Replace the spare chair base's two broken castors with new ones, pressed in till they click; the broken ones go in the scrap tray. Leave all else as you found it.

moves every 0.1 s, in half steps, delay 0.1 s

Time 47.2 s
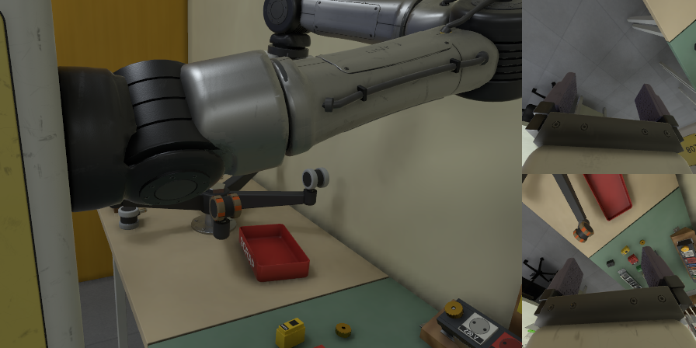C518 R513536440496600508600504495094e568500375 L397552413509600503586493450094e326515367

hold
B501500498
B503500494
B505500488
B508500482
B512500475
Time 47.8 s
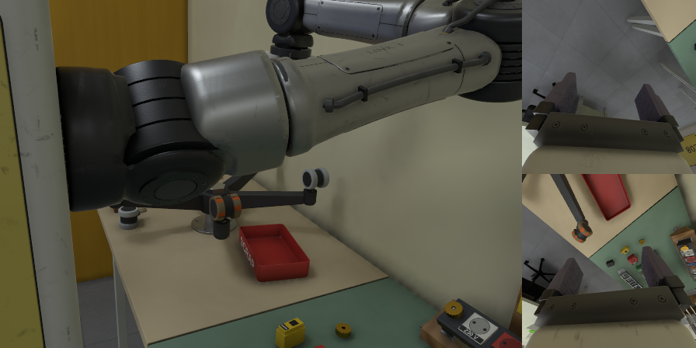C518 R516537439497600508600504492094e569500372 L400552416509600502585493447094e327515372

B515501469
B518501464
B522501458
B526503453
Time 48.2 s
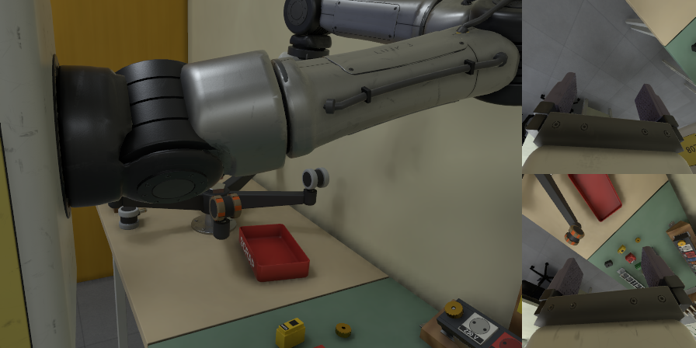C518 R524537437497600509599504483094e571500365 L406552424509600501580493440094e330515389

B529504447
B532505442
B535508438
B539511434
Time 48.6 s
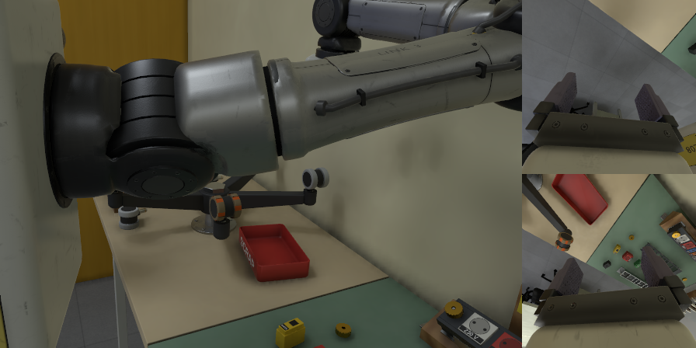C518 R537536432499600509595504468094e571500353 L418552438509600500569493428094e338515416

B543513430
B546516426
B547520422
B549524420
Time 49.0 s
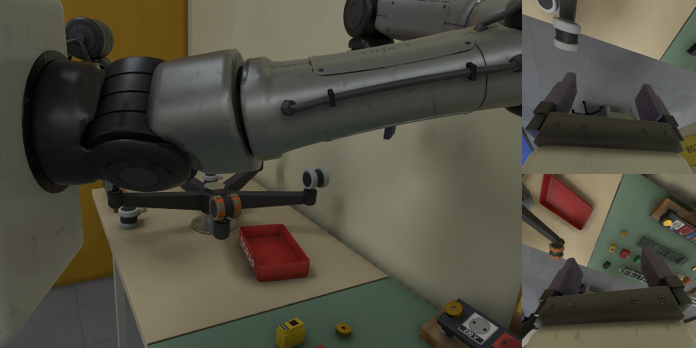C518 R547536424501600509586504449094e564500338 L433552454509600498553493415094e349515451

B550529417
B551533415
B550537414
B549541413
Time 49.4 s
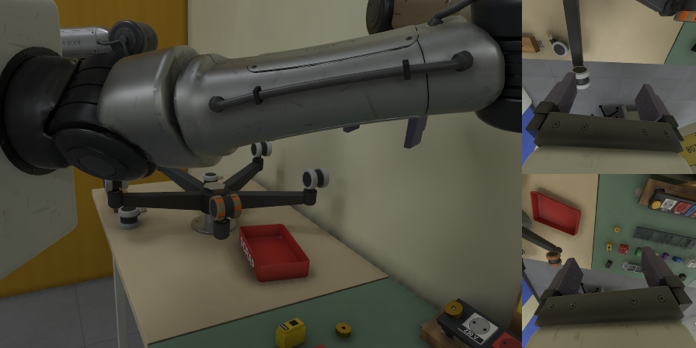C518 R552537411503600509571504430094e546500324 L448552469508600496530493405094e365515486

B547545412
B544548411
B540551411
B536552413
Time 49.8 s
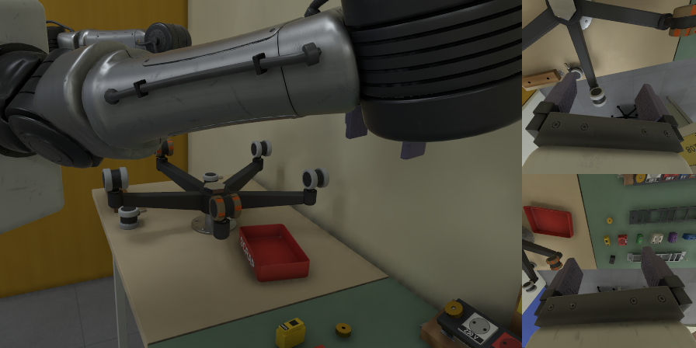C518 R546536396505600508550504414094e517500313 L460552478507600494505493400094e384515516

B533553414
B529554415
B524554416
B519552419
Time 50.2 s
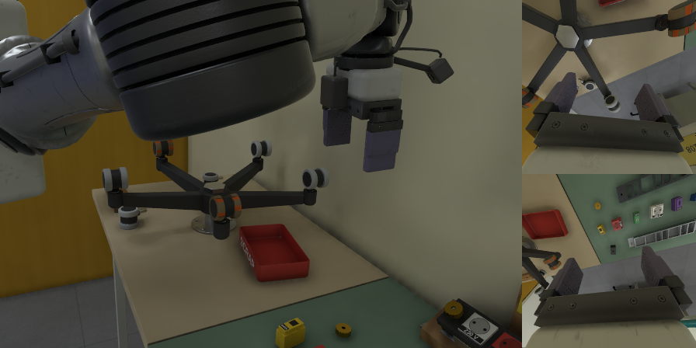C518 R531536381507600507527504404094e482500307 L468552482505600492480493402094e403515536

B515550422
B511547425
B508544428
B505541432
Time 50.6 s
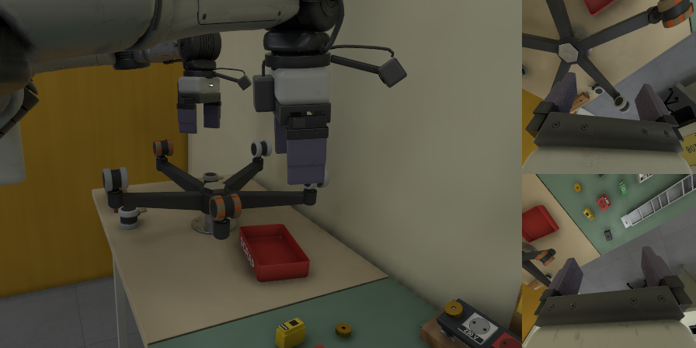C518 R510537367508600505505504400094e445500305 L472552479503600491458493409094e420515546

B503537437
B501533442
B499529446
B498526451
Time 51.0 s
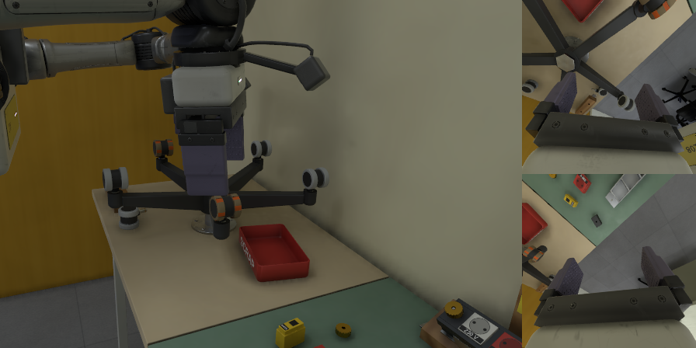C518 R489537356509600503487504401094e415500307 L471552473502600491443493418094e432515548

B498522456
B498519462
B497515468
B497512474
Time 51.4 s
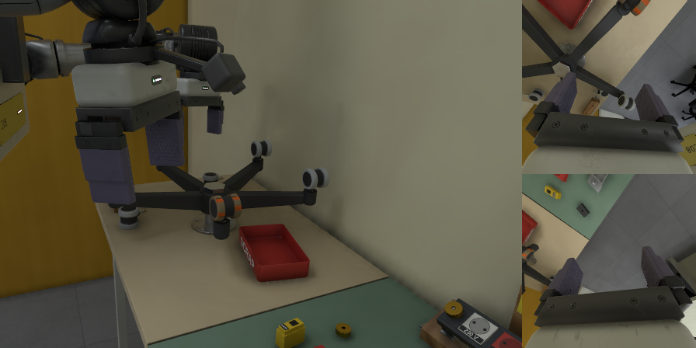C518 R472537349509600502474504403094e395500309 L470552468501600491433493426094e439515547

B498509480
B499507486
B499504492
hold
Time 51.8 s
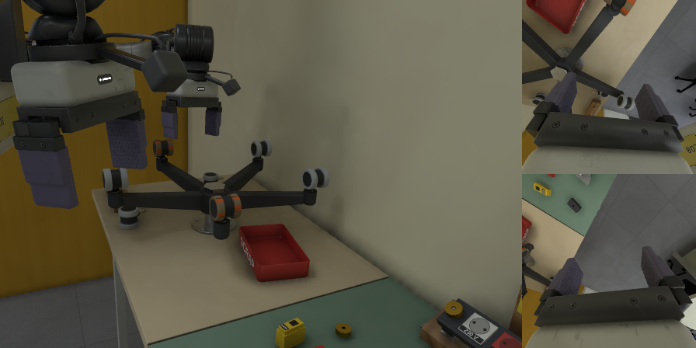C518 R465536346509600501469504405094e387500310 L469552465500600491429493430094e442515546

hold
hold
hold
hold
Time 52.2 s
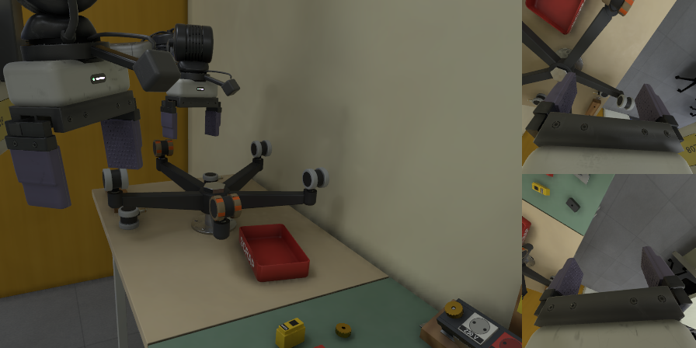C518 R465536346509600501469504405094e387500310 L469552464500600491429493430094e442515546

hold
hold
hold
L509510492491504494473
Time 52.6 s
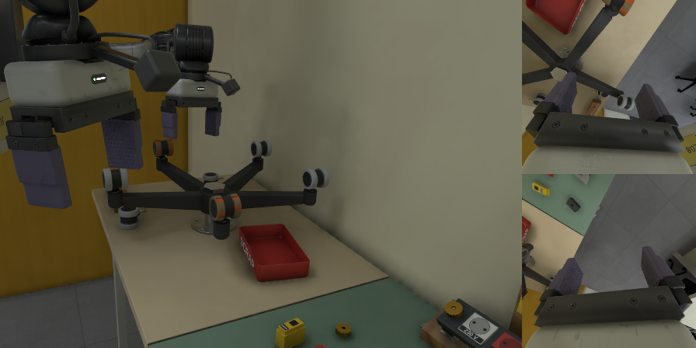C518 R465536346509600501469504405094e387500310 L469552464500600491429493430094e442515546

L519524484481508488500
L528536476473514479500
L535542470466516474500
L538546467461518469500
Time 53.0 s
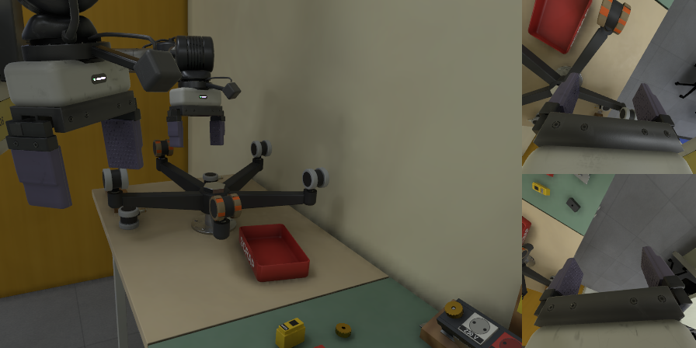C518 R464536346509600501469504405094e387500310 L474559460511595472422491438077e441523549

L540546465460518465500
L536542468464516467500
L531538471471514469500
L524530477479510476500
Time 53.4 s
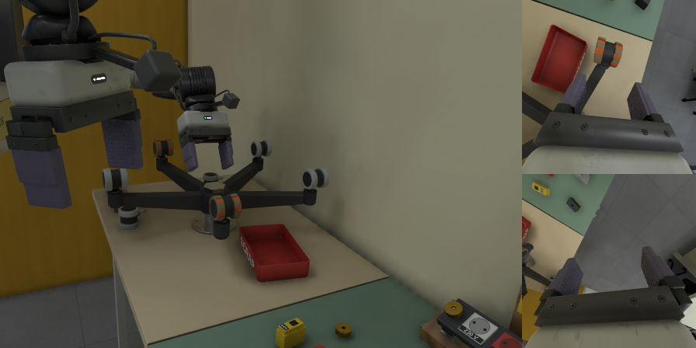C518 R464536346509600501469504405094e387500310 L482568453527581448414496450067e439538553

L518524480484506483500
L512516487490504490500
L507510492495502495500
L503504495
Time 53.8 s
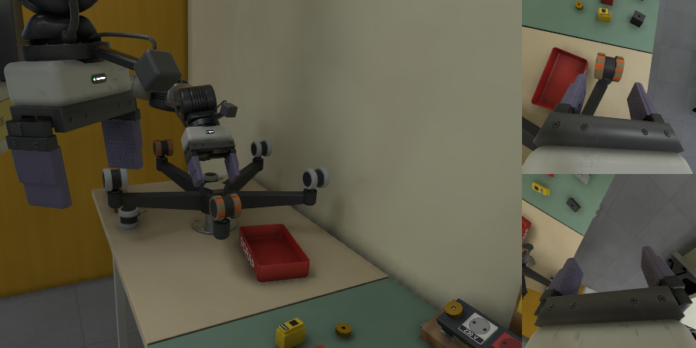C518 R464536346509600501469504405094e387500310 L484571450532574440412500453067e438543553

L504502497498500498500
L502502500
L500502500500500500500
hold
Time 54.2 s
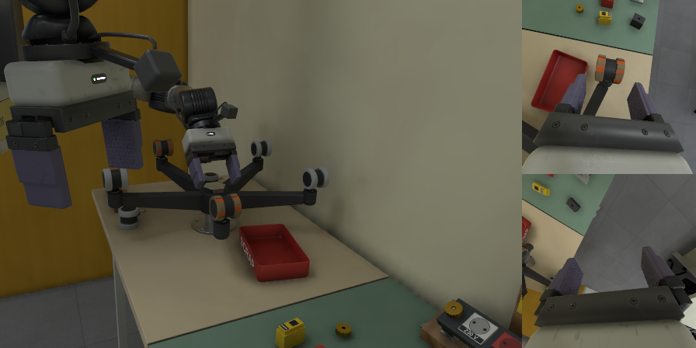C518 R464537346509600501469504405094e387500310 L485572450532573440412500453067e437544552

hold
hold
L507516486
L515534472
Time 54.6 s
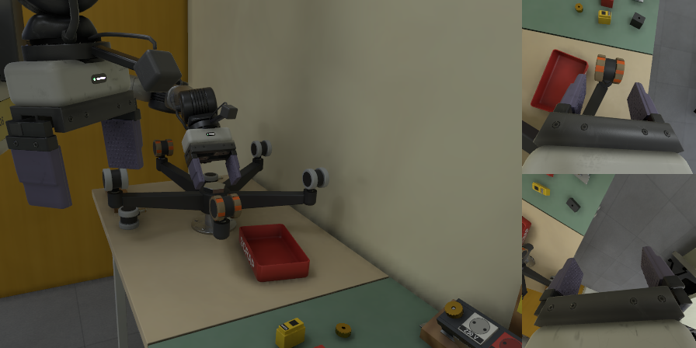C518 R464537346509600501469504405094e387500310 L485573449532573440412500453067e438545551

L518546461
L520548459500500500460
L517542466500500500460
L513532475500500500460
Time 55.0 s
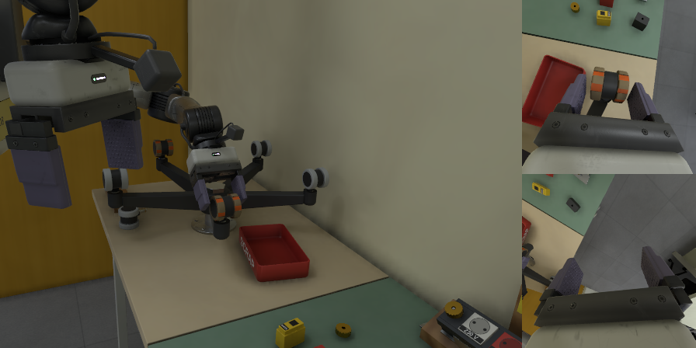C518 R464536346509600501469504405094e387500310 L489583440532573440412500453057e440550543

L508516488500500498460
L503506495500500498460
L500502498500500500490
L500502498500500500490
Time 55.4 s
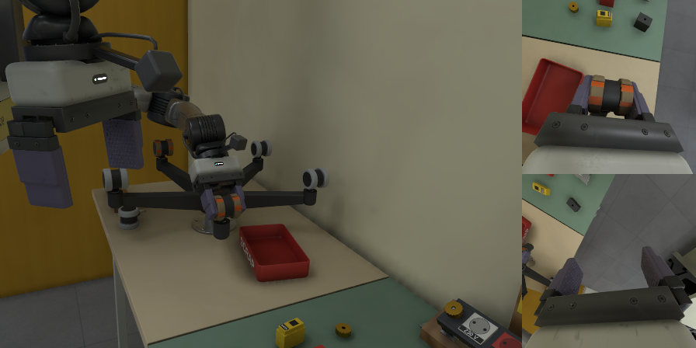C518 R465537346509600501469504405094e387500310 L490584439532573440412500453048e440551541

L500502498500500500490
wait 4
L500494498
L500486498
L500478498
L500466498
L500450498
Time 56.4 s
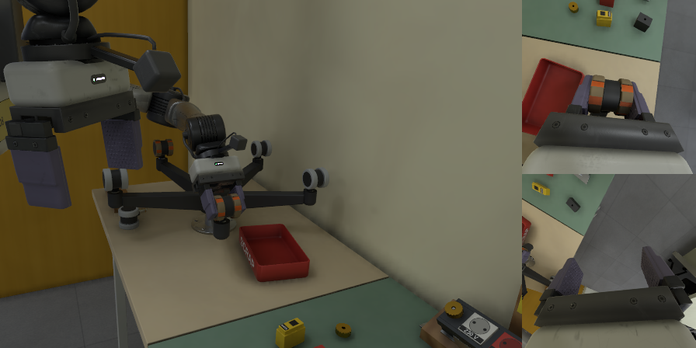C518 R464537346509600501469504405094e387500310 L490582439532573440412500453049e440550541

L502452502
L512464520504492511500
L525474542511482522500
L541498561517470531500
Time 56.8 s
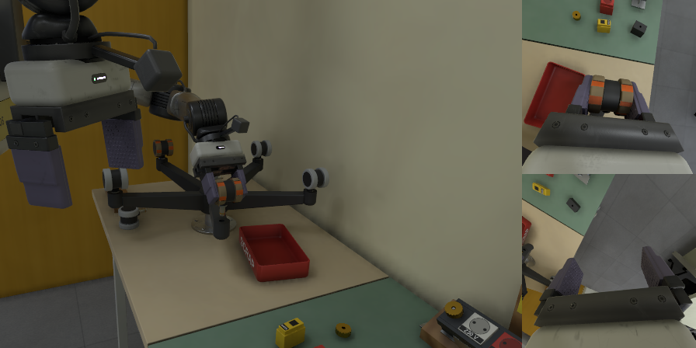C518 R464537346509600501469504405094e387500310 L492574442530576443414497450048e442543541

L550528571522462536500
L548546574526458537500
L546552572528456537500
L545554570529454533500
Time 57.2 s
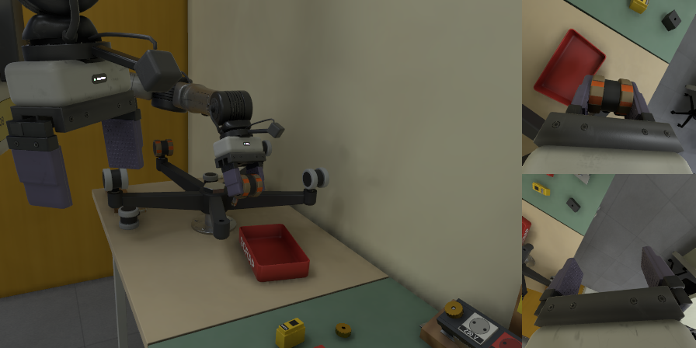C518 R464537346509600501469504405094e387500310 L503582458520592467437486424048e443540538

L545556568528454529500
L540556563527458523500
L534558556526464519500
L525550540521472512500
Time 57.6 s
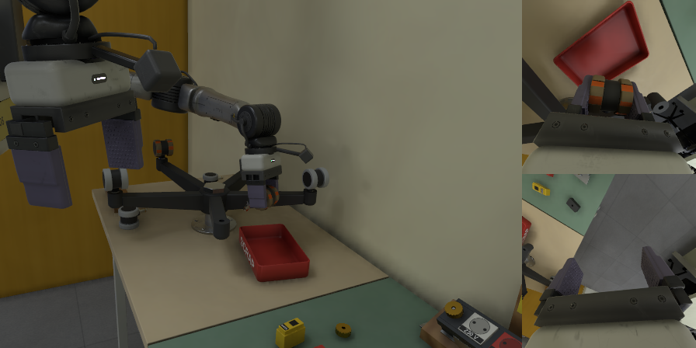C518 R464537346509600501469504405094e387500310 L511594472508599490465494407048e445540529

L516538525514480507500
L509524514509490502500
L504516507504496501500
L502508502502498502500
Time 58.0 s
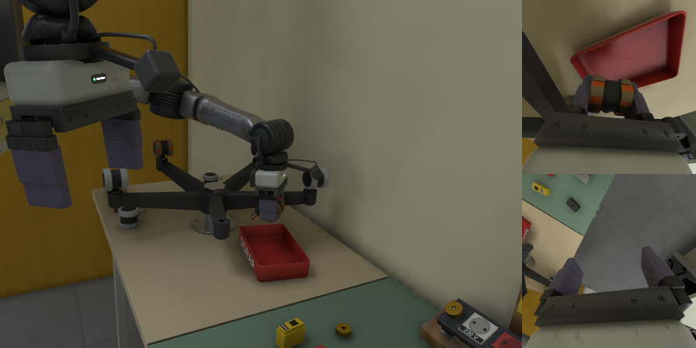C518 R464537346509600501469504405094e387500310 L513600475505600498474500403048e445542524

L502504502
hold
hold
hold
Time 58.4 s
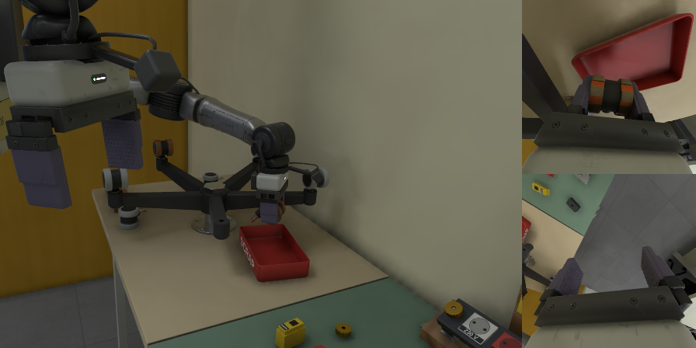C518 R464537346509600501469504405094e387500310 L514601476505600499475500403048e445542523

L498518500501498504500
L498540502504496507500
L498556502504496509500
L498556502
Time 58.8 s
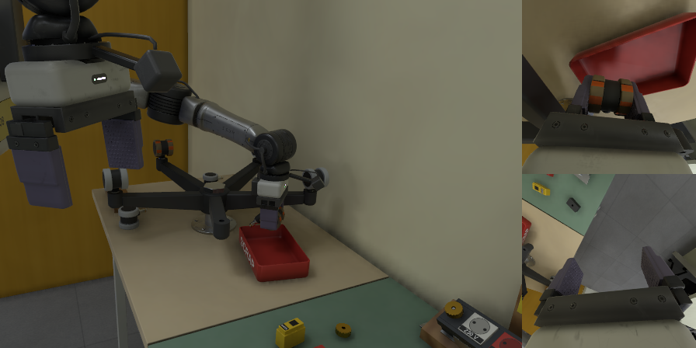C518 R464536346509600501469504405094e387500310 L514608476500600501477501403048e445545518

L500546500500500502500
L500534502500500500512
L500518500
hold
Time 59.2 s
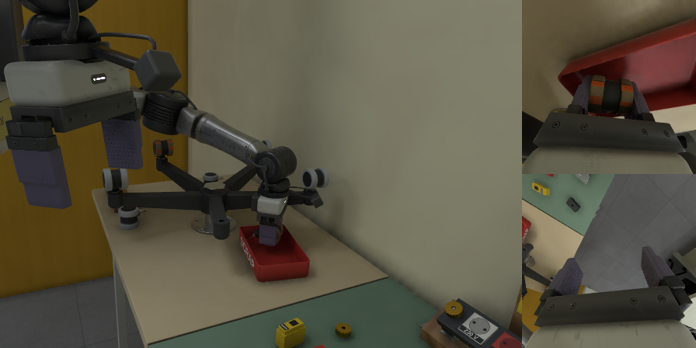C518 R464537346509600501469504405094e387500310 L513615476499600501477500403048e444549514

hold
hold
hold
hold
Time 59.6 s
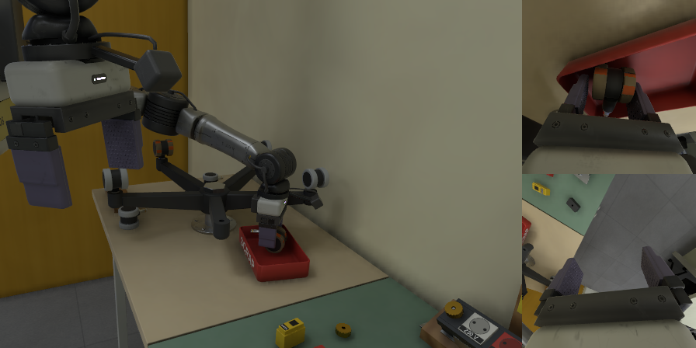C518 R464537346509600501469504405094e387500310 L513615476499600501477500403060e444549514

hold
L500474500
L498446502500500500507
L495416507
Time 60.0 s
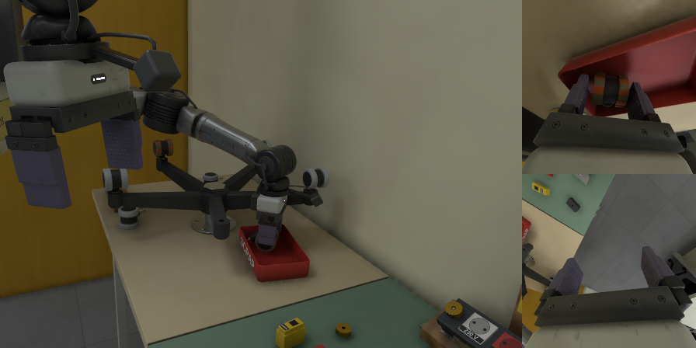C518 R464536346509600501469504405094e387500310 L513610476500600501477500403060e445547517

L486402513
L467398529
L448402546
L437410560498492502500
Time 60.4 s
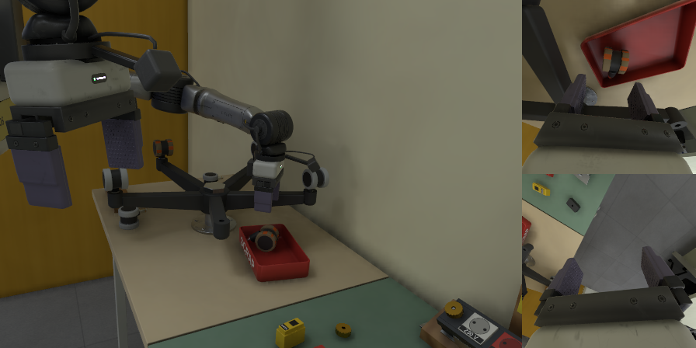C518 R465536346509600501469504405094e387500310 L507589482500600501477501403067e445536534

L430420566498482500500
L426430569496466499500
L423436571492452500500
L421444572490440500500e446474605
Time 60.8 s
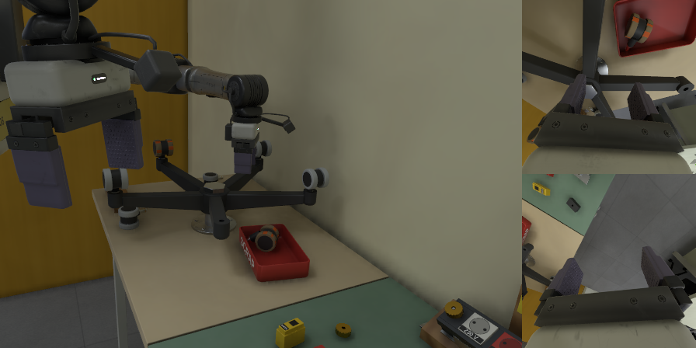C518 R464536346509600501469504405094e387500310 L490572498502600497505497400067e437529558

L423450571490434500500
L426458569488434501500
L430464566488434502500
L432470563489434504500
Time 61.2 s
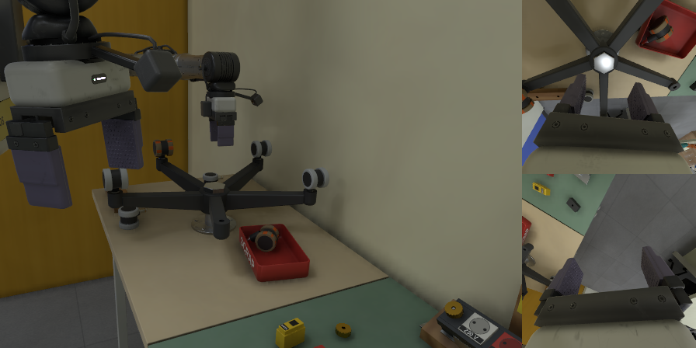C518 R464537346509600501469504405094e387500310 L477564510505599491544490411067e424526578

L433474561487434505500
L435480561485434505500
L435484561485434505500
L435490559485434507500
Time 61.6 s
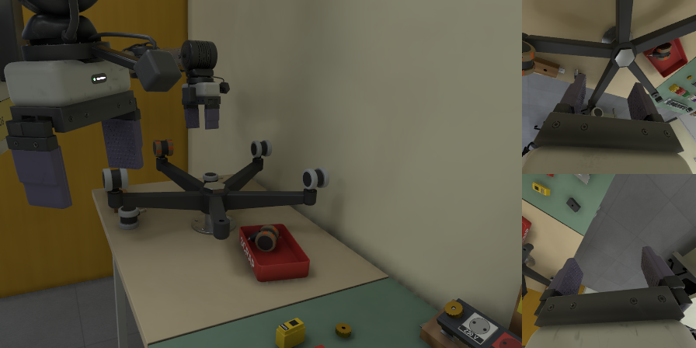C518 R464536346509600501469504405094e387500310 L463559523508598484581484443067e407525593

L437492558486436509500
L437496558486436509500
L435500559484436510500
L433508559484436510500
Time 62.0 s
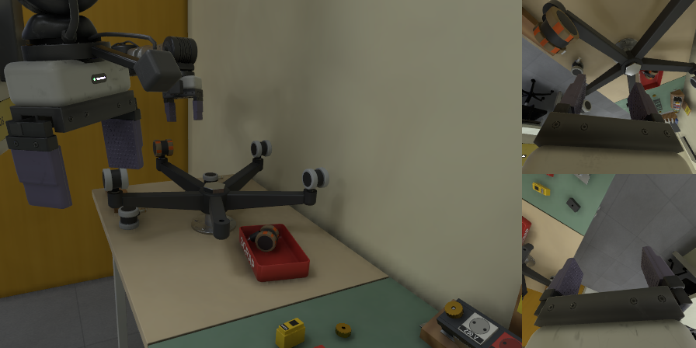C518 R465536346509600501469504405094e387500310 L447558537512597477599486494067e387526603

L433516559482438512500
L439524552484442512500
L446532544484448512500
L461536531488460509500
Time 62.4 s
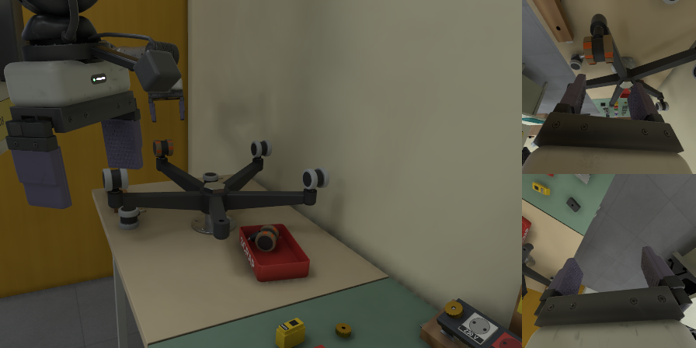C518 R464537346509600501469504405094e387500310 L436563547515595472595494531067e364526609

L475534517491472508500
L487524507495484505500
L495516503496490503500
L498510500
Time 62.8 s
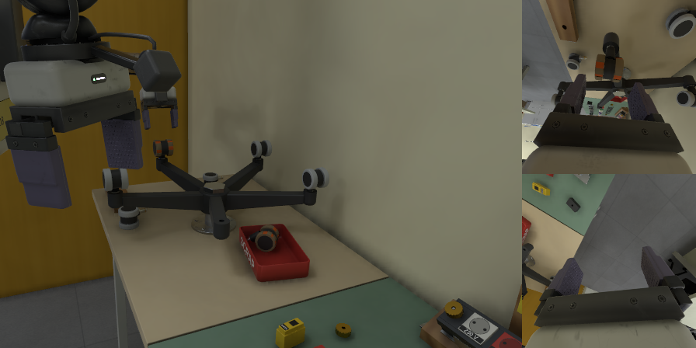C518 R465536346509600501469504405094e387500310 L433568549516594469589500545067e358527609

L500506500500498500500
hold
hold
hold
L505522493
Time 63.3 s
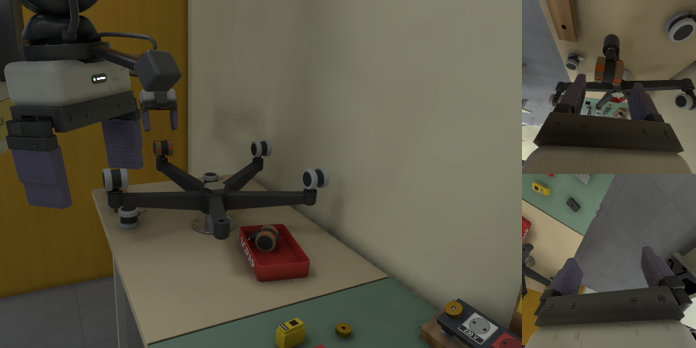C518 R464536346509600501469504405094e387500310 L433569549516594469589500546067e358527609

L507544484
L510560480e526516497
L512562479500500500460e530514496
L510554481500500500460
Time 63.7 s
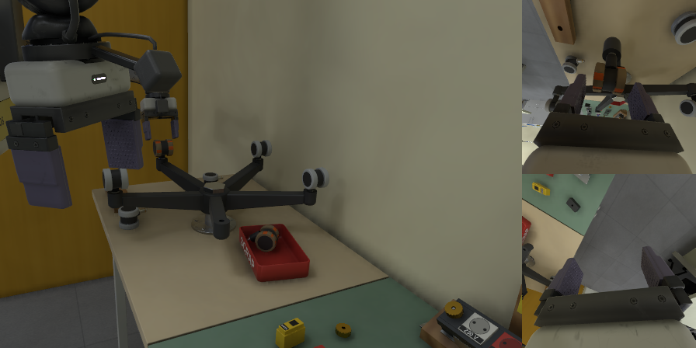C518 R464536346509600501469504405094e387500310 L435580545516594469589500546067e362530609

L507540486500500500460
L503522493500500500460
L500508498500500500460
L500502502500500500490
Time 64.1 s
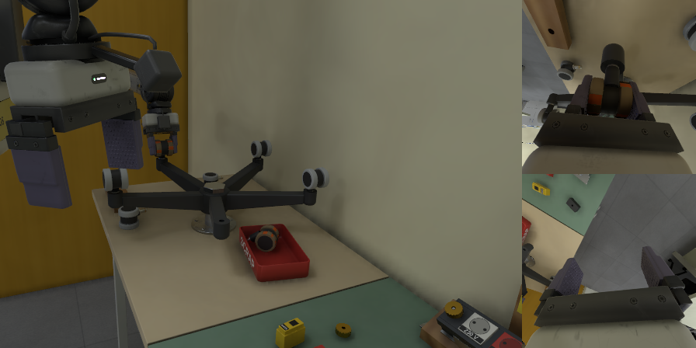C518 R464536346509600501469504405094e387500310 L435586543516594469589500546049e365532608

L500502502500500500490
L500502502500500500490
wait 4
L500494502
L500484502
L500474502
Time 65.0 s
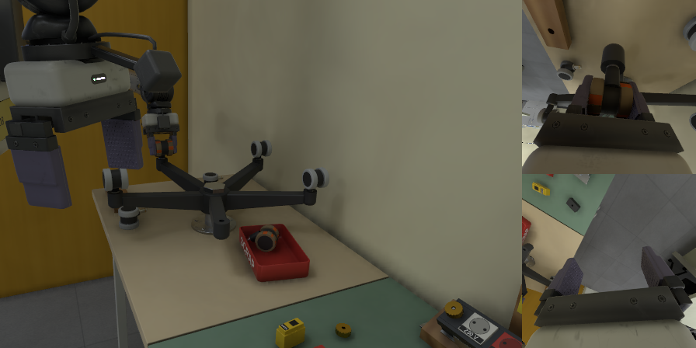C518 R464537346509600501469504405094e387500310 L435586543516594469589500546048e365532608

L500464502
L500454502
L504454497502504500500
L525456474507518492500
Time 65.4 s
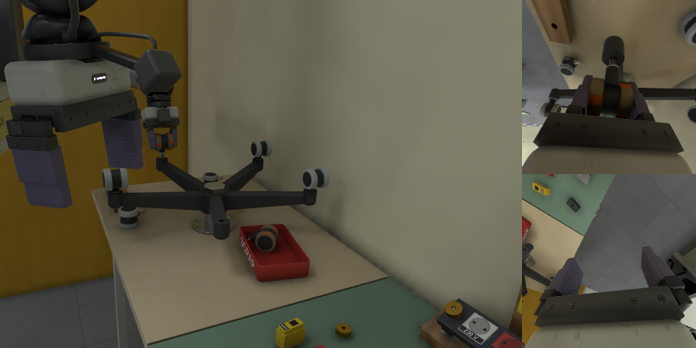C518 R464536346509600501469504405094e387500310 L436578544516594469589500546049e365530608

L550466447509534484500
L572482424512546479500
L580498414515552476500e625512462
L581510409517556474500e623512454
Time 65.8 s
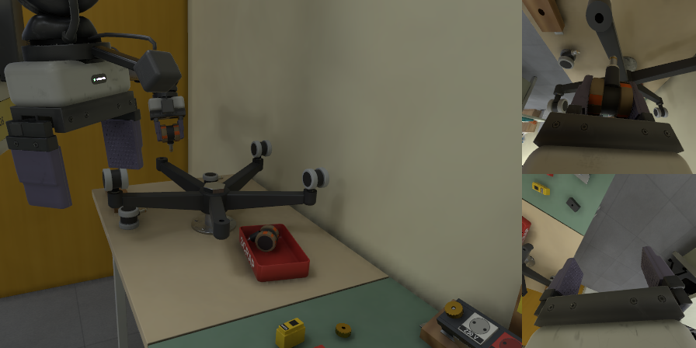C518 R465537346509600501469504405094e387500310 L447573532519594472597487521048e386532603

L582516411519558474500e616512447
L578520416519558476500e608516439
L578520416521556475500e601510434
L577522419521556475500e592504432
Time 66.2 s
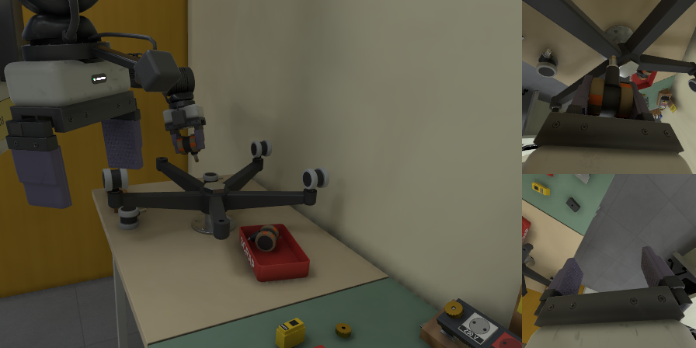C518 R465536346509600501469504405094e387500310 L465577511525594476591468472048e409534591

L575522419522558477500
L573524421524558477500
L575524421526558476500
L575528421526556478500
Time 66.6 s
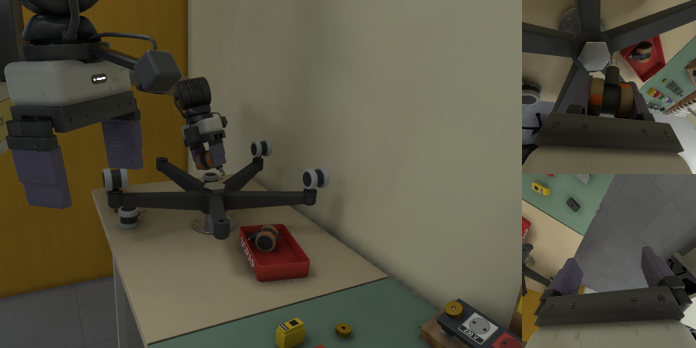C518 R464536346509600501469504405094e387500310 L479581496531593480569464437048e426535574

L575528421526556480500
L575530421526556480500e558496406
L577532420528556480500e553494401
L579536418529556482500e549496392
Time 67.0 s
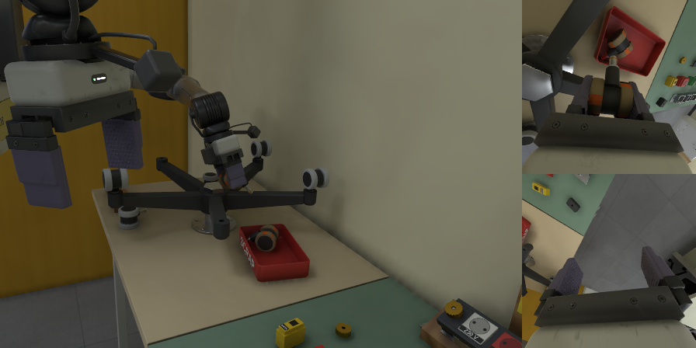C518 R464536346509600501469504405094e387500310 L495587479536592484532471410048e439535554

L579538418529554484500
L574540423527550484500
L564542434523544485500
L547538451518532490500
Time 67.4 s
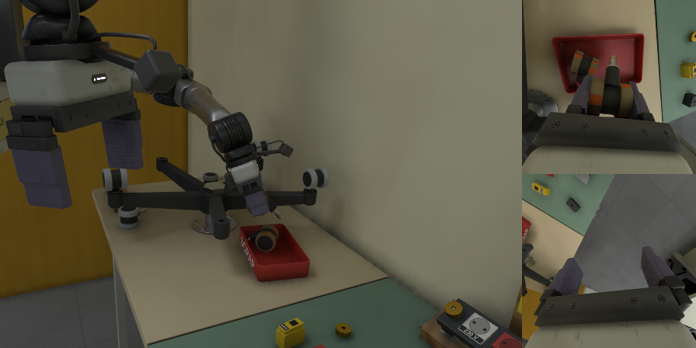C518 R465536346509600501469504405094e387500310 L512596461542590488489492401048e445537531

L532530469515522493500
L521522483509514494500
L511516492504508497500
L505508497
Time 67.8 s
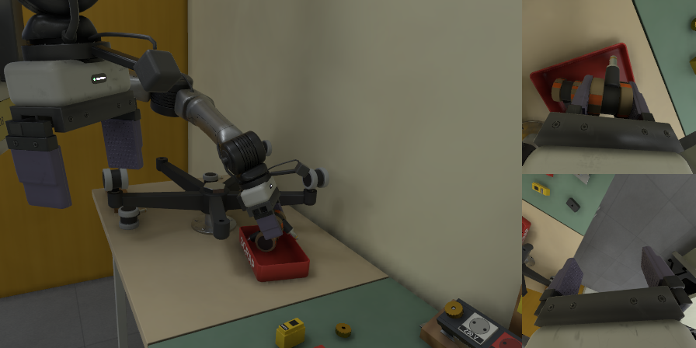C518 R464536346509600501469504405094e387500310 L517601456544589489478499402048e446539522

L502504500502502500500
hold
hold
hold
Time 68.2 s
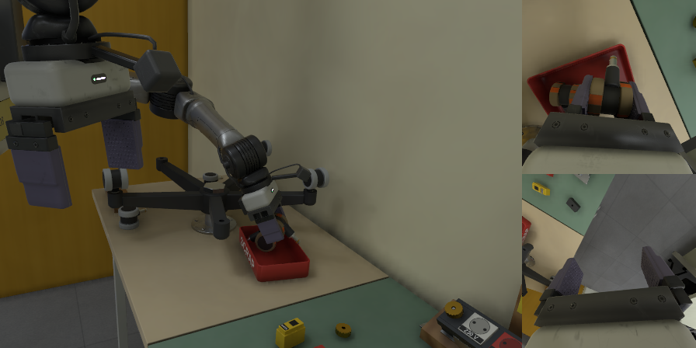C518 R464536346509600501469504405094e387500310 L517602455544589490477500403048e446540521

L500520500
L500542498
L497558496
L498560498
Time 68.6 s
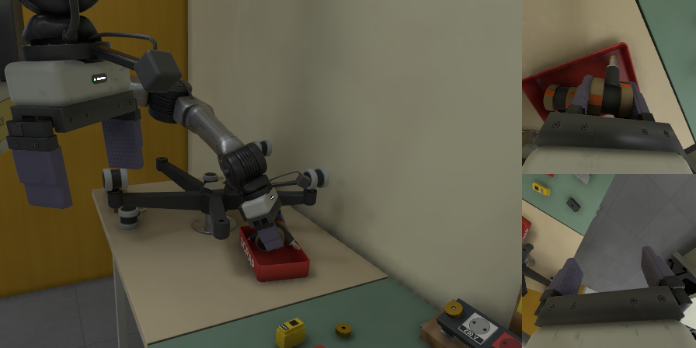C518 R464536346509600501469504405094e387500310 L517609455544589490477500403048e445544519

L498550500
L500534500500500500512
L500518500
hold
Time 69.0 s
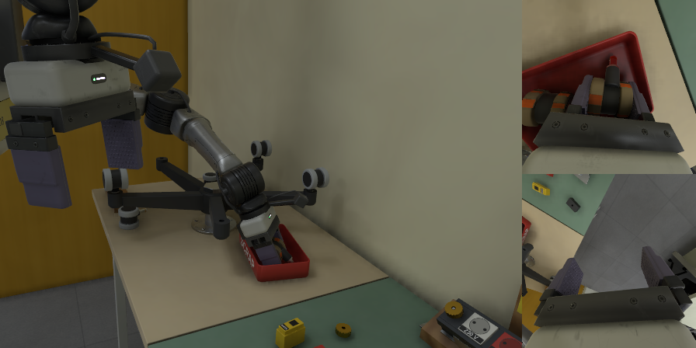C518 R464537346509600501469504405094e387500310 L517617455544589490477500403048e444549517

hold
hold
hold
hold
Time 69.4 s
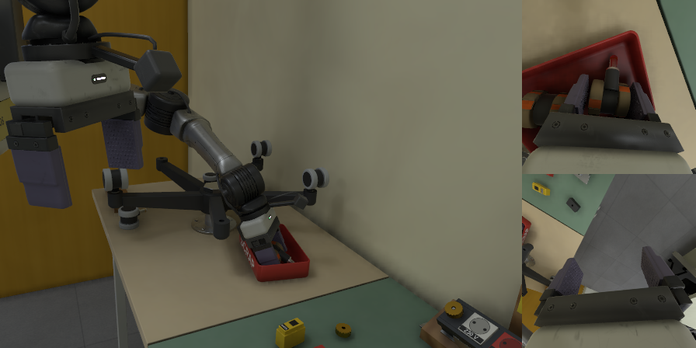C518 R464537346509600501469504405094e387500310 L517617455544589490477500403060e444549517

hold
L494476501
L489452504500498500507
L482424512
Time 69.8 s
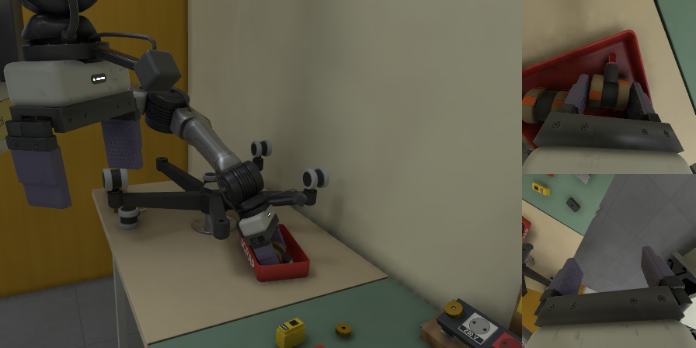C518 R464536346509600501469504405094e387500310 L515612455544589490477500403060e445546520

L474412520500494500500
L462412543500486502500
L453424567501478504500e493440585
L447436587501474504500e487446593
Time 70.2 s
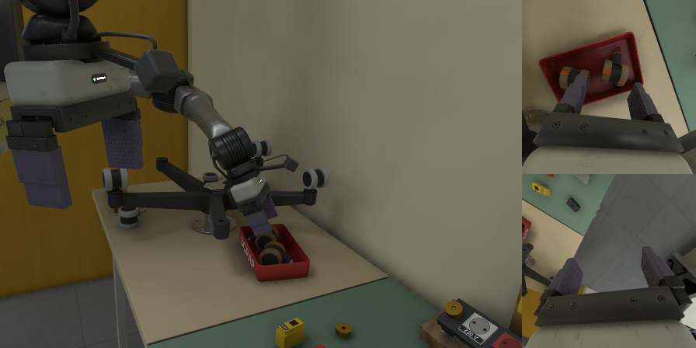C518 R465536346509600501469504405094e387500310 L508595464544589494486500401067e445534534

L442446596503472504500e480454590
L441458600503468504500e471464594
L442468602502468502500e466468591
Re500500500 L443478606502466502500
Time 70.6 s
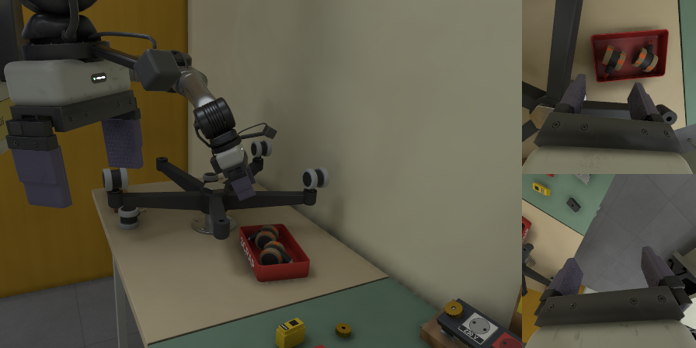C518 R465537346509600501469504405094e387501310 L496585484544590504507501400067e440526553

L443482610502466502500
L443490610504464499500
L441500610504464499500
L444504612504464497500
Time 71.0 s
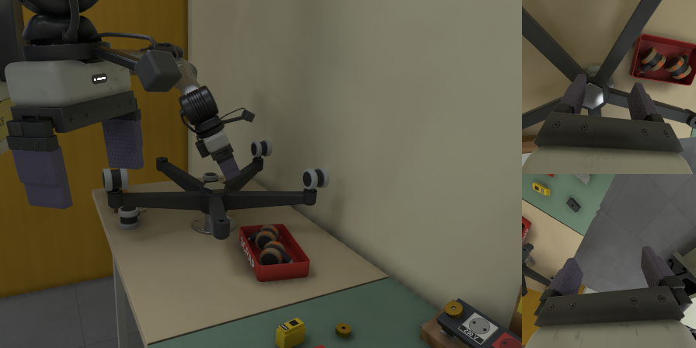C518 R464537346509600501469504405094e387500310 L484582507542589517532503405067e430523570

L444510614504466497500
L448516611503466495500
L449520609505466495500e434504565
L451528608505468495500e431510559
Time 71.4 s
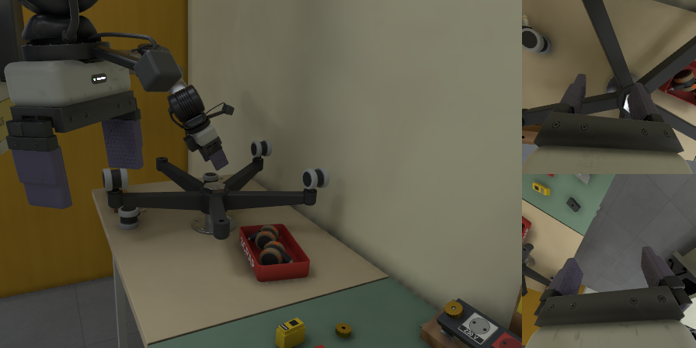C518 R464537346509600501469504405094e387500310 L473585530539587529554503416067e416525586

L453532608505468493500e428512556
L457540609505470493500e427520550
L464546603505472493500e431520543
L471552594503476493500e439524533
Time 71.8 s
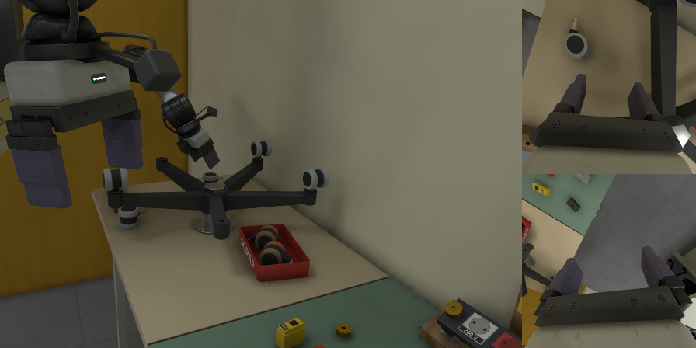C518 R464537346509600501469504405094e387500310 L463594555536584541573502432067e401528596

L482548581503480493500e452520524
L491542563503486495500e468516515
L496530542501490496500e481510508
L501520524
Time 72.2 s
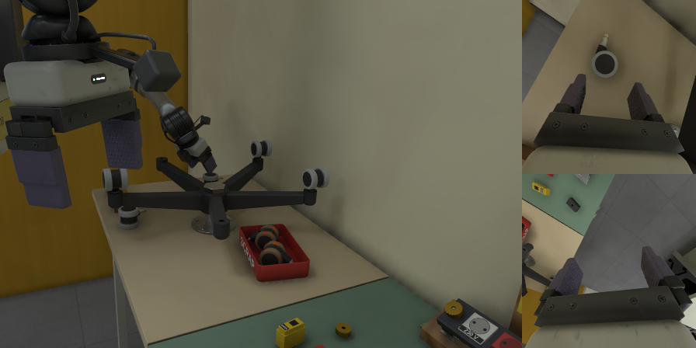C518 R464536346509600501469504405094e387500310 L462602567535582545579500439067e393532600

L503512514
L502508508502498500500
hold
hold
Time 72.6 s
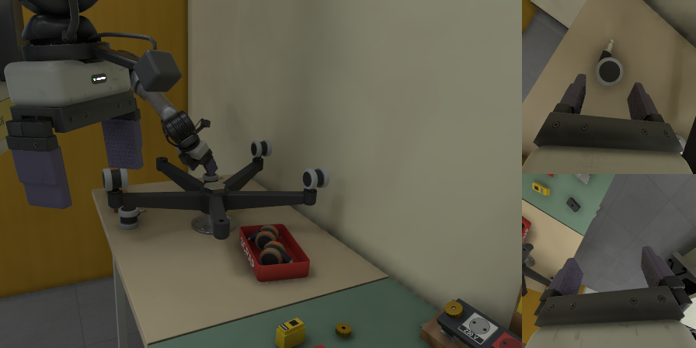C518 R464537346509600501469504405094e387500310 L462604569535582546580500440067e393533600

hold
hold
L508520511
L515540521
L520552528
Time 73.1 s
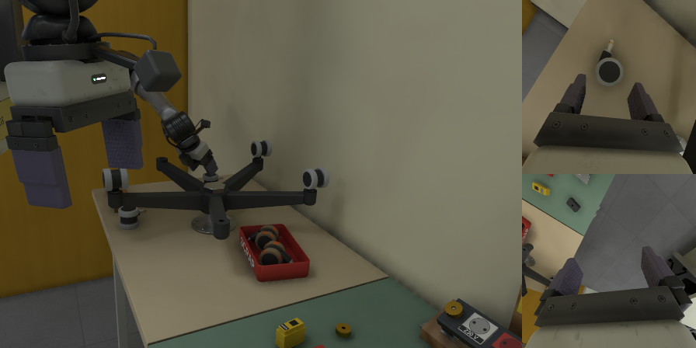C518 R464537346509600501469504405094e387500310 L463606570534582546580500440067e394535600

L523554530500498500460
L520548526500498500460
L514536519500500500460e509510494
L506518511
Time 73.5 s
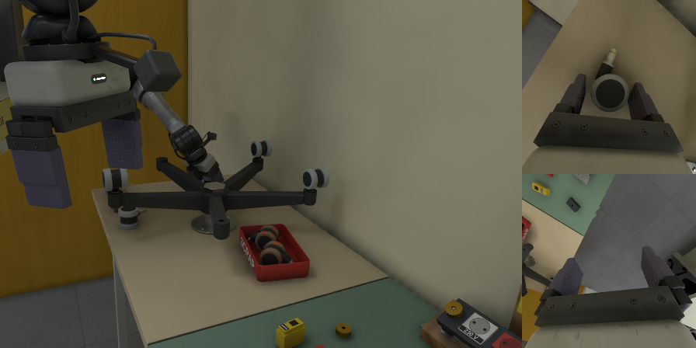C518 R465536346509600501469504405094e387500310 L467617576534582546580500441067e396539598

L503506504500500500460
L500500500500500500460
L500500500500500500490
L500500500500500500490
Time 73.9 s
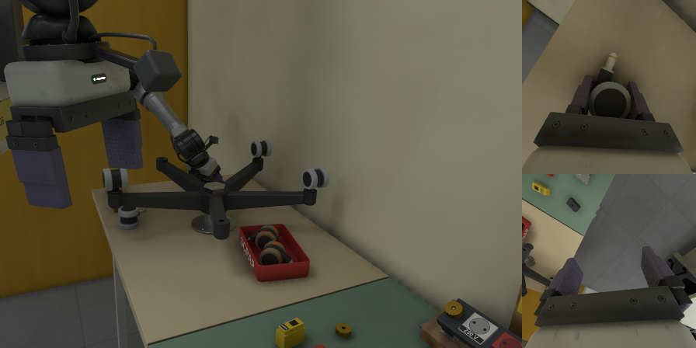C518 R464536346509600501469504405094e387500310 L468618577534582546580500440049e396539598

L500500500500500500490
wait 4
L497478496
L494452493
L495422485500506502500
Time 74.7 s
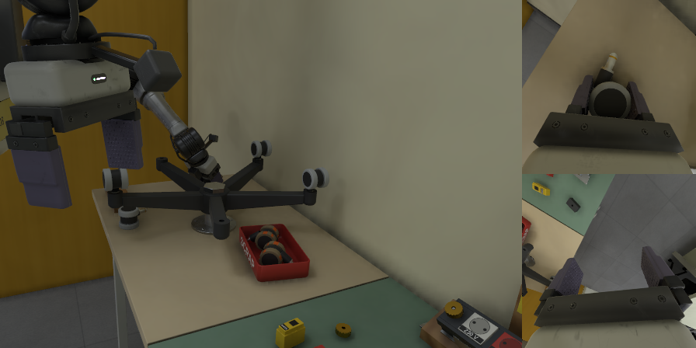C518 R464536346509600501469504405094e387500310 L467614576534582546580500440049e395537599

L496408472503518505500e490454510
L502412451508536511500e503454504
L508426433513552516500e519458494
L512442422518560519500e530466488
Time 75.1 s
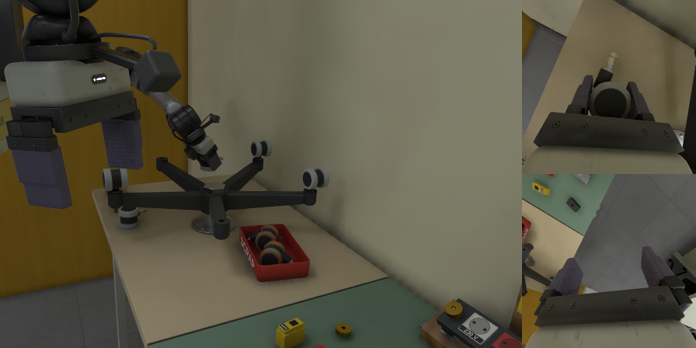C518 R464537346509600501469504405094e387500310 L467596566539582542563509423049e395528600

L514448419520562516500e539464482
L514456421519560514500
L515460425521560514500
L515464425523560514500
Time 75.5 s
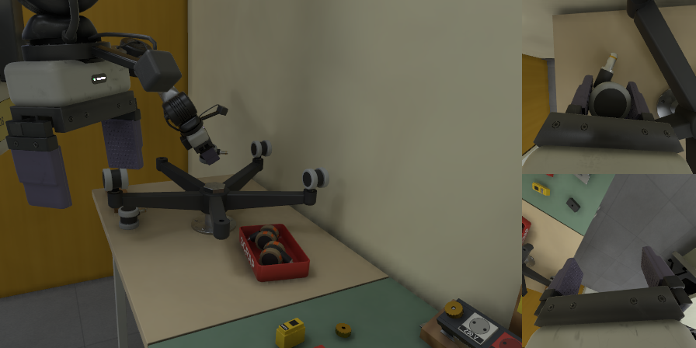C518 R464537346509600501469504405094e387500310 L470586550547581535523527407049e403521595

L515468423523560512500e544466468
L515470425523560512500e542460467
L515472427524560509500
L513474428526560507500
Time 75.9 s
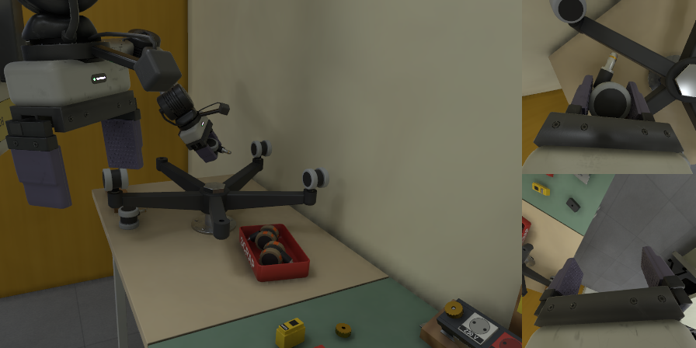C518 R464537346509600501469504405094e387501310 L473580534554580527479544413049e412514589

L513474428528560506500
L515478427530560506500e542464456
L515478425531558504500e543462452
L515480427531558502500e539462451
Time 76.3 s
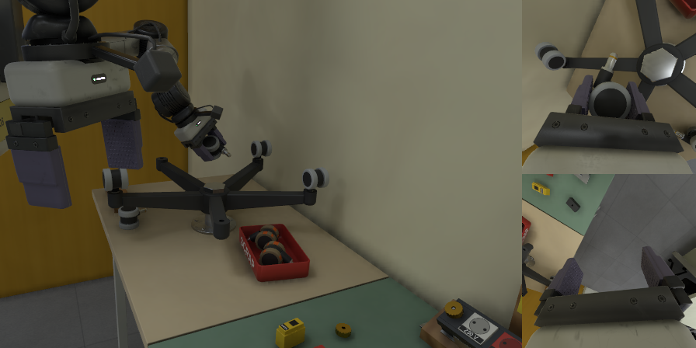C518 R465536346509600501469504405094e387500310 L476575517562576518441560446049e421506579

L513482428531558502500e536464448
L513482428533556499500e535464444
L515484425534556497500e534464440
L515486425536556497500e533464434
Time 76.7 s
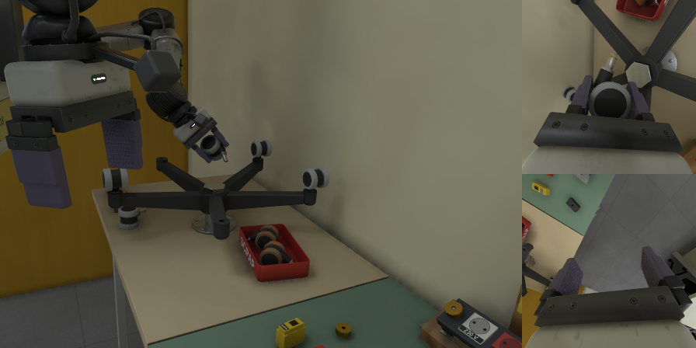C518 R464537346509600501469504405094e387500310 L479572503568573510429568484049e428499568

L515486425536554497500e531466432
L515488425536554495500e527466433
L515490425537554492500e525468425
L515492423539552492500
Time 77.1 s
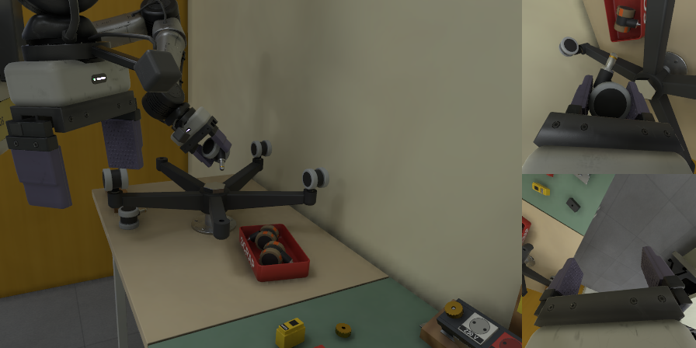C518 R464537346509600501469504405094e387500310 L482569487573569501434569531049e434492553

L514494421539552490500
L516496419539550490500
L516500419540550487500e516476411
L516504419542548485500e512480403
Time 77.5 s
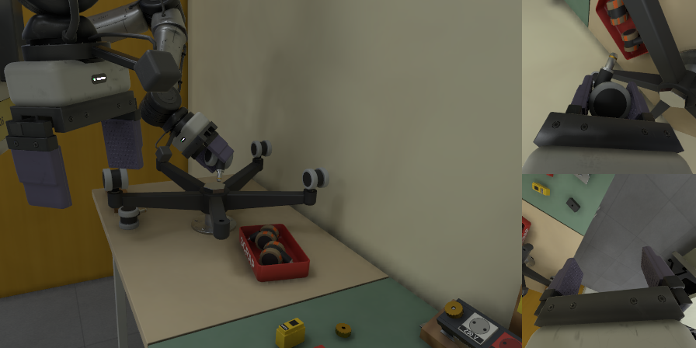C518 R464537346509600501469504405094e387500310 L485569471577563493459558570049e438487535

L515510417542548485500e511488404
L514516421540544486500e511504418
L512520430536540484500e515526444
L507524447528530488500e518544470
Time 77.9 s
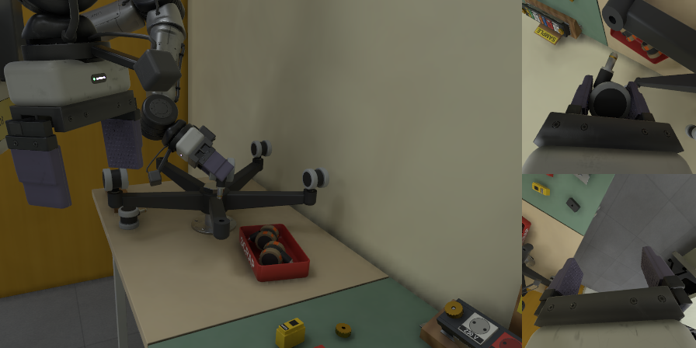C518 R465536346509600501469504405094e387500310 L489572454580558485491537593049e441487518

L505522464518522490500e516544490
L504516481511514494500e512534499
L502512491507508496500e509528502
L501506496e506520509
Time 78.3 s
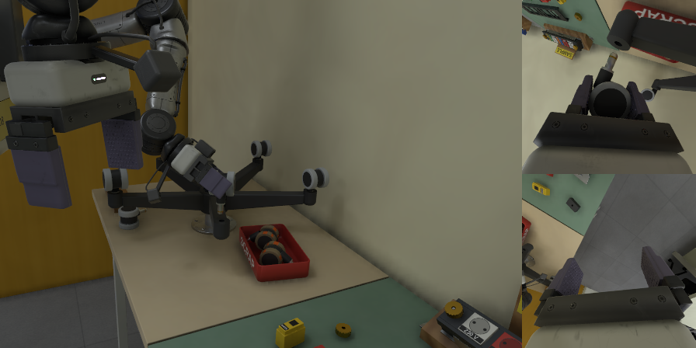C518 R464536346509600501469504405094e387500310 L489576449581555482504527596049e443495517

Le504518511
L500502500500500500500
hold
hold
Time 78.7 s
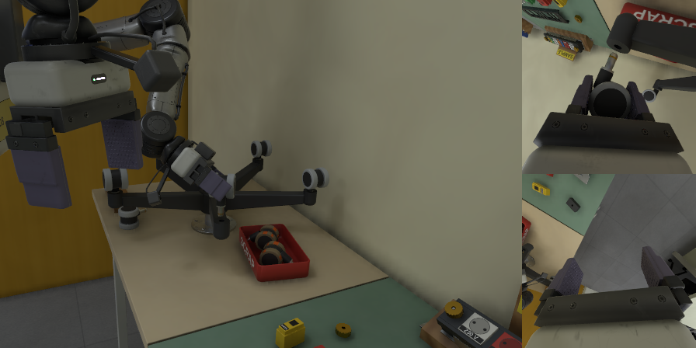C518 R464536346509600501469504405094e387500310 L489576448581555482504526596049e444497518

L502504500
L502510502500500498500
L502514502
L502514500
L500514500
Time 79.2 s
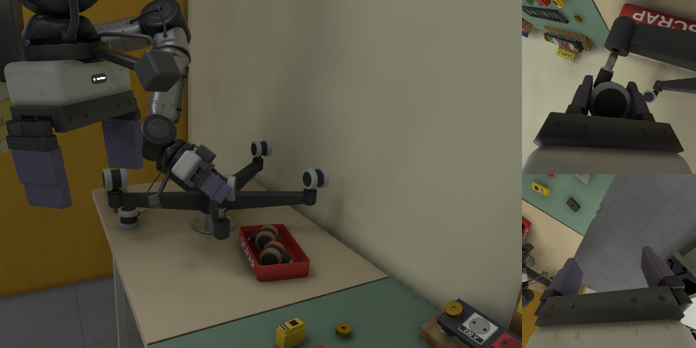C518 R464537346509600501469504405094e387500310 L490579449582555481504526596049e445500518

L500512500
L500508500
hold
hold
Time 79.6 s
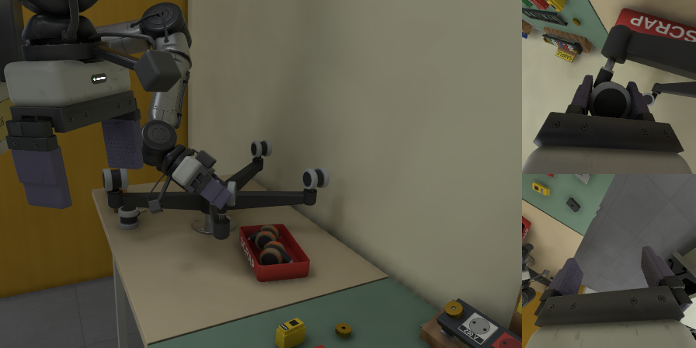C518 R464537346509600501469504405094e387500310 L490581449582555482504526596049e445501518

hold
L500508500
L500518500
L500522500
L500518500
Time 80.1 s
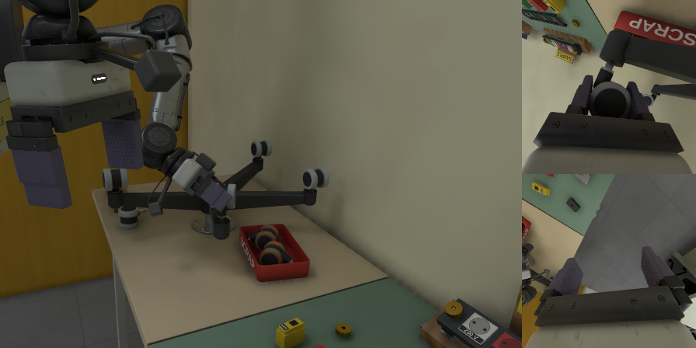C518 R464537346509600501469504405094e387500310 L490583449582555482504526596049e446504518

L500516500
L498518500
L498522500
L498524500
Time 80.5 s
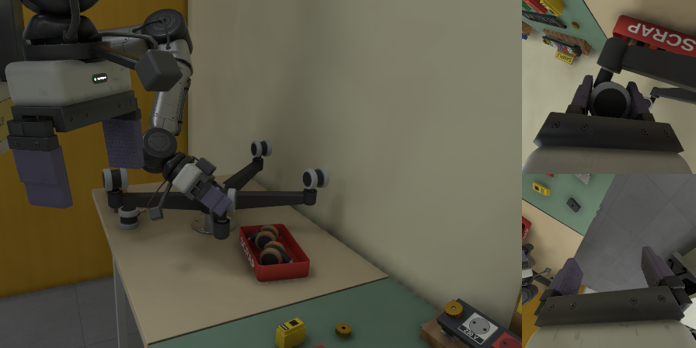C518 R465536346509600501469504405094e387500310 L490584449582554481504527596049e446505518

hold
L498524500
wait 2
L498516500
L498508500
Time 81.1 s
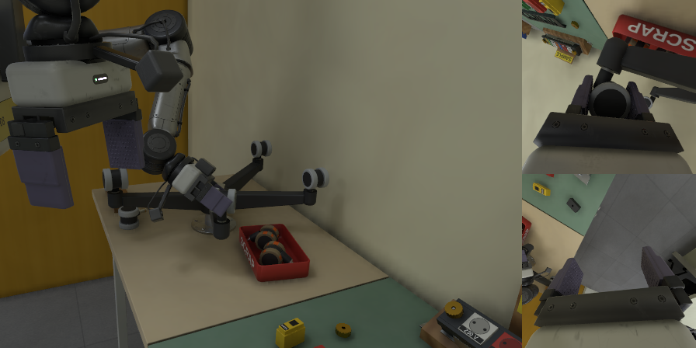C518 R465537346509600501469504405094e387500310 L490584449582554482504527596049e446505518

L498502500
L498498500
hold
L498496500
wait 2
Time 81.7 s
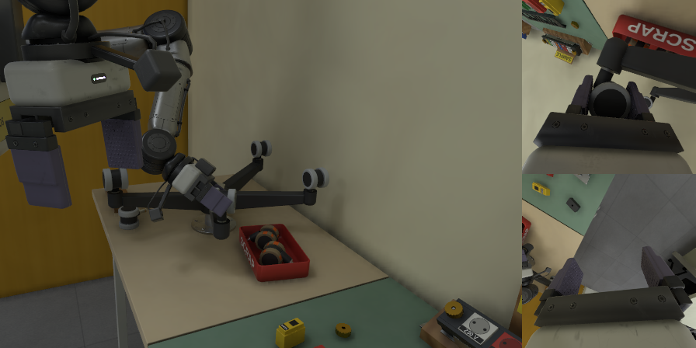C518 R464536346509600501469504405094e387500310 L490584449582554482504527596049e446505518

L500500500500500500500
hold
hold
hold
L500500500500500500512
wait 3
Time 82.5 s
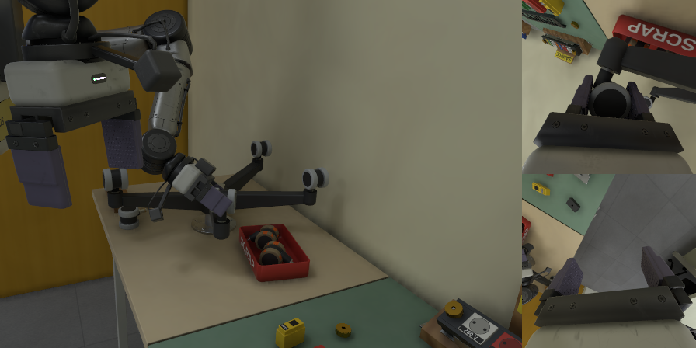C518 R464536346509600501469504405094e387500310 L490584448582554482504527596058e446505518

hold
hold
L494494501
L482476504502500502500
L467456509501500504507
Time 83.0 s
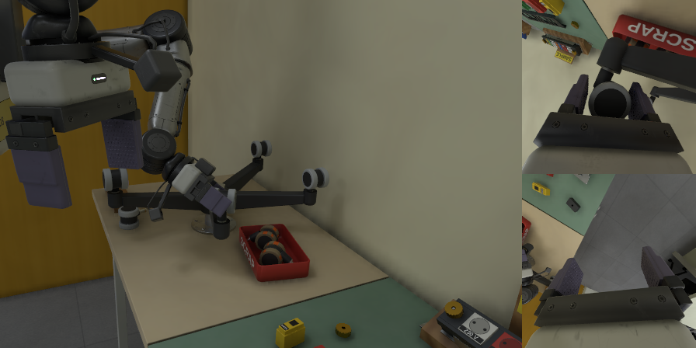C518 R464536346509600501469504405094e387500310 L489583449582554482504527596061e445503518

L454438514497498505500
L450430525490494512500
L459430539481486526500
L470434553472478541500e463440585
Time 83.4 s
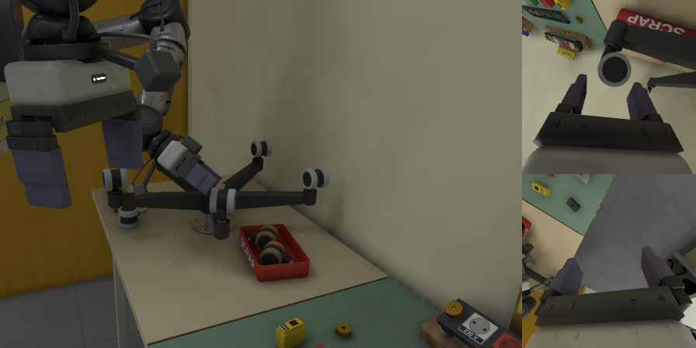C518 R464536346509600501469504405094e387500310 L480570453579559482499531595068e441491528

L477440558471472545500
L481446555473470545500
L484452552476470542500
L487458546479474535500
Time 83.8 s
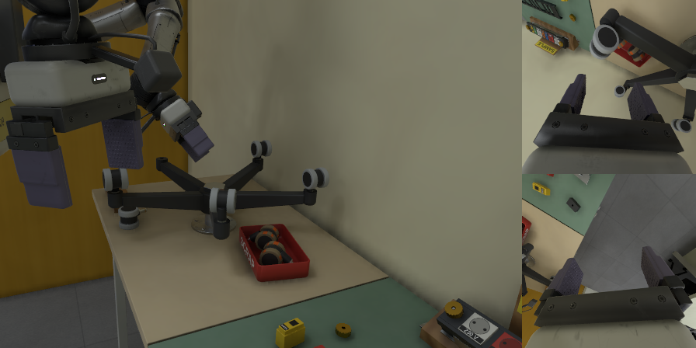C518 R464536346509600501469504405094e387501310 L475558464561577482469544584068e433481544

L489466537485480526500
L493476524492486518500
L496488511
hold
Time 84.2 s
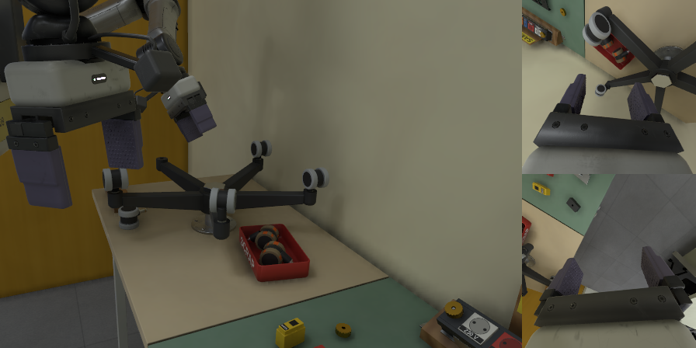C518 R464537346509600501469504405094e387501310 L473552471549585482451545575068e428479551

L500500500500500500500
hold
B500500501
B500499506
B501497513
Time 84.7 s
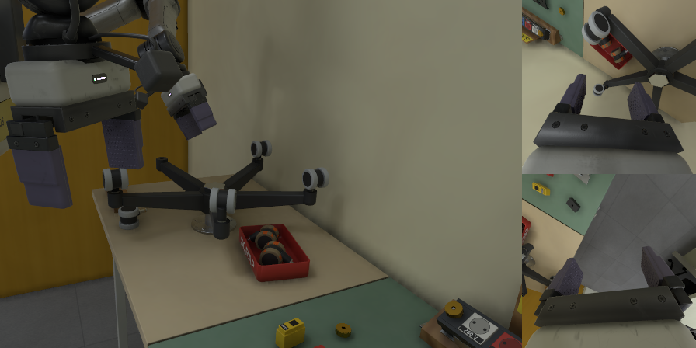C518 R465537346509600501470504405094e388501310 L473551472549585482450545574068e428479551

B501496522
B501494530
B502492538
B503491545
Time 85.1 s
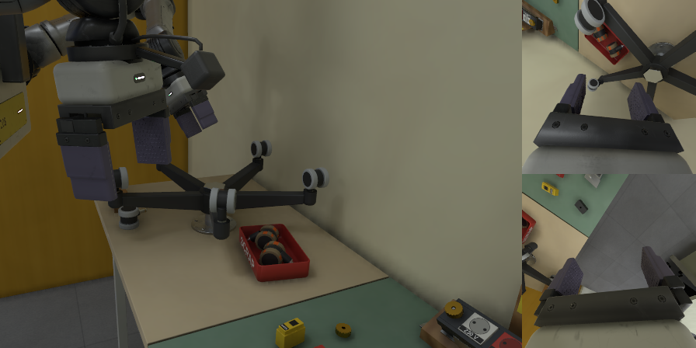C518 R477537355509600502479504402094e401501311 L472552481551585487443545569068e421479555

B502489552
B501487558
L498502500 B501486564
B501485570
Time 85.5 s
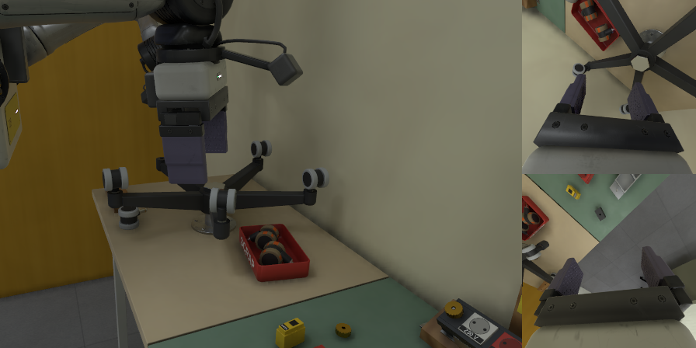C518 R492537370508600503494504400094e427501316 L469552493552585495434545560068e406479559

B501483574
B500481578
B498480581
B496480584
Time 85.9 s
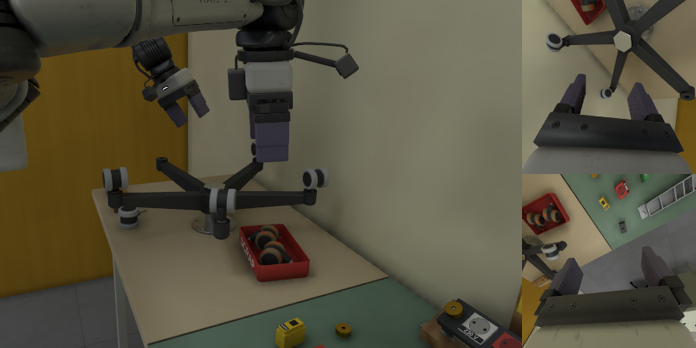C518 R511536395507600505517504401094e459501327 L460552510552585507422545543068e383479560

B495480585
B494480586
B493480586
B492481586
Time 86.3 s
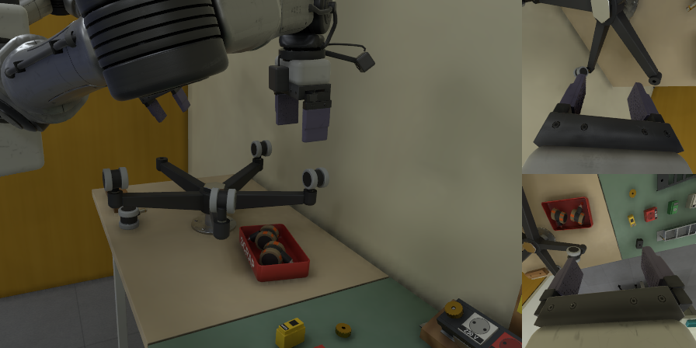C518 R522536425506600507541504409094e488501347 L444552524549585519413545523068e357479553

B491482584
B490483581
B490484578
B490486575
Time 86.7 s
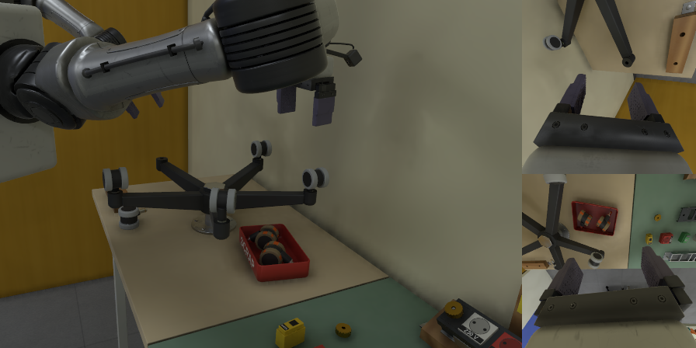C518 R523537455504600508561504421094e510501371 L424552532543585530411545501068e333479540

B489488570
B490490565
B491491558
B492493552
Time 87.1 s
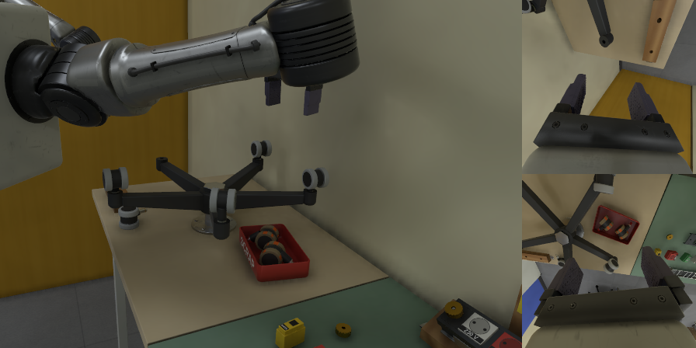C518 R518537478502600509575504434094e521501393 L406552535536585538412545484068e315479525

B492494545
B494496539
B495497531
B496497523
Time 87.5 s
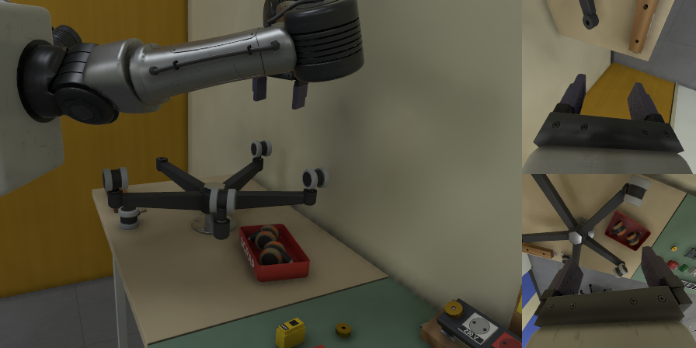C518 R512537491501600509583504444094e525501407 L394552535531585542414545474068e305479514

B497498514
B499500506
hold
hold
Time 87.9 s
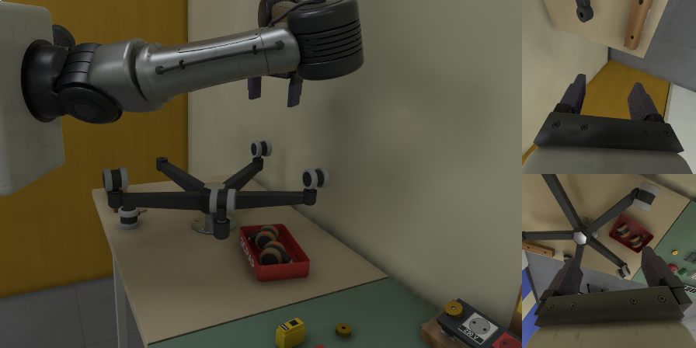C518 R510537494501600509584504446094e525501410 L391552534530585543415544472068e303479512

hold
hold
hold
hold
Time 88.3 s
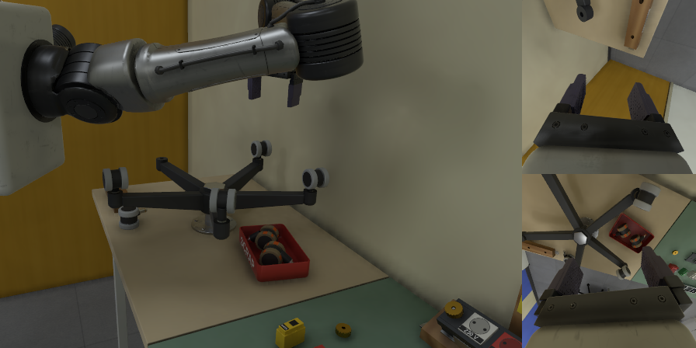C518 R511537494501600509584504446094e525501410 L392552534530585543415544472068e303479512

hold
hold
L505512487494490493500
L513528473488480484500
L520544457481470475500
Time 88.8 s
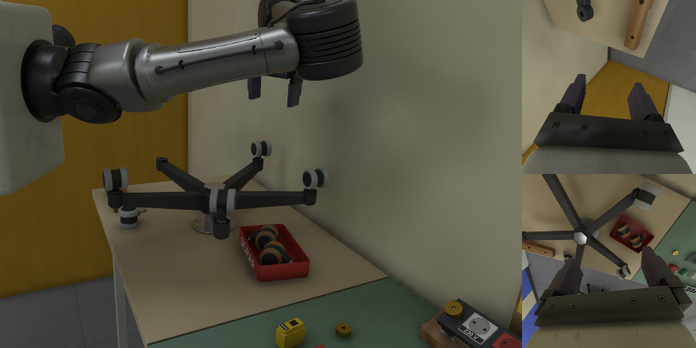C518 R511537494501600509584504446094e525501410 L392553533531585542418546466068e304481513

L523554446475462470500
L524558440471456469500
L526558439467454468500
L527558441465452469500e514584528
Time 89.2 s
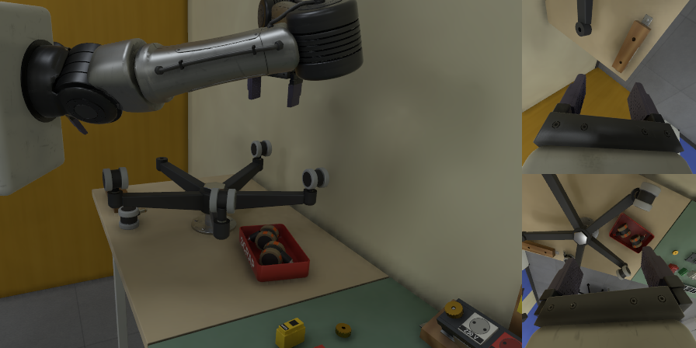C518 R511536494501600509584504446094e525501410 L397564521538585536442552437068e306496519

L527558441465452469500e513588524
L527558443465454470500
L527558443463454471500
L527560445462454473500
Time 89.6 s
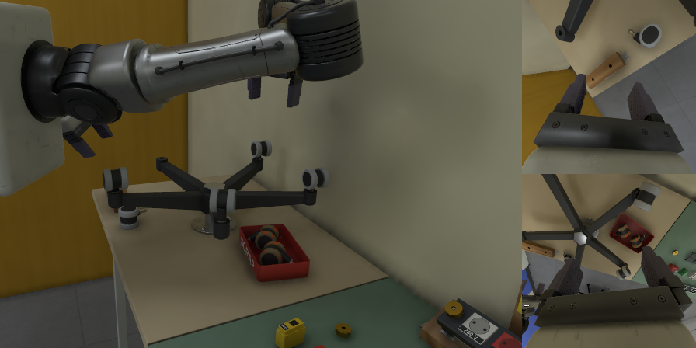C518 R511537494501600509584504446094e525501410 L403576509546584528479541411068e309516524

L530562447460454474500
L533564450463458477500e517616494
L532562459465462481500e518604488
L528554470472470485500
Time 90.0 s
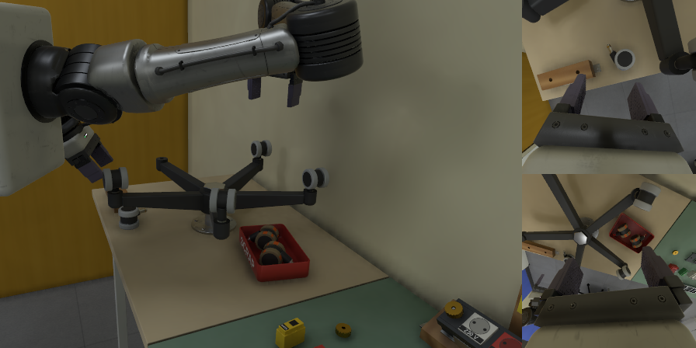C518 R511537494501600509584504446094e525501410 L409590499552583521515515402068e312540523

L523542481480480490500
L514528491489488494500
L507516496495494497500
L504508499498498498500
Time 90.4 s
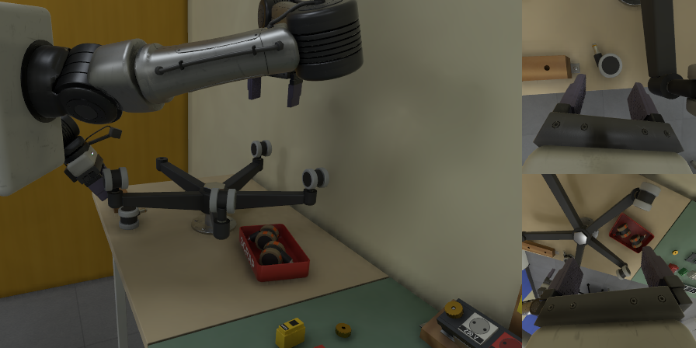C518 R511537494501600509584504446094e525501410 L413598495555581517529501404068e314551520

L502504500
hold
hold
hold
L515520503
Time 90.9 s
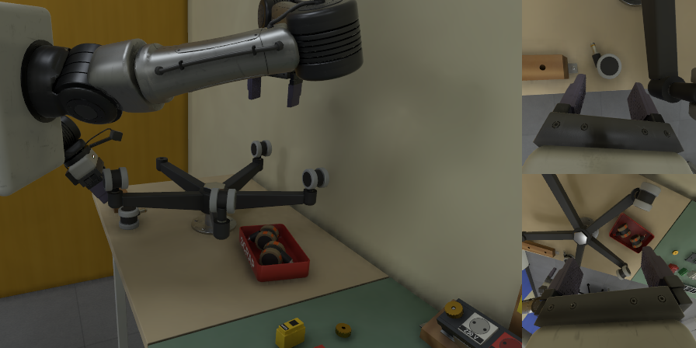C518 R511536494501600509584504446094e525501410 L414598495556581517529500404068e314551520

L528540508500498500500
L537552511e531530490
L537552511500500500460e531528490
L533546510500500500460e529524490
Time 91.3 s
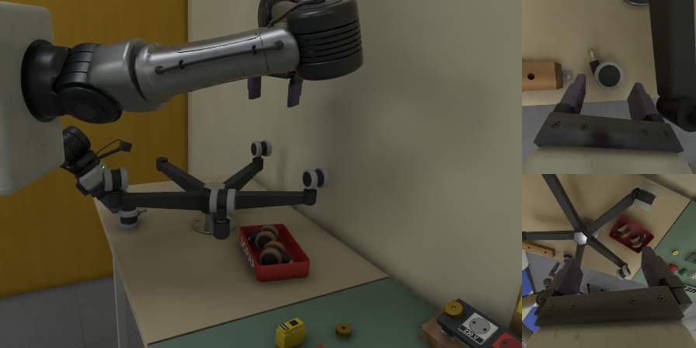C518 R511536494501600509584504446094e525500410 L421608497555581517530500404068e320557518

L524536507500500500460e521520492
L513518503e511510496
L504506501500500500460
L500500500500500500460
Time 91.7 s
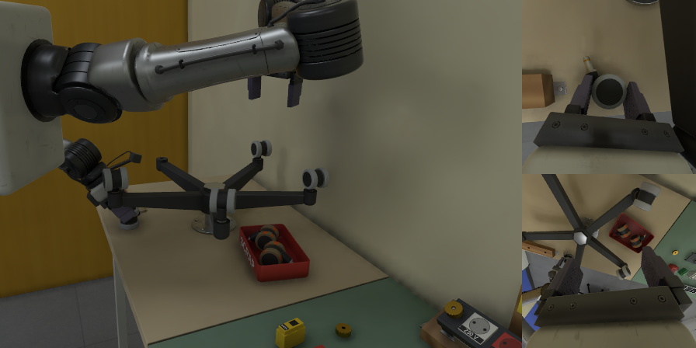C518 R511537494501600509584504446094e525501410 L424613498555581517530500404049e323560517

L498502500500500500490
L498502500500500500490
L498502500500500500490
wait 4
L483484497
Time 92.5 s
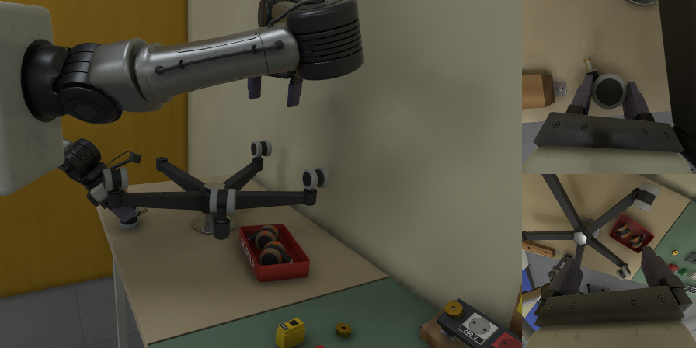C518 R511536494501600509584504446094e525501410 L424613498556581517529500404048e323560517

L465466497498496498500
L456448503491486494500
L456444513483472489500e445490501
L468446525476458485500e448504495
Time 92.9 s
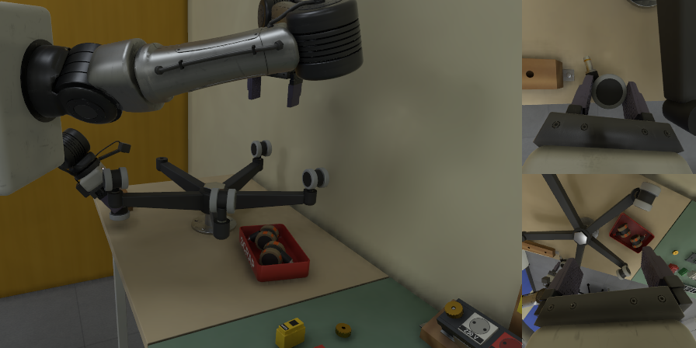C518 R510537494501600509584504446094e525501410 L416604498557580518539493408048e313557518

L481454535469450480500e456520487
L490462539467446478500e464532483
L492464540464446477500e472532481
L494466542464446477500
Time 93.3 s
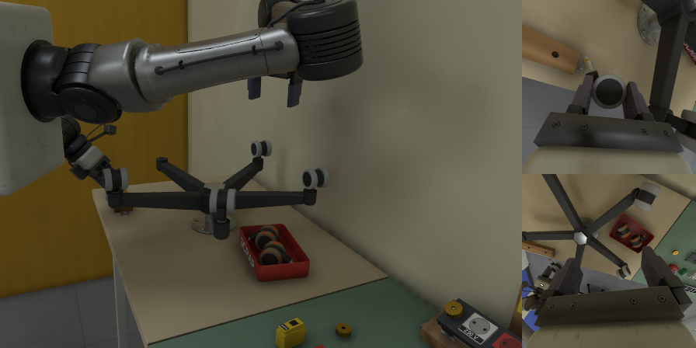C518 R511537494501600509584504446094e525501410 L413595506561576522567466434048e305562515

L496470542464448477500
L498472541464448475500
L498472541464448473500e492534479
L498472541464450473500
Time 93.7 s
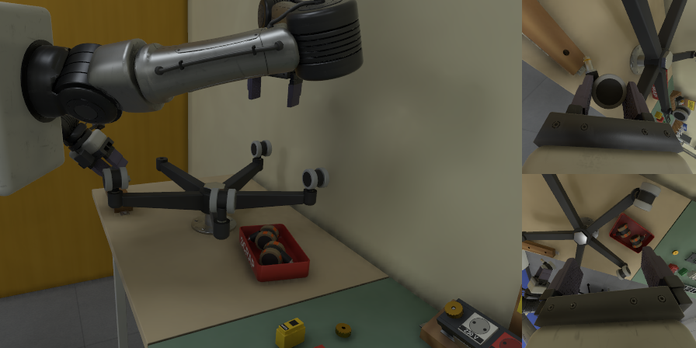C518 R511537494501600509584504446094e525501410 L412588515565571526576440475048e302570510

L500472541462452473500
L502474540462452473500
L502474540461452471500
L503474542459454472500e510530480
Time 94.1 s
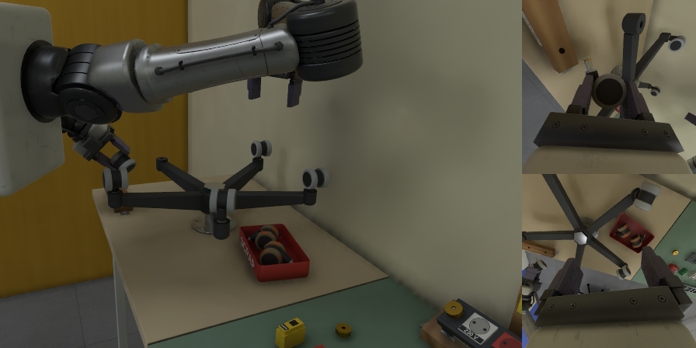C518 R511536494501600509584504446094e525501410 L412582525569565531560424525048e303578506

L503474542459456470500e514526481
L503474544459456470500e519528482
L505478544459456470500e525532481
L507478545459456468500e531530481
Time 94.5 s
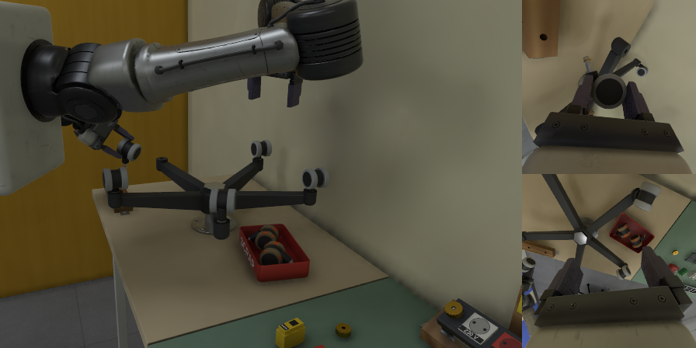C518 R511537494501600509584504446094e525501410 L413578533572561534534427559048e307583502

L510478549459458468500
L512480549459462470500
L515486544463466471500
L516492536471474478500
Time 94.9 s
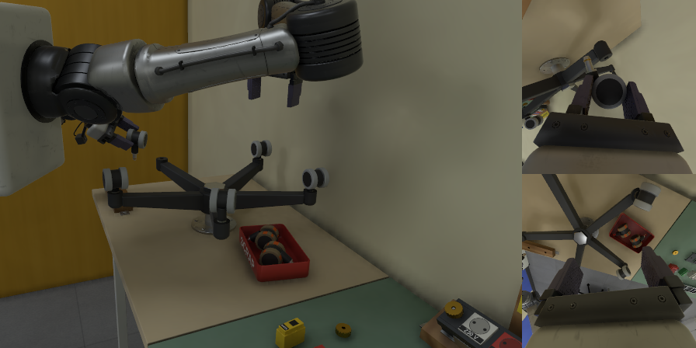C518 R511536494501600509584504446094e525501410 L415574543575555537499445583048e315588498

L514498526480482484500
L510498516488488490500
L506500509492492493500
L503500505
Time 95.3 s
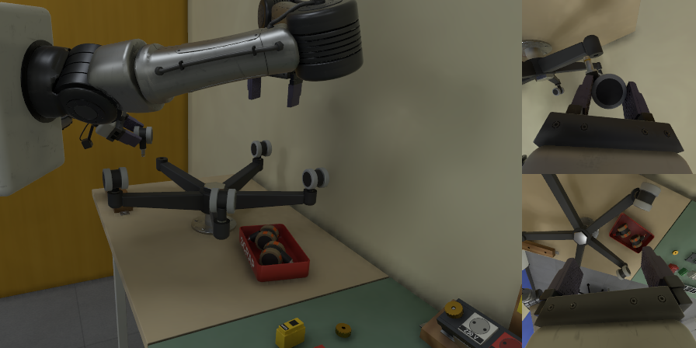C518 R511537494501600509584504446094e525501410 L418574547576552539485455588048e320590497

hold
L500500502500500500500
hold
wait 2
L515502505
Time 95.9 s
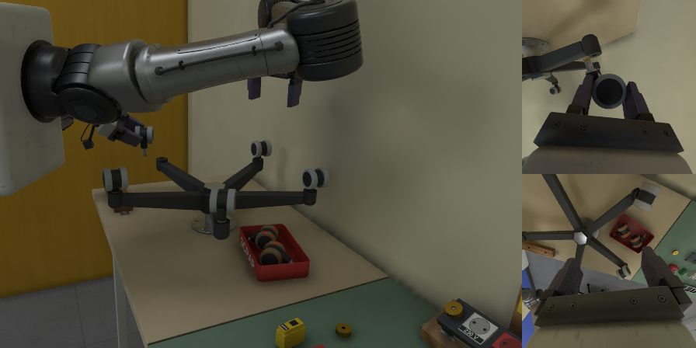C518 R511537494501600509584504446094e525501410 L418574547576552539485455588048e320590497

L530504514500500498500
L541502518
L539504520
L536504517498500500500e529484510
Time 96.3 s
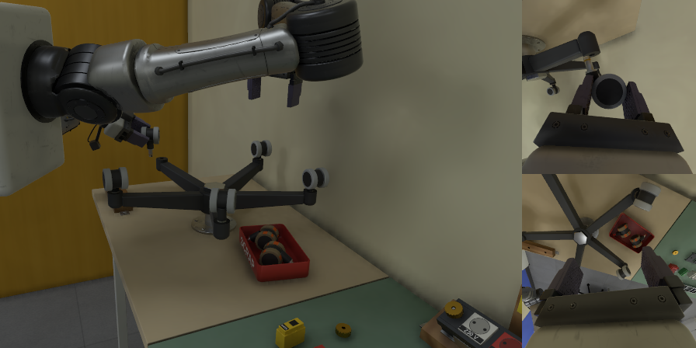C518 R511536494501600509584504446094e525501410 L424574550576552539485456588048e326589498

L530504516e522484510
L519506510
L507512503
L500514498
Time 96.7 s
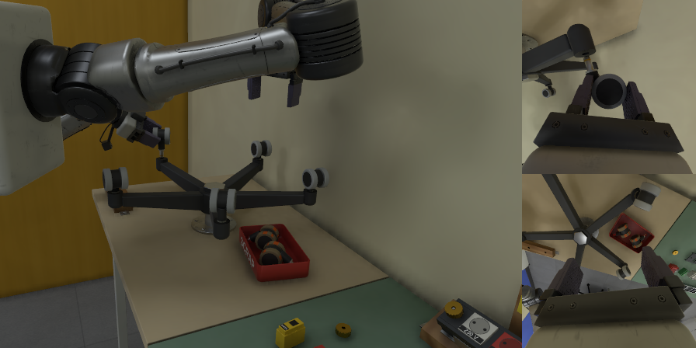C518 R511536494501600509584504446094e525500410 L430576553576552538485457589048e330587499

L498514498
hold
L502502500500500498500
hold
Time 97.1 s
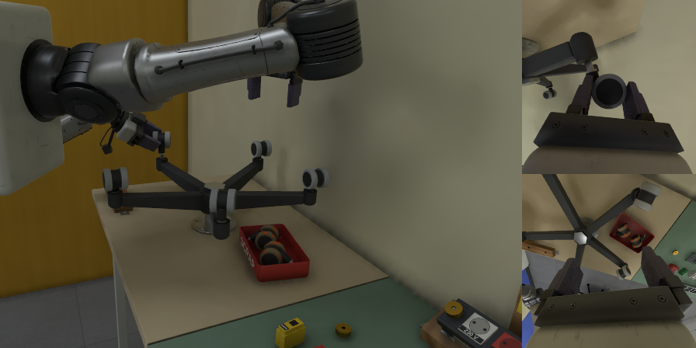C518 R511537494501600509584504446094e525500410 L429578553576552538485457589048e329588498

hold
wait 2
L500508500
L500518500
L500522500
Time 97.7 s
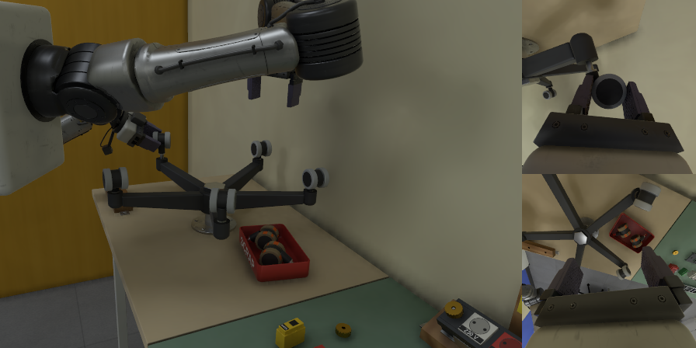C518 R511536494501600509584504446094e525500410 L429580553576552538485457589048e329589497

L500520500
L500518500
L500518500
L500524500
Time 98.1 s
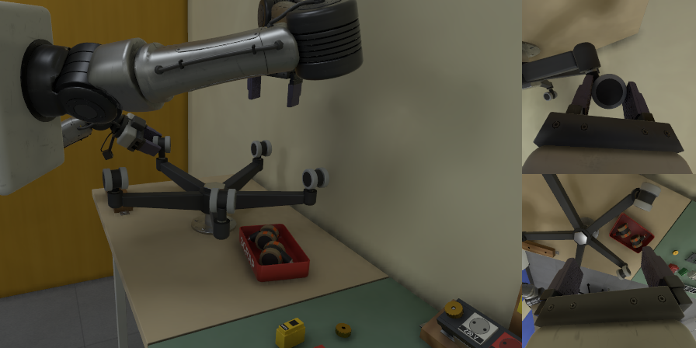C518 R511536494501600509584504446094e525500410 L429582553577551538484457589048e329590496

L500530500
hold
L500530500
hold
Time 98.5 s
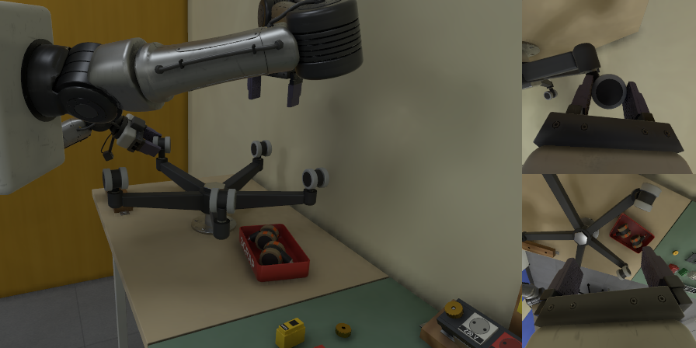C518 R511537494501600509584504446094e525500410 L429582553578549538484456589048e329590495

hold
L500520500
L500510500
L500504500
L500498500
hold
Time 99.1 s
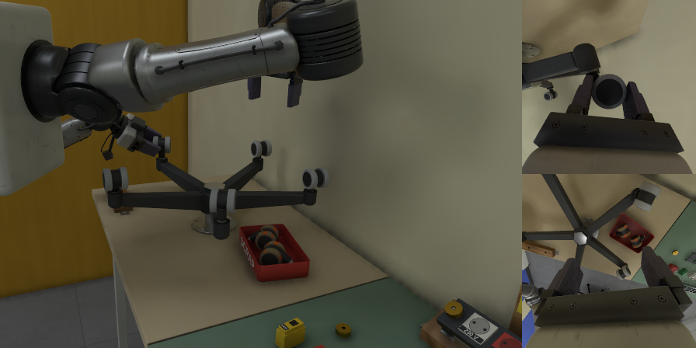C518 R511537494501600509584504446094e525501410 L429582553577551539485456589048e329590496

hold
L502498500498500500513
hold
hold
hold
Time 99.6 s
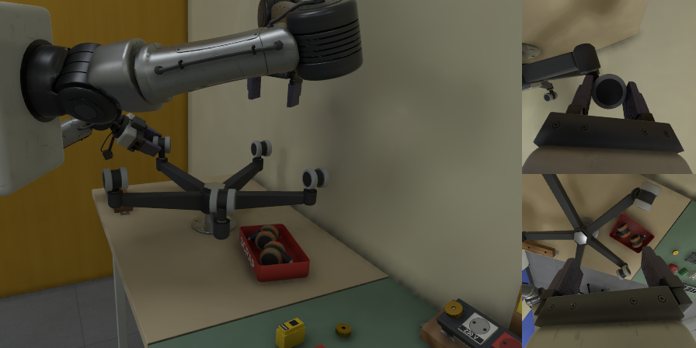C518 R511536494501600509584504446094e525500410 L429582553577552538485456589054e329589496

L500500500
hold
L496498499
L484480491e483496508
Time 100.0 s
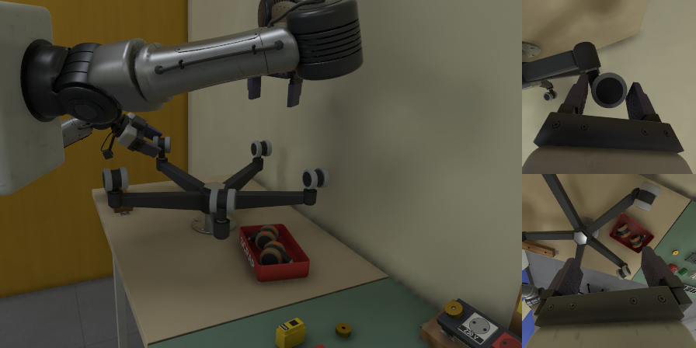C518 R511536494501600509584504446094e525500410 L429581552576552538485457589061e329589496

L470458484500500500533
L453434471
L445418460
L444410455e465484518
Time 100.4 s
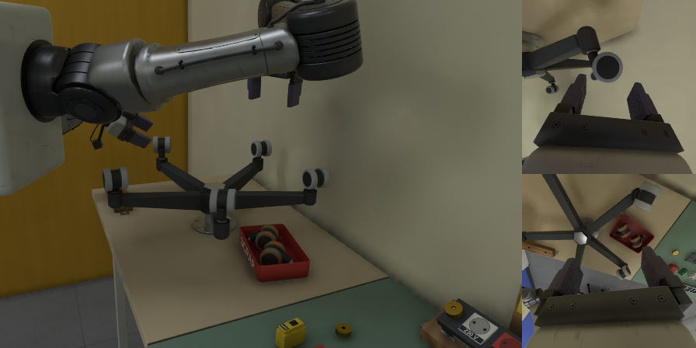C518 R511536494501600509584504446094e525501410 L419566545576552538485457589080e323588498

L447414454e470478521
L457430462
L472450471
L487474484
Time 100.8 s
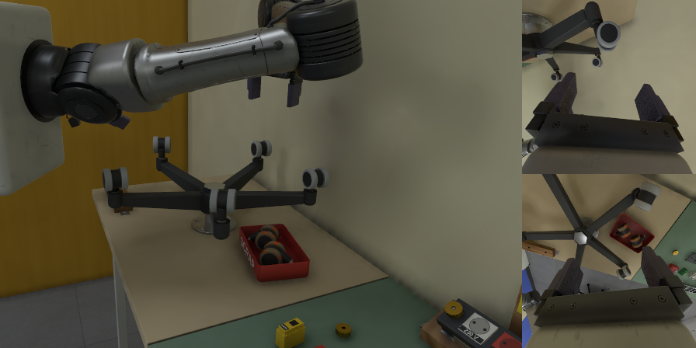C518 R511537494501600509584504446094e525501410 L411554539576552538485457589094e318585502

hold
L500500498
hold
hold
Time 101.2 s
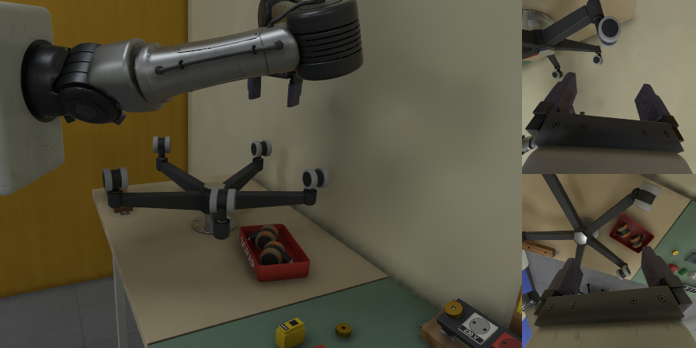C518 R511536494501600509584504446094e525501410 L411553538576552538485457589094e318584502

hold
hold
hold
hold
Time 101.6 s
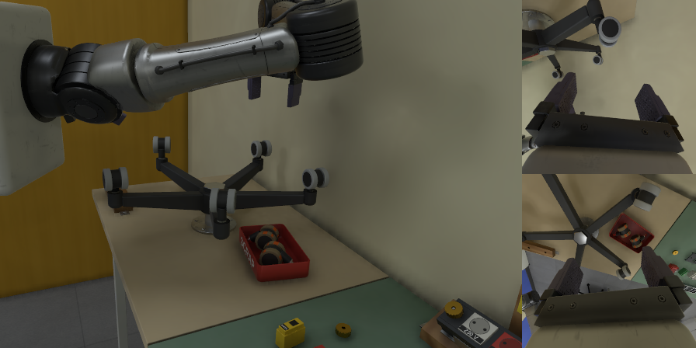C518 R511536494501600509584504446094e525501410 L411553538576552538485457589094e318584502

hold
hold
hold
hold
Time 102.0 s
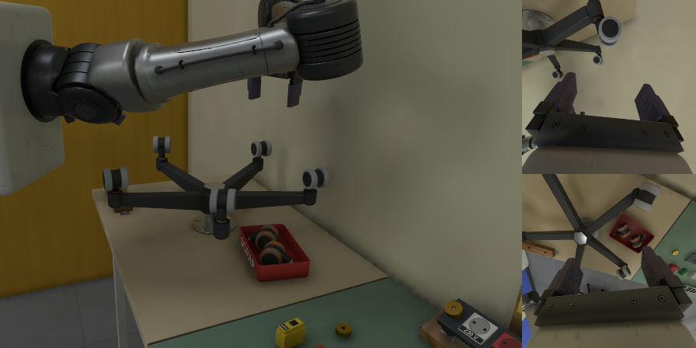C518 R511536494501600509584504446094e525501410 L411553538576552538485457589094e318584502

done
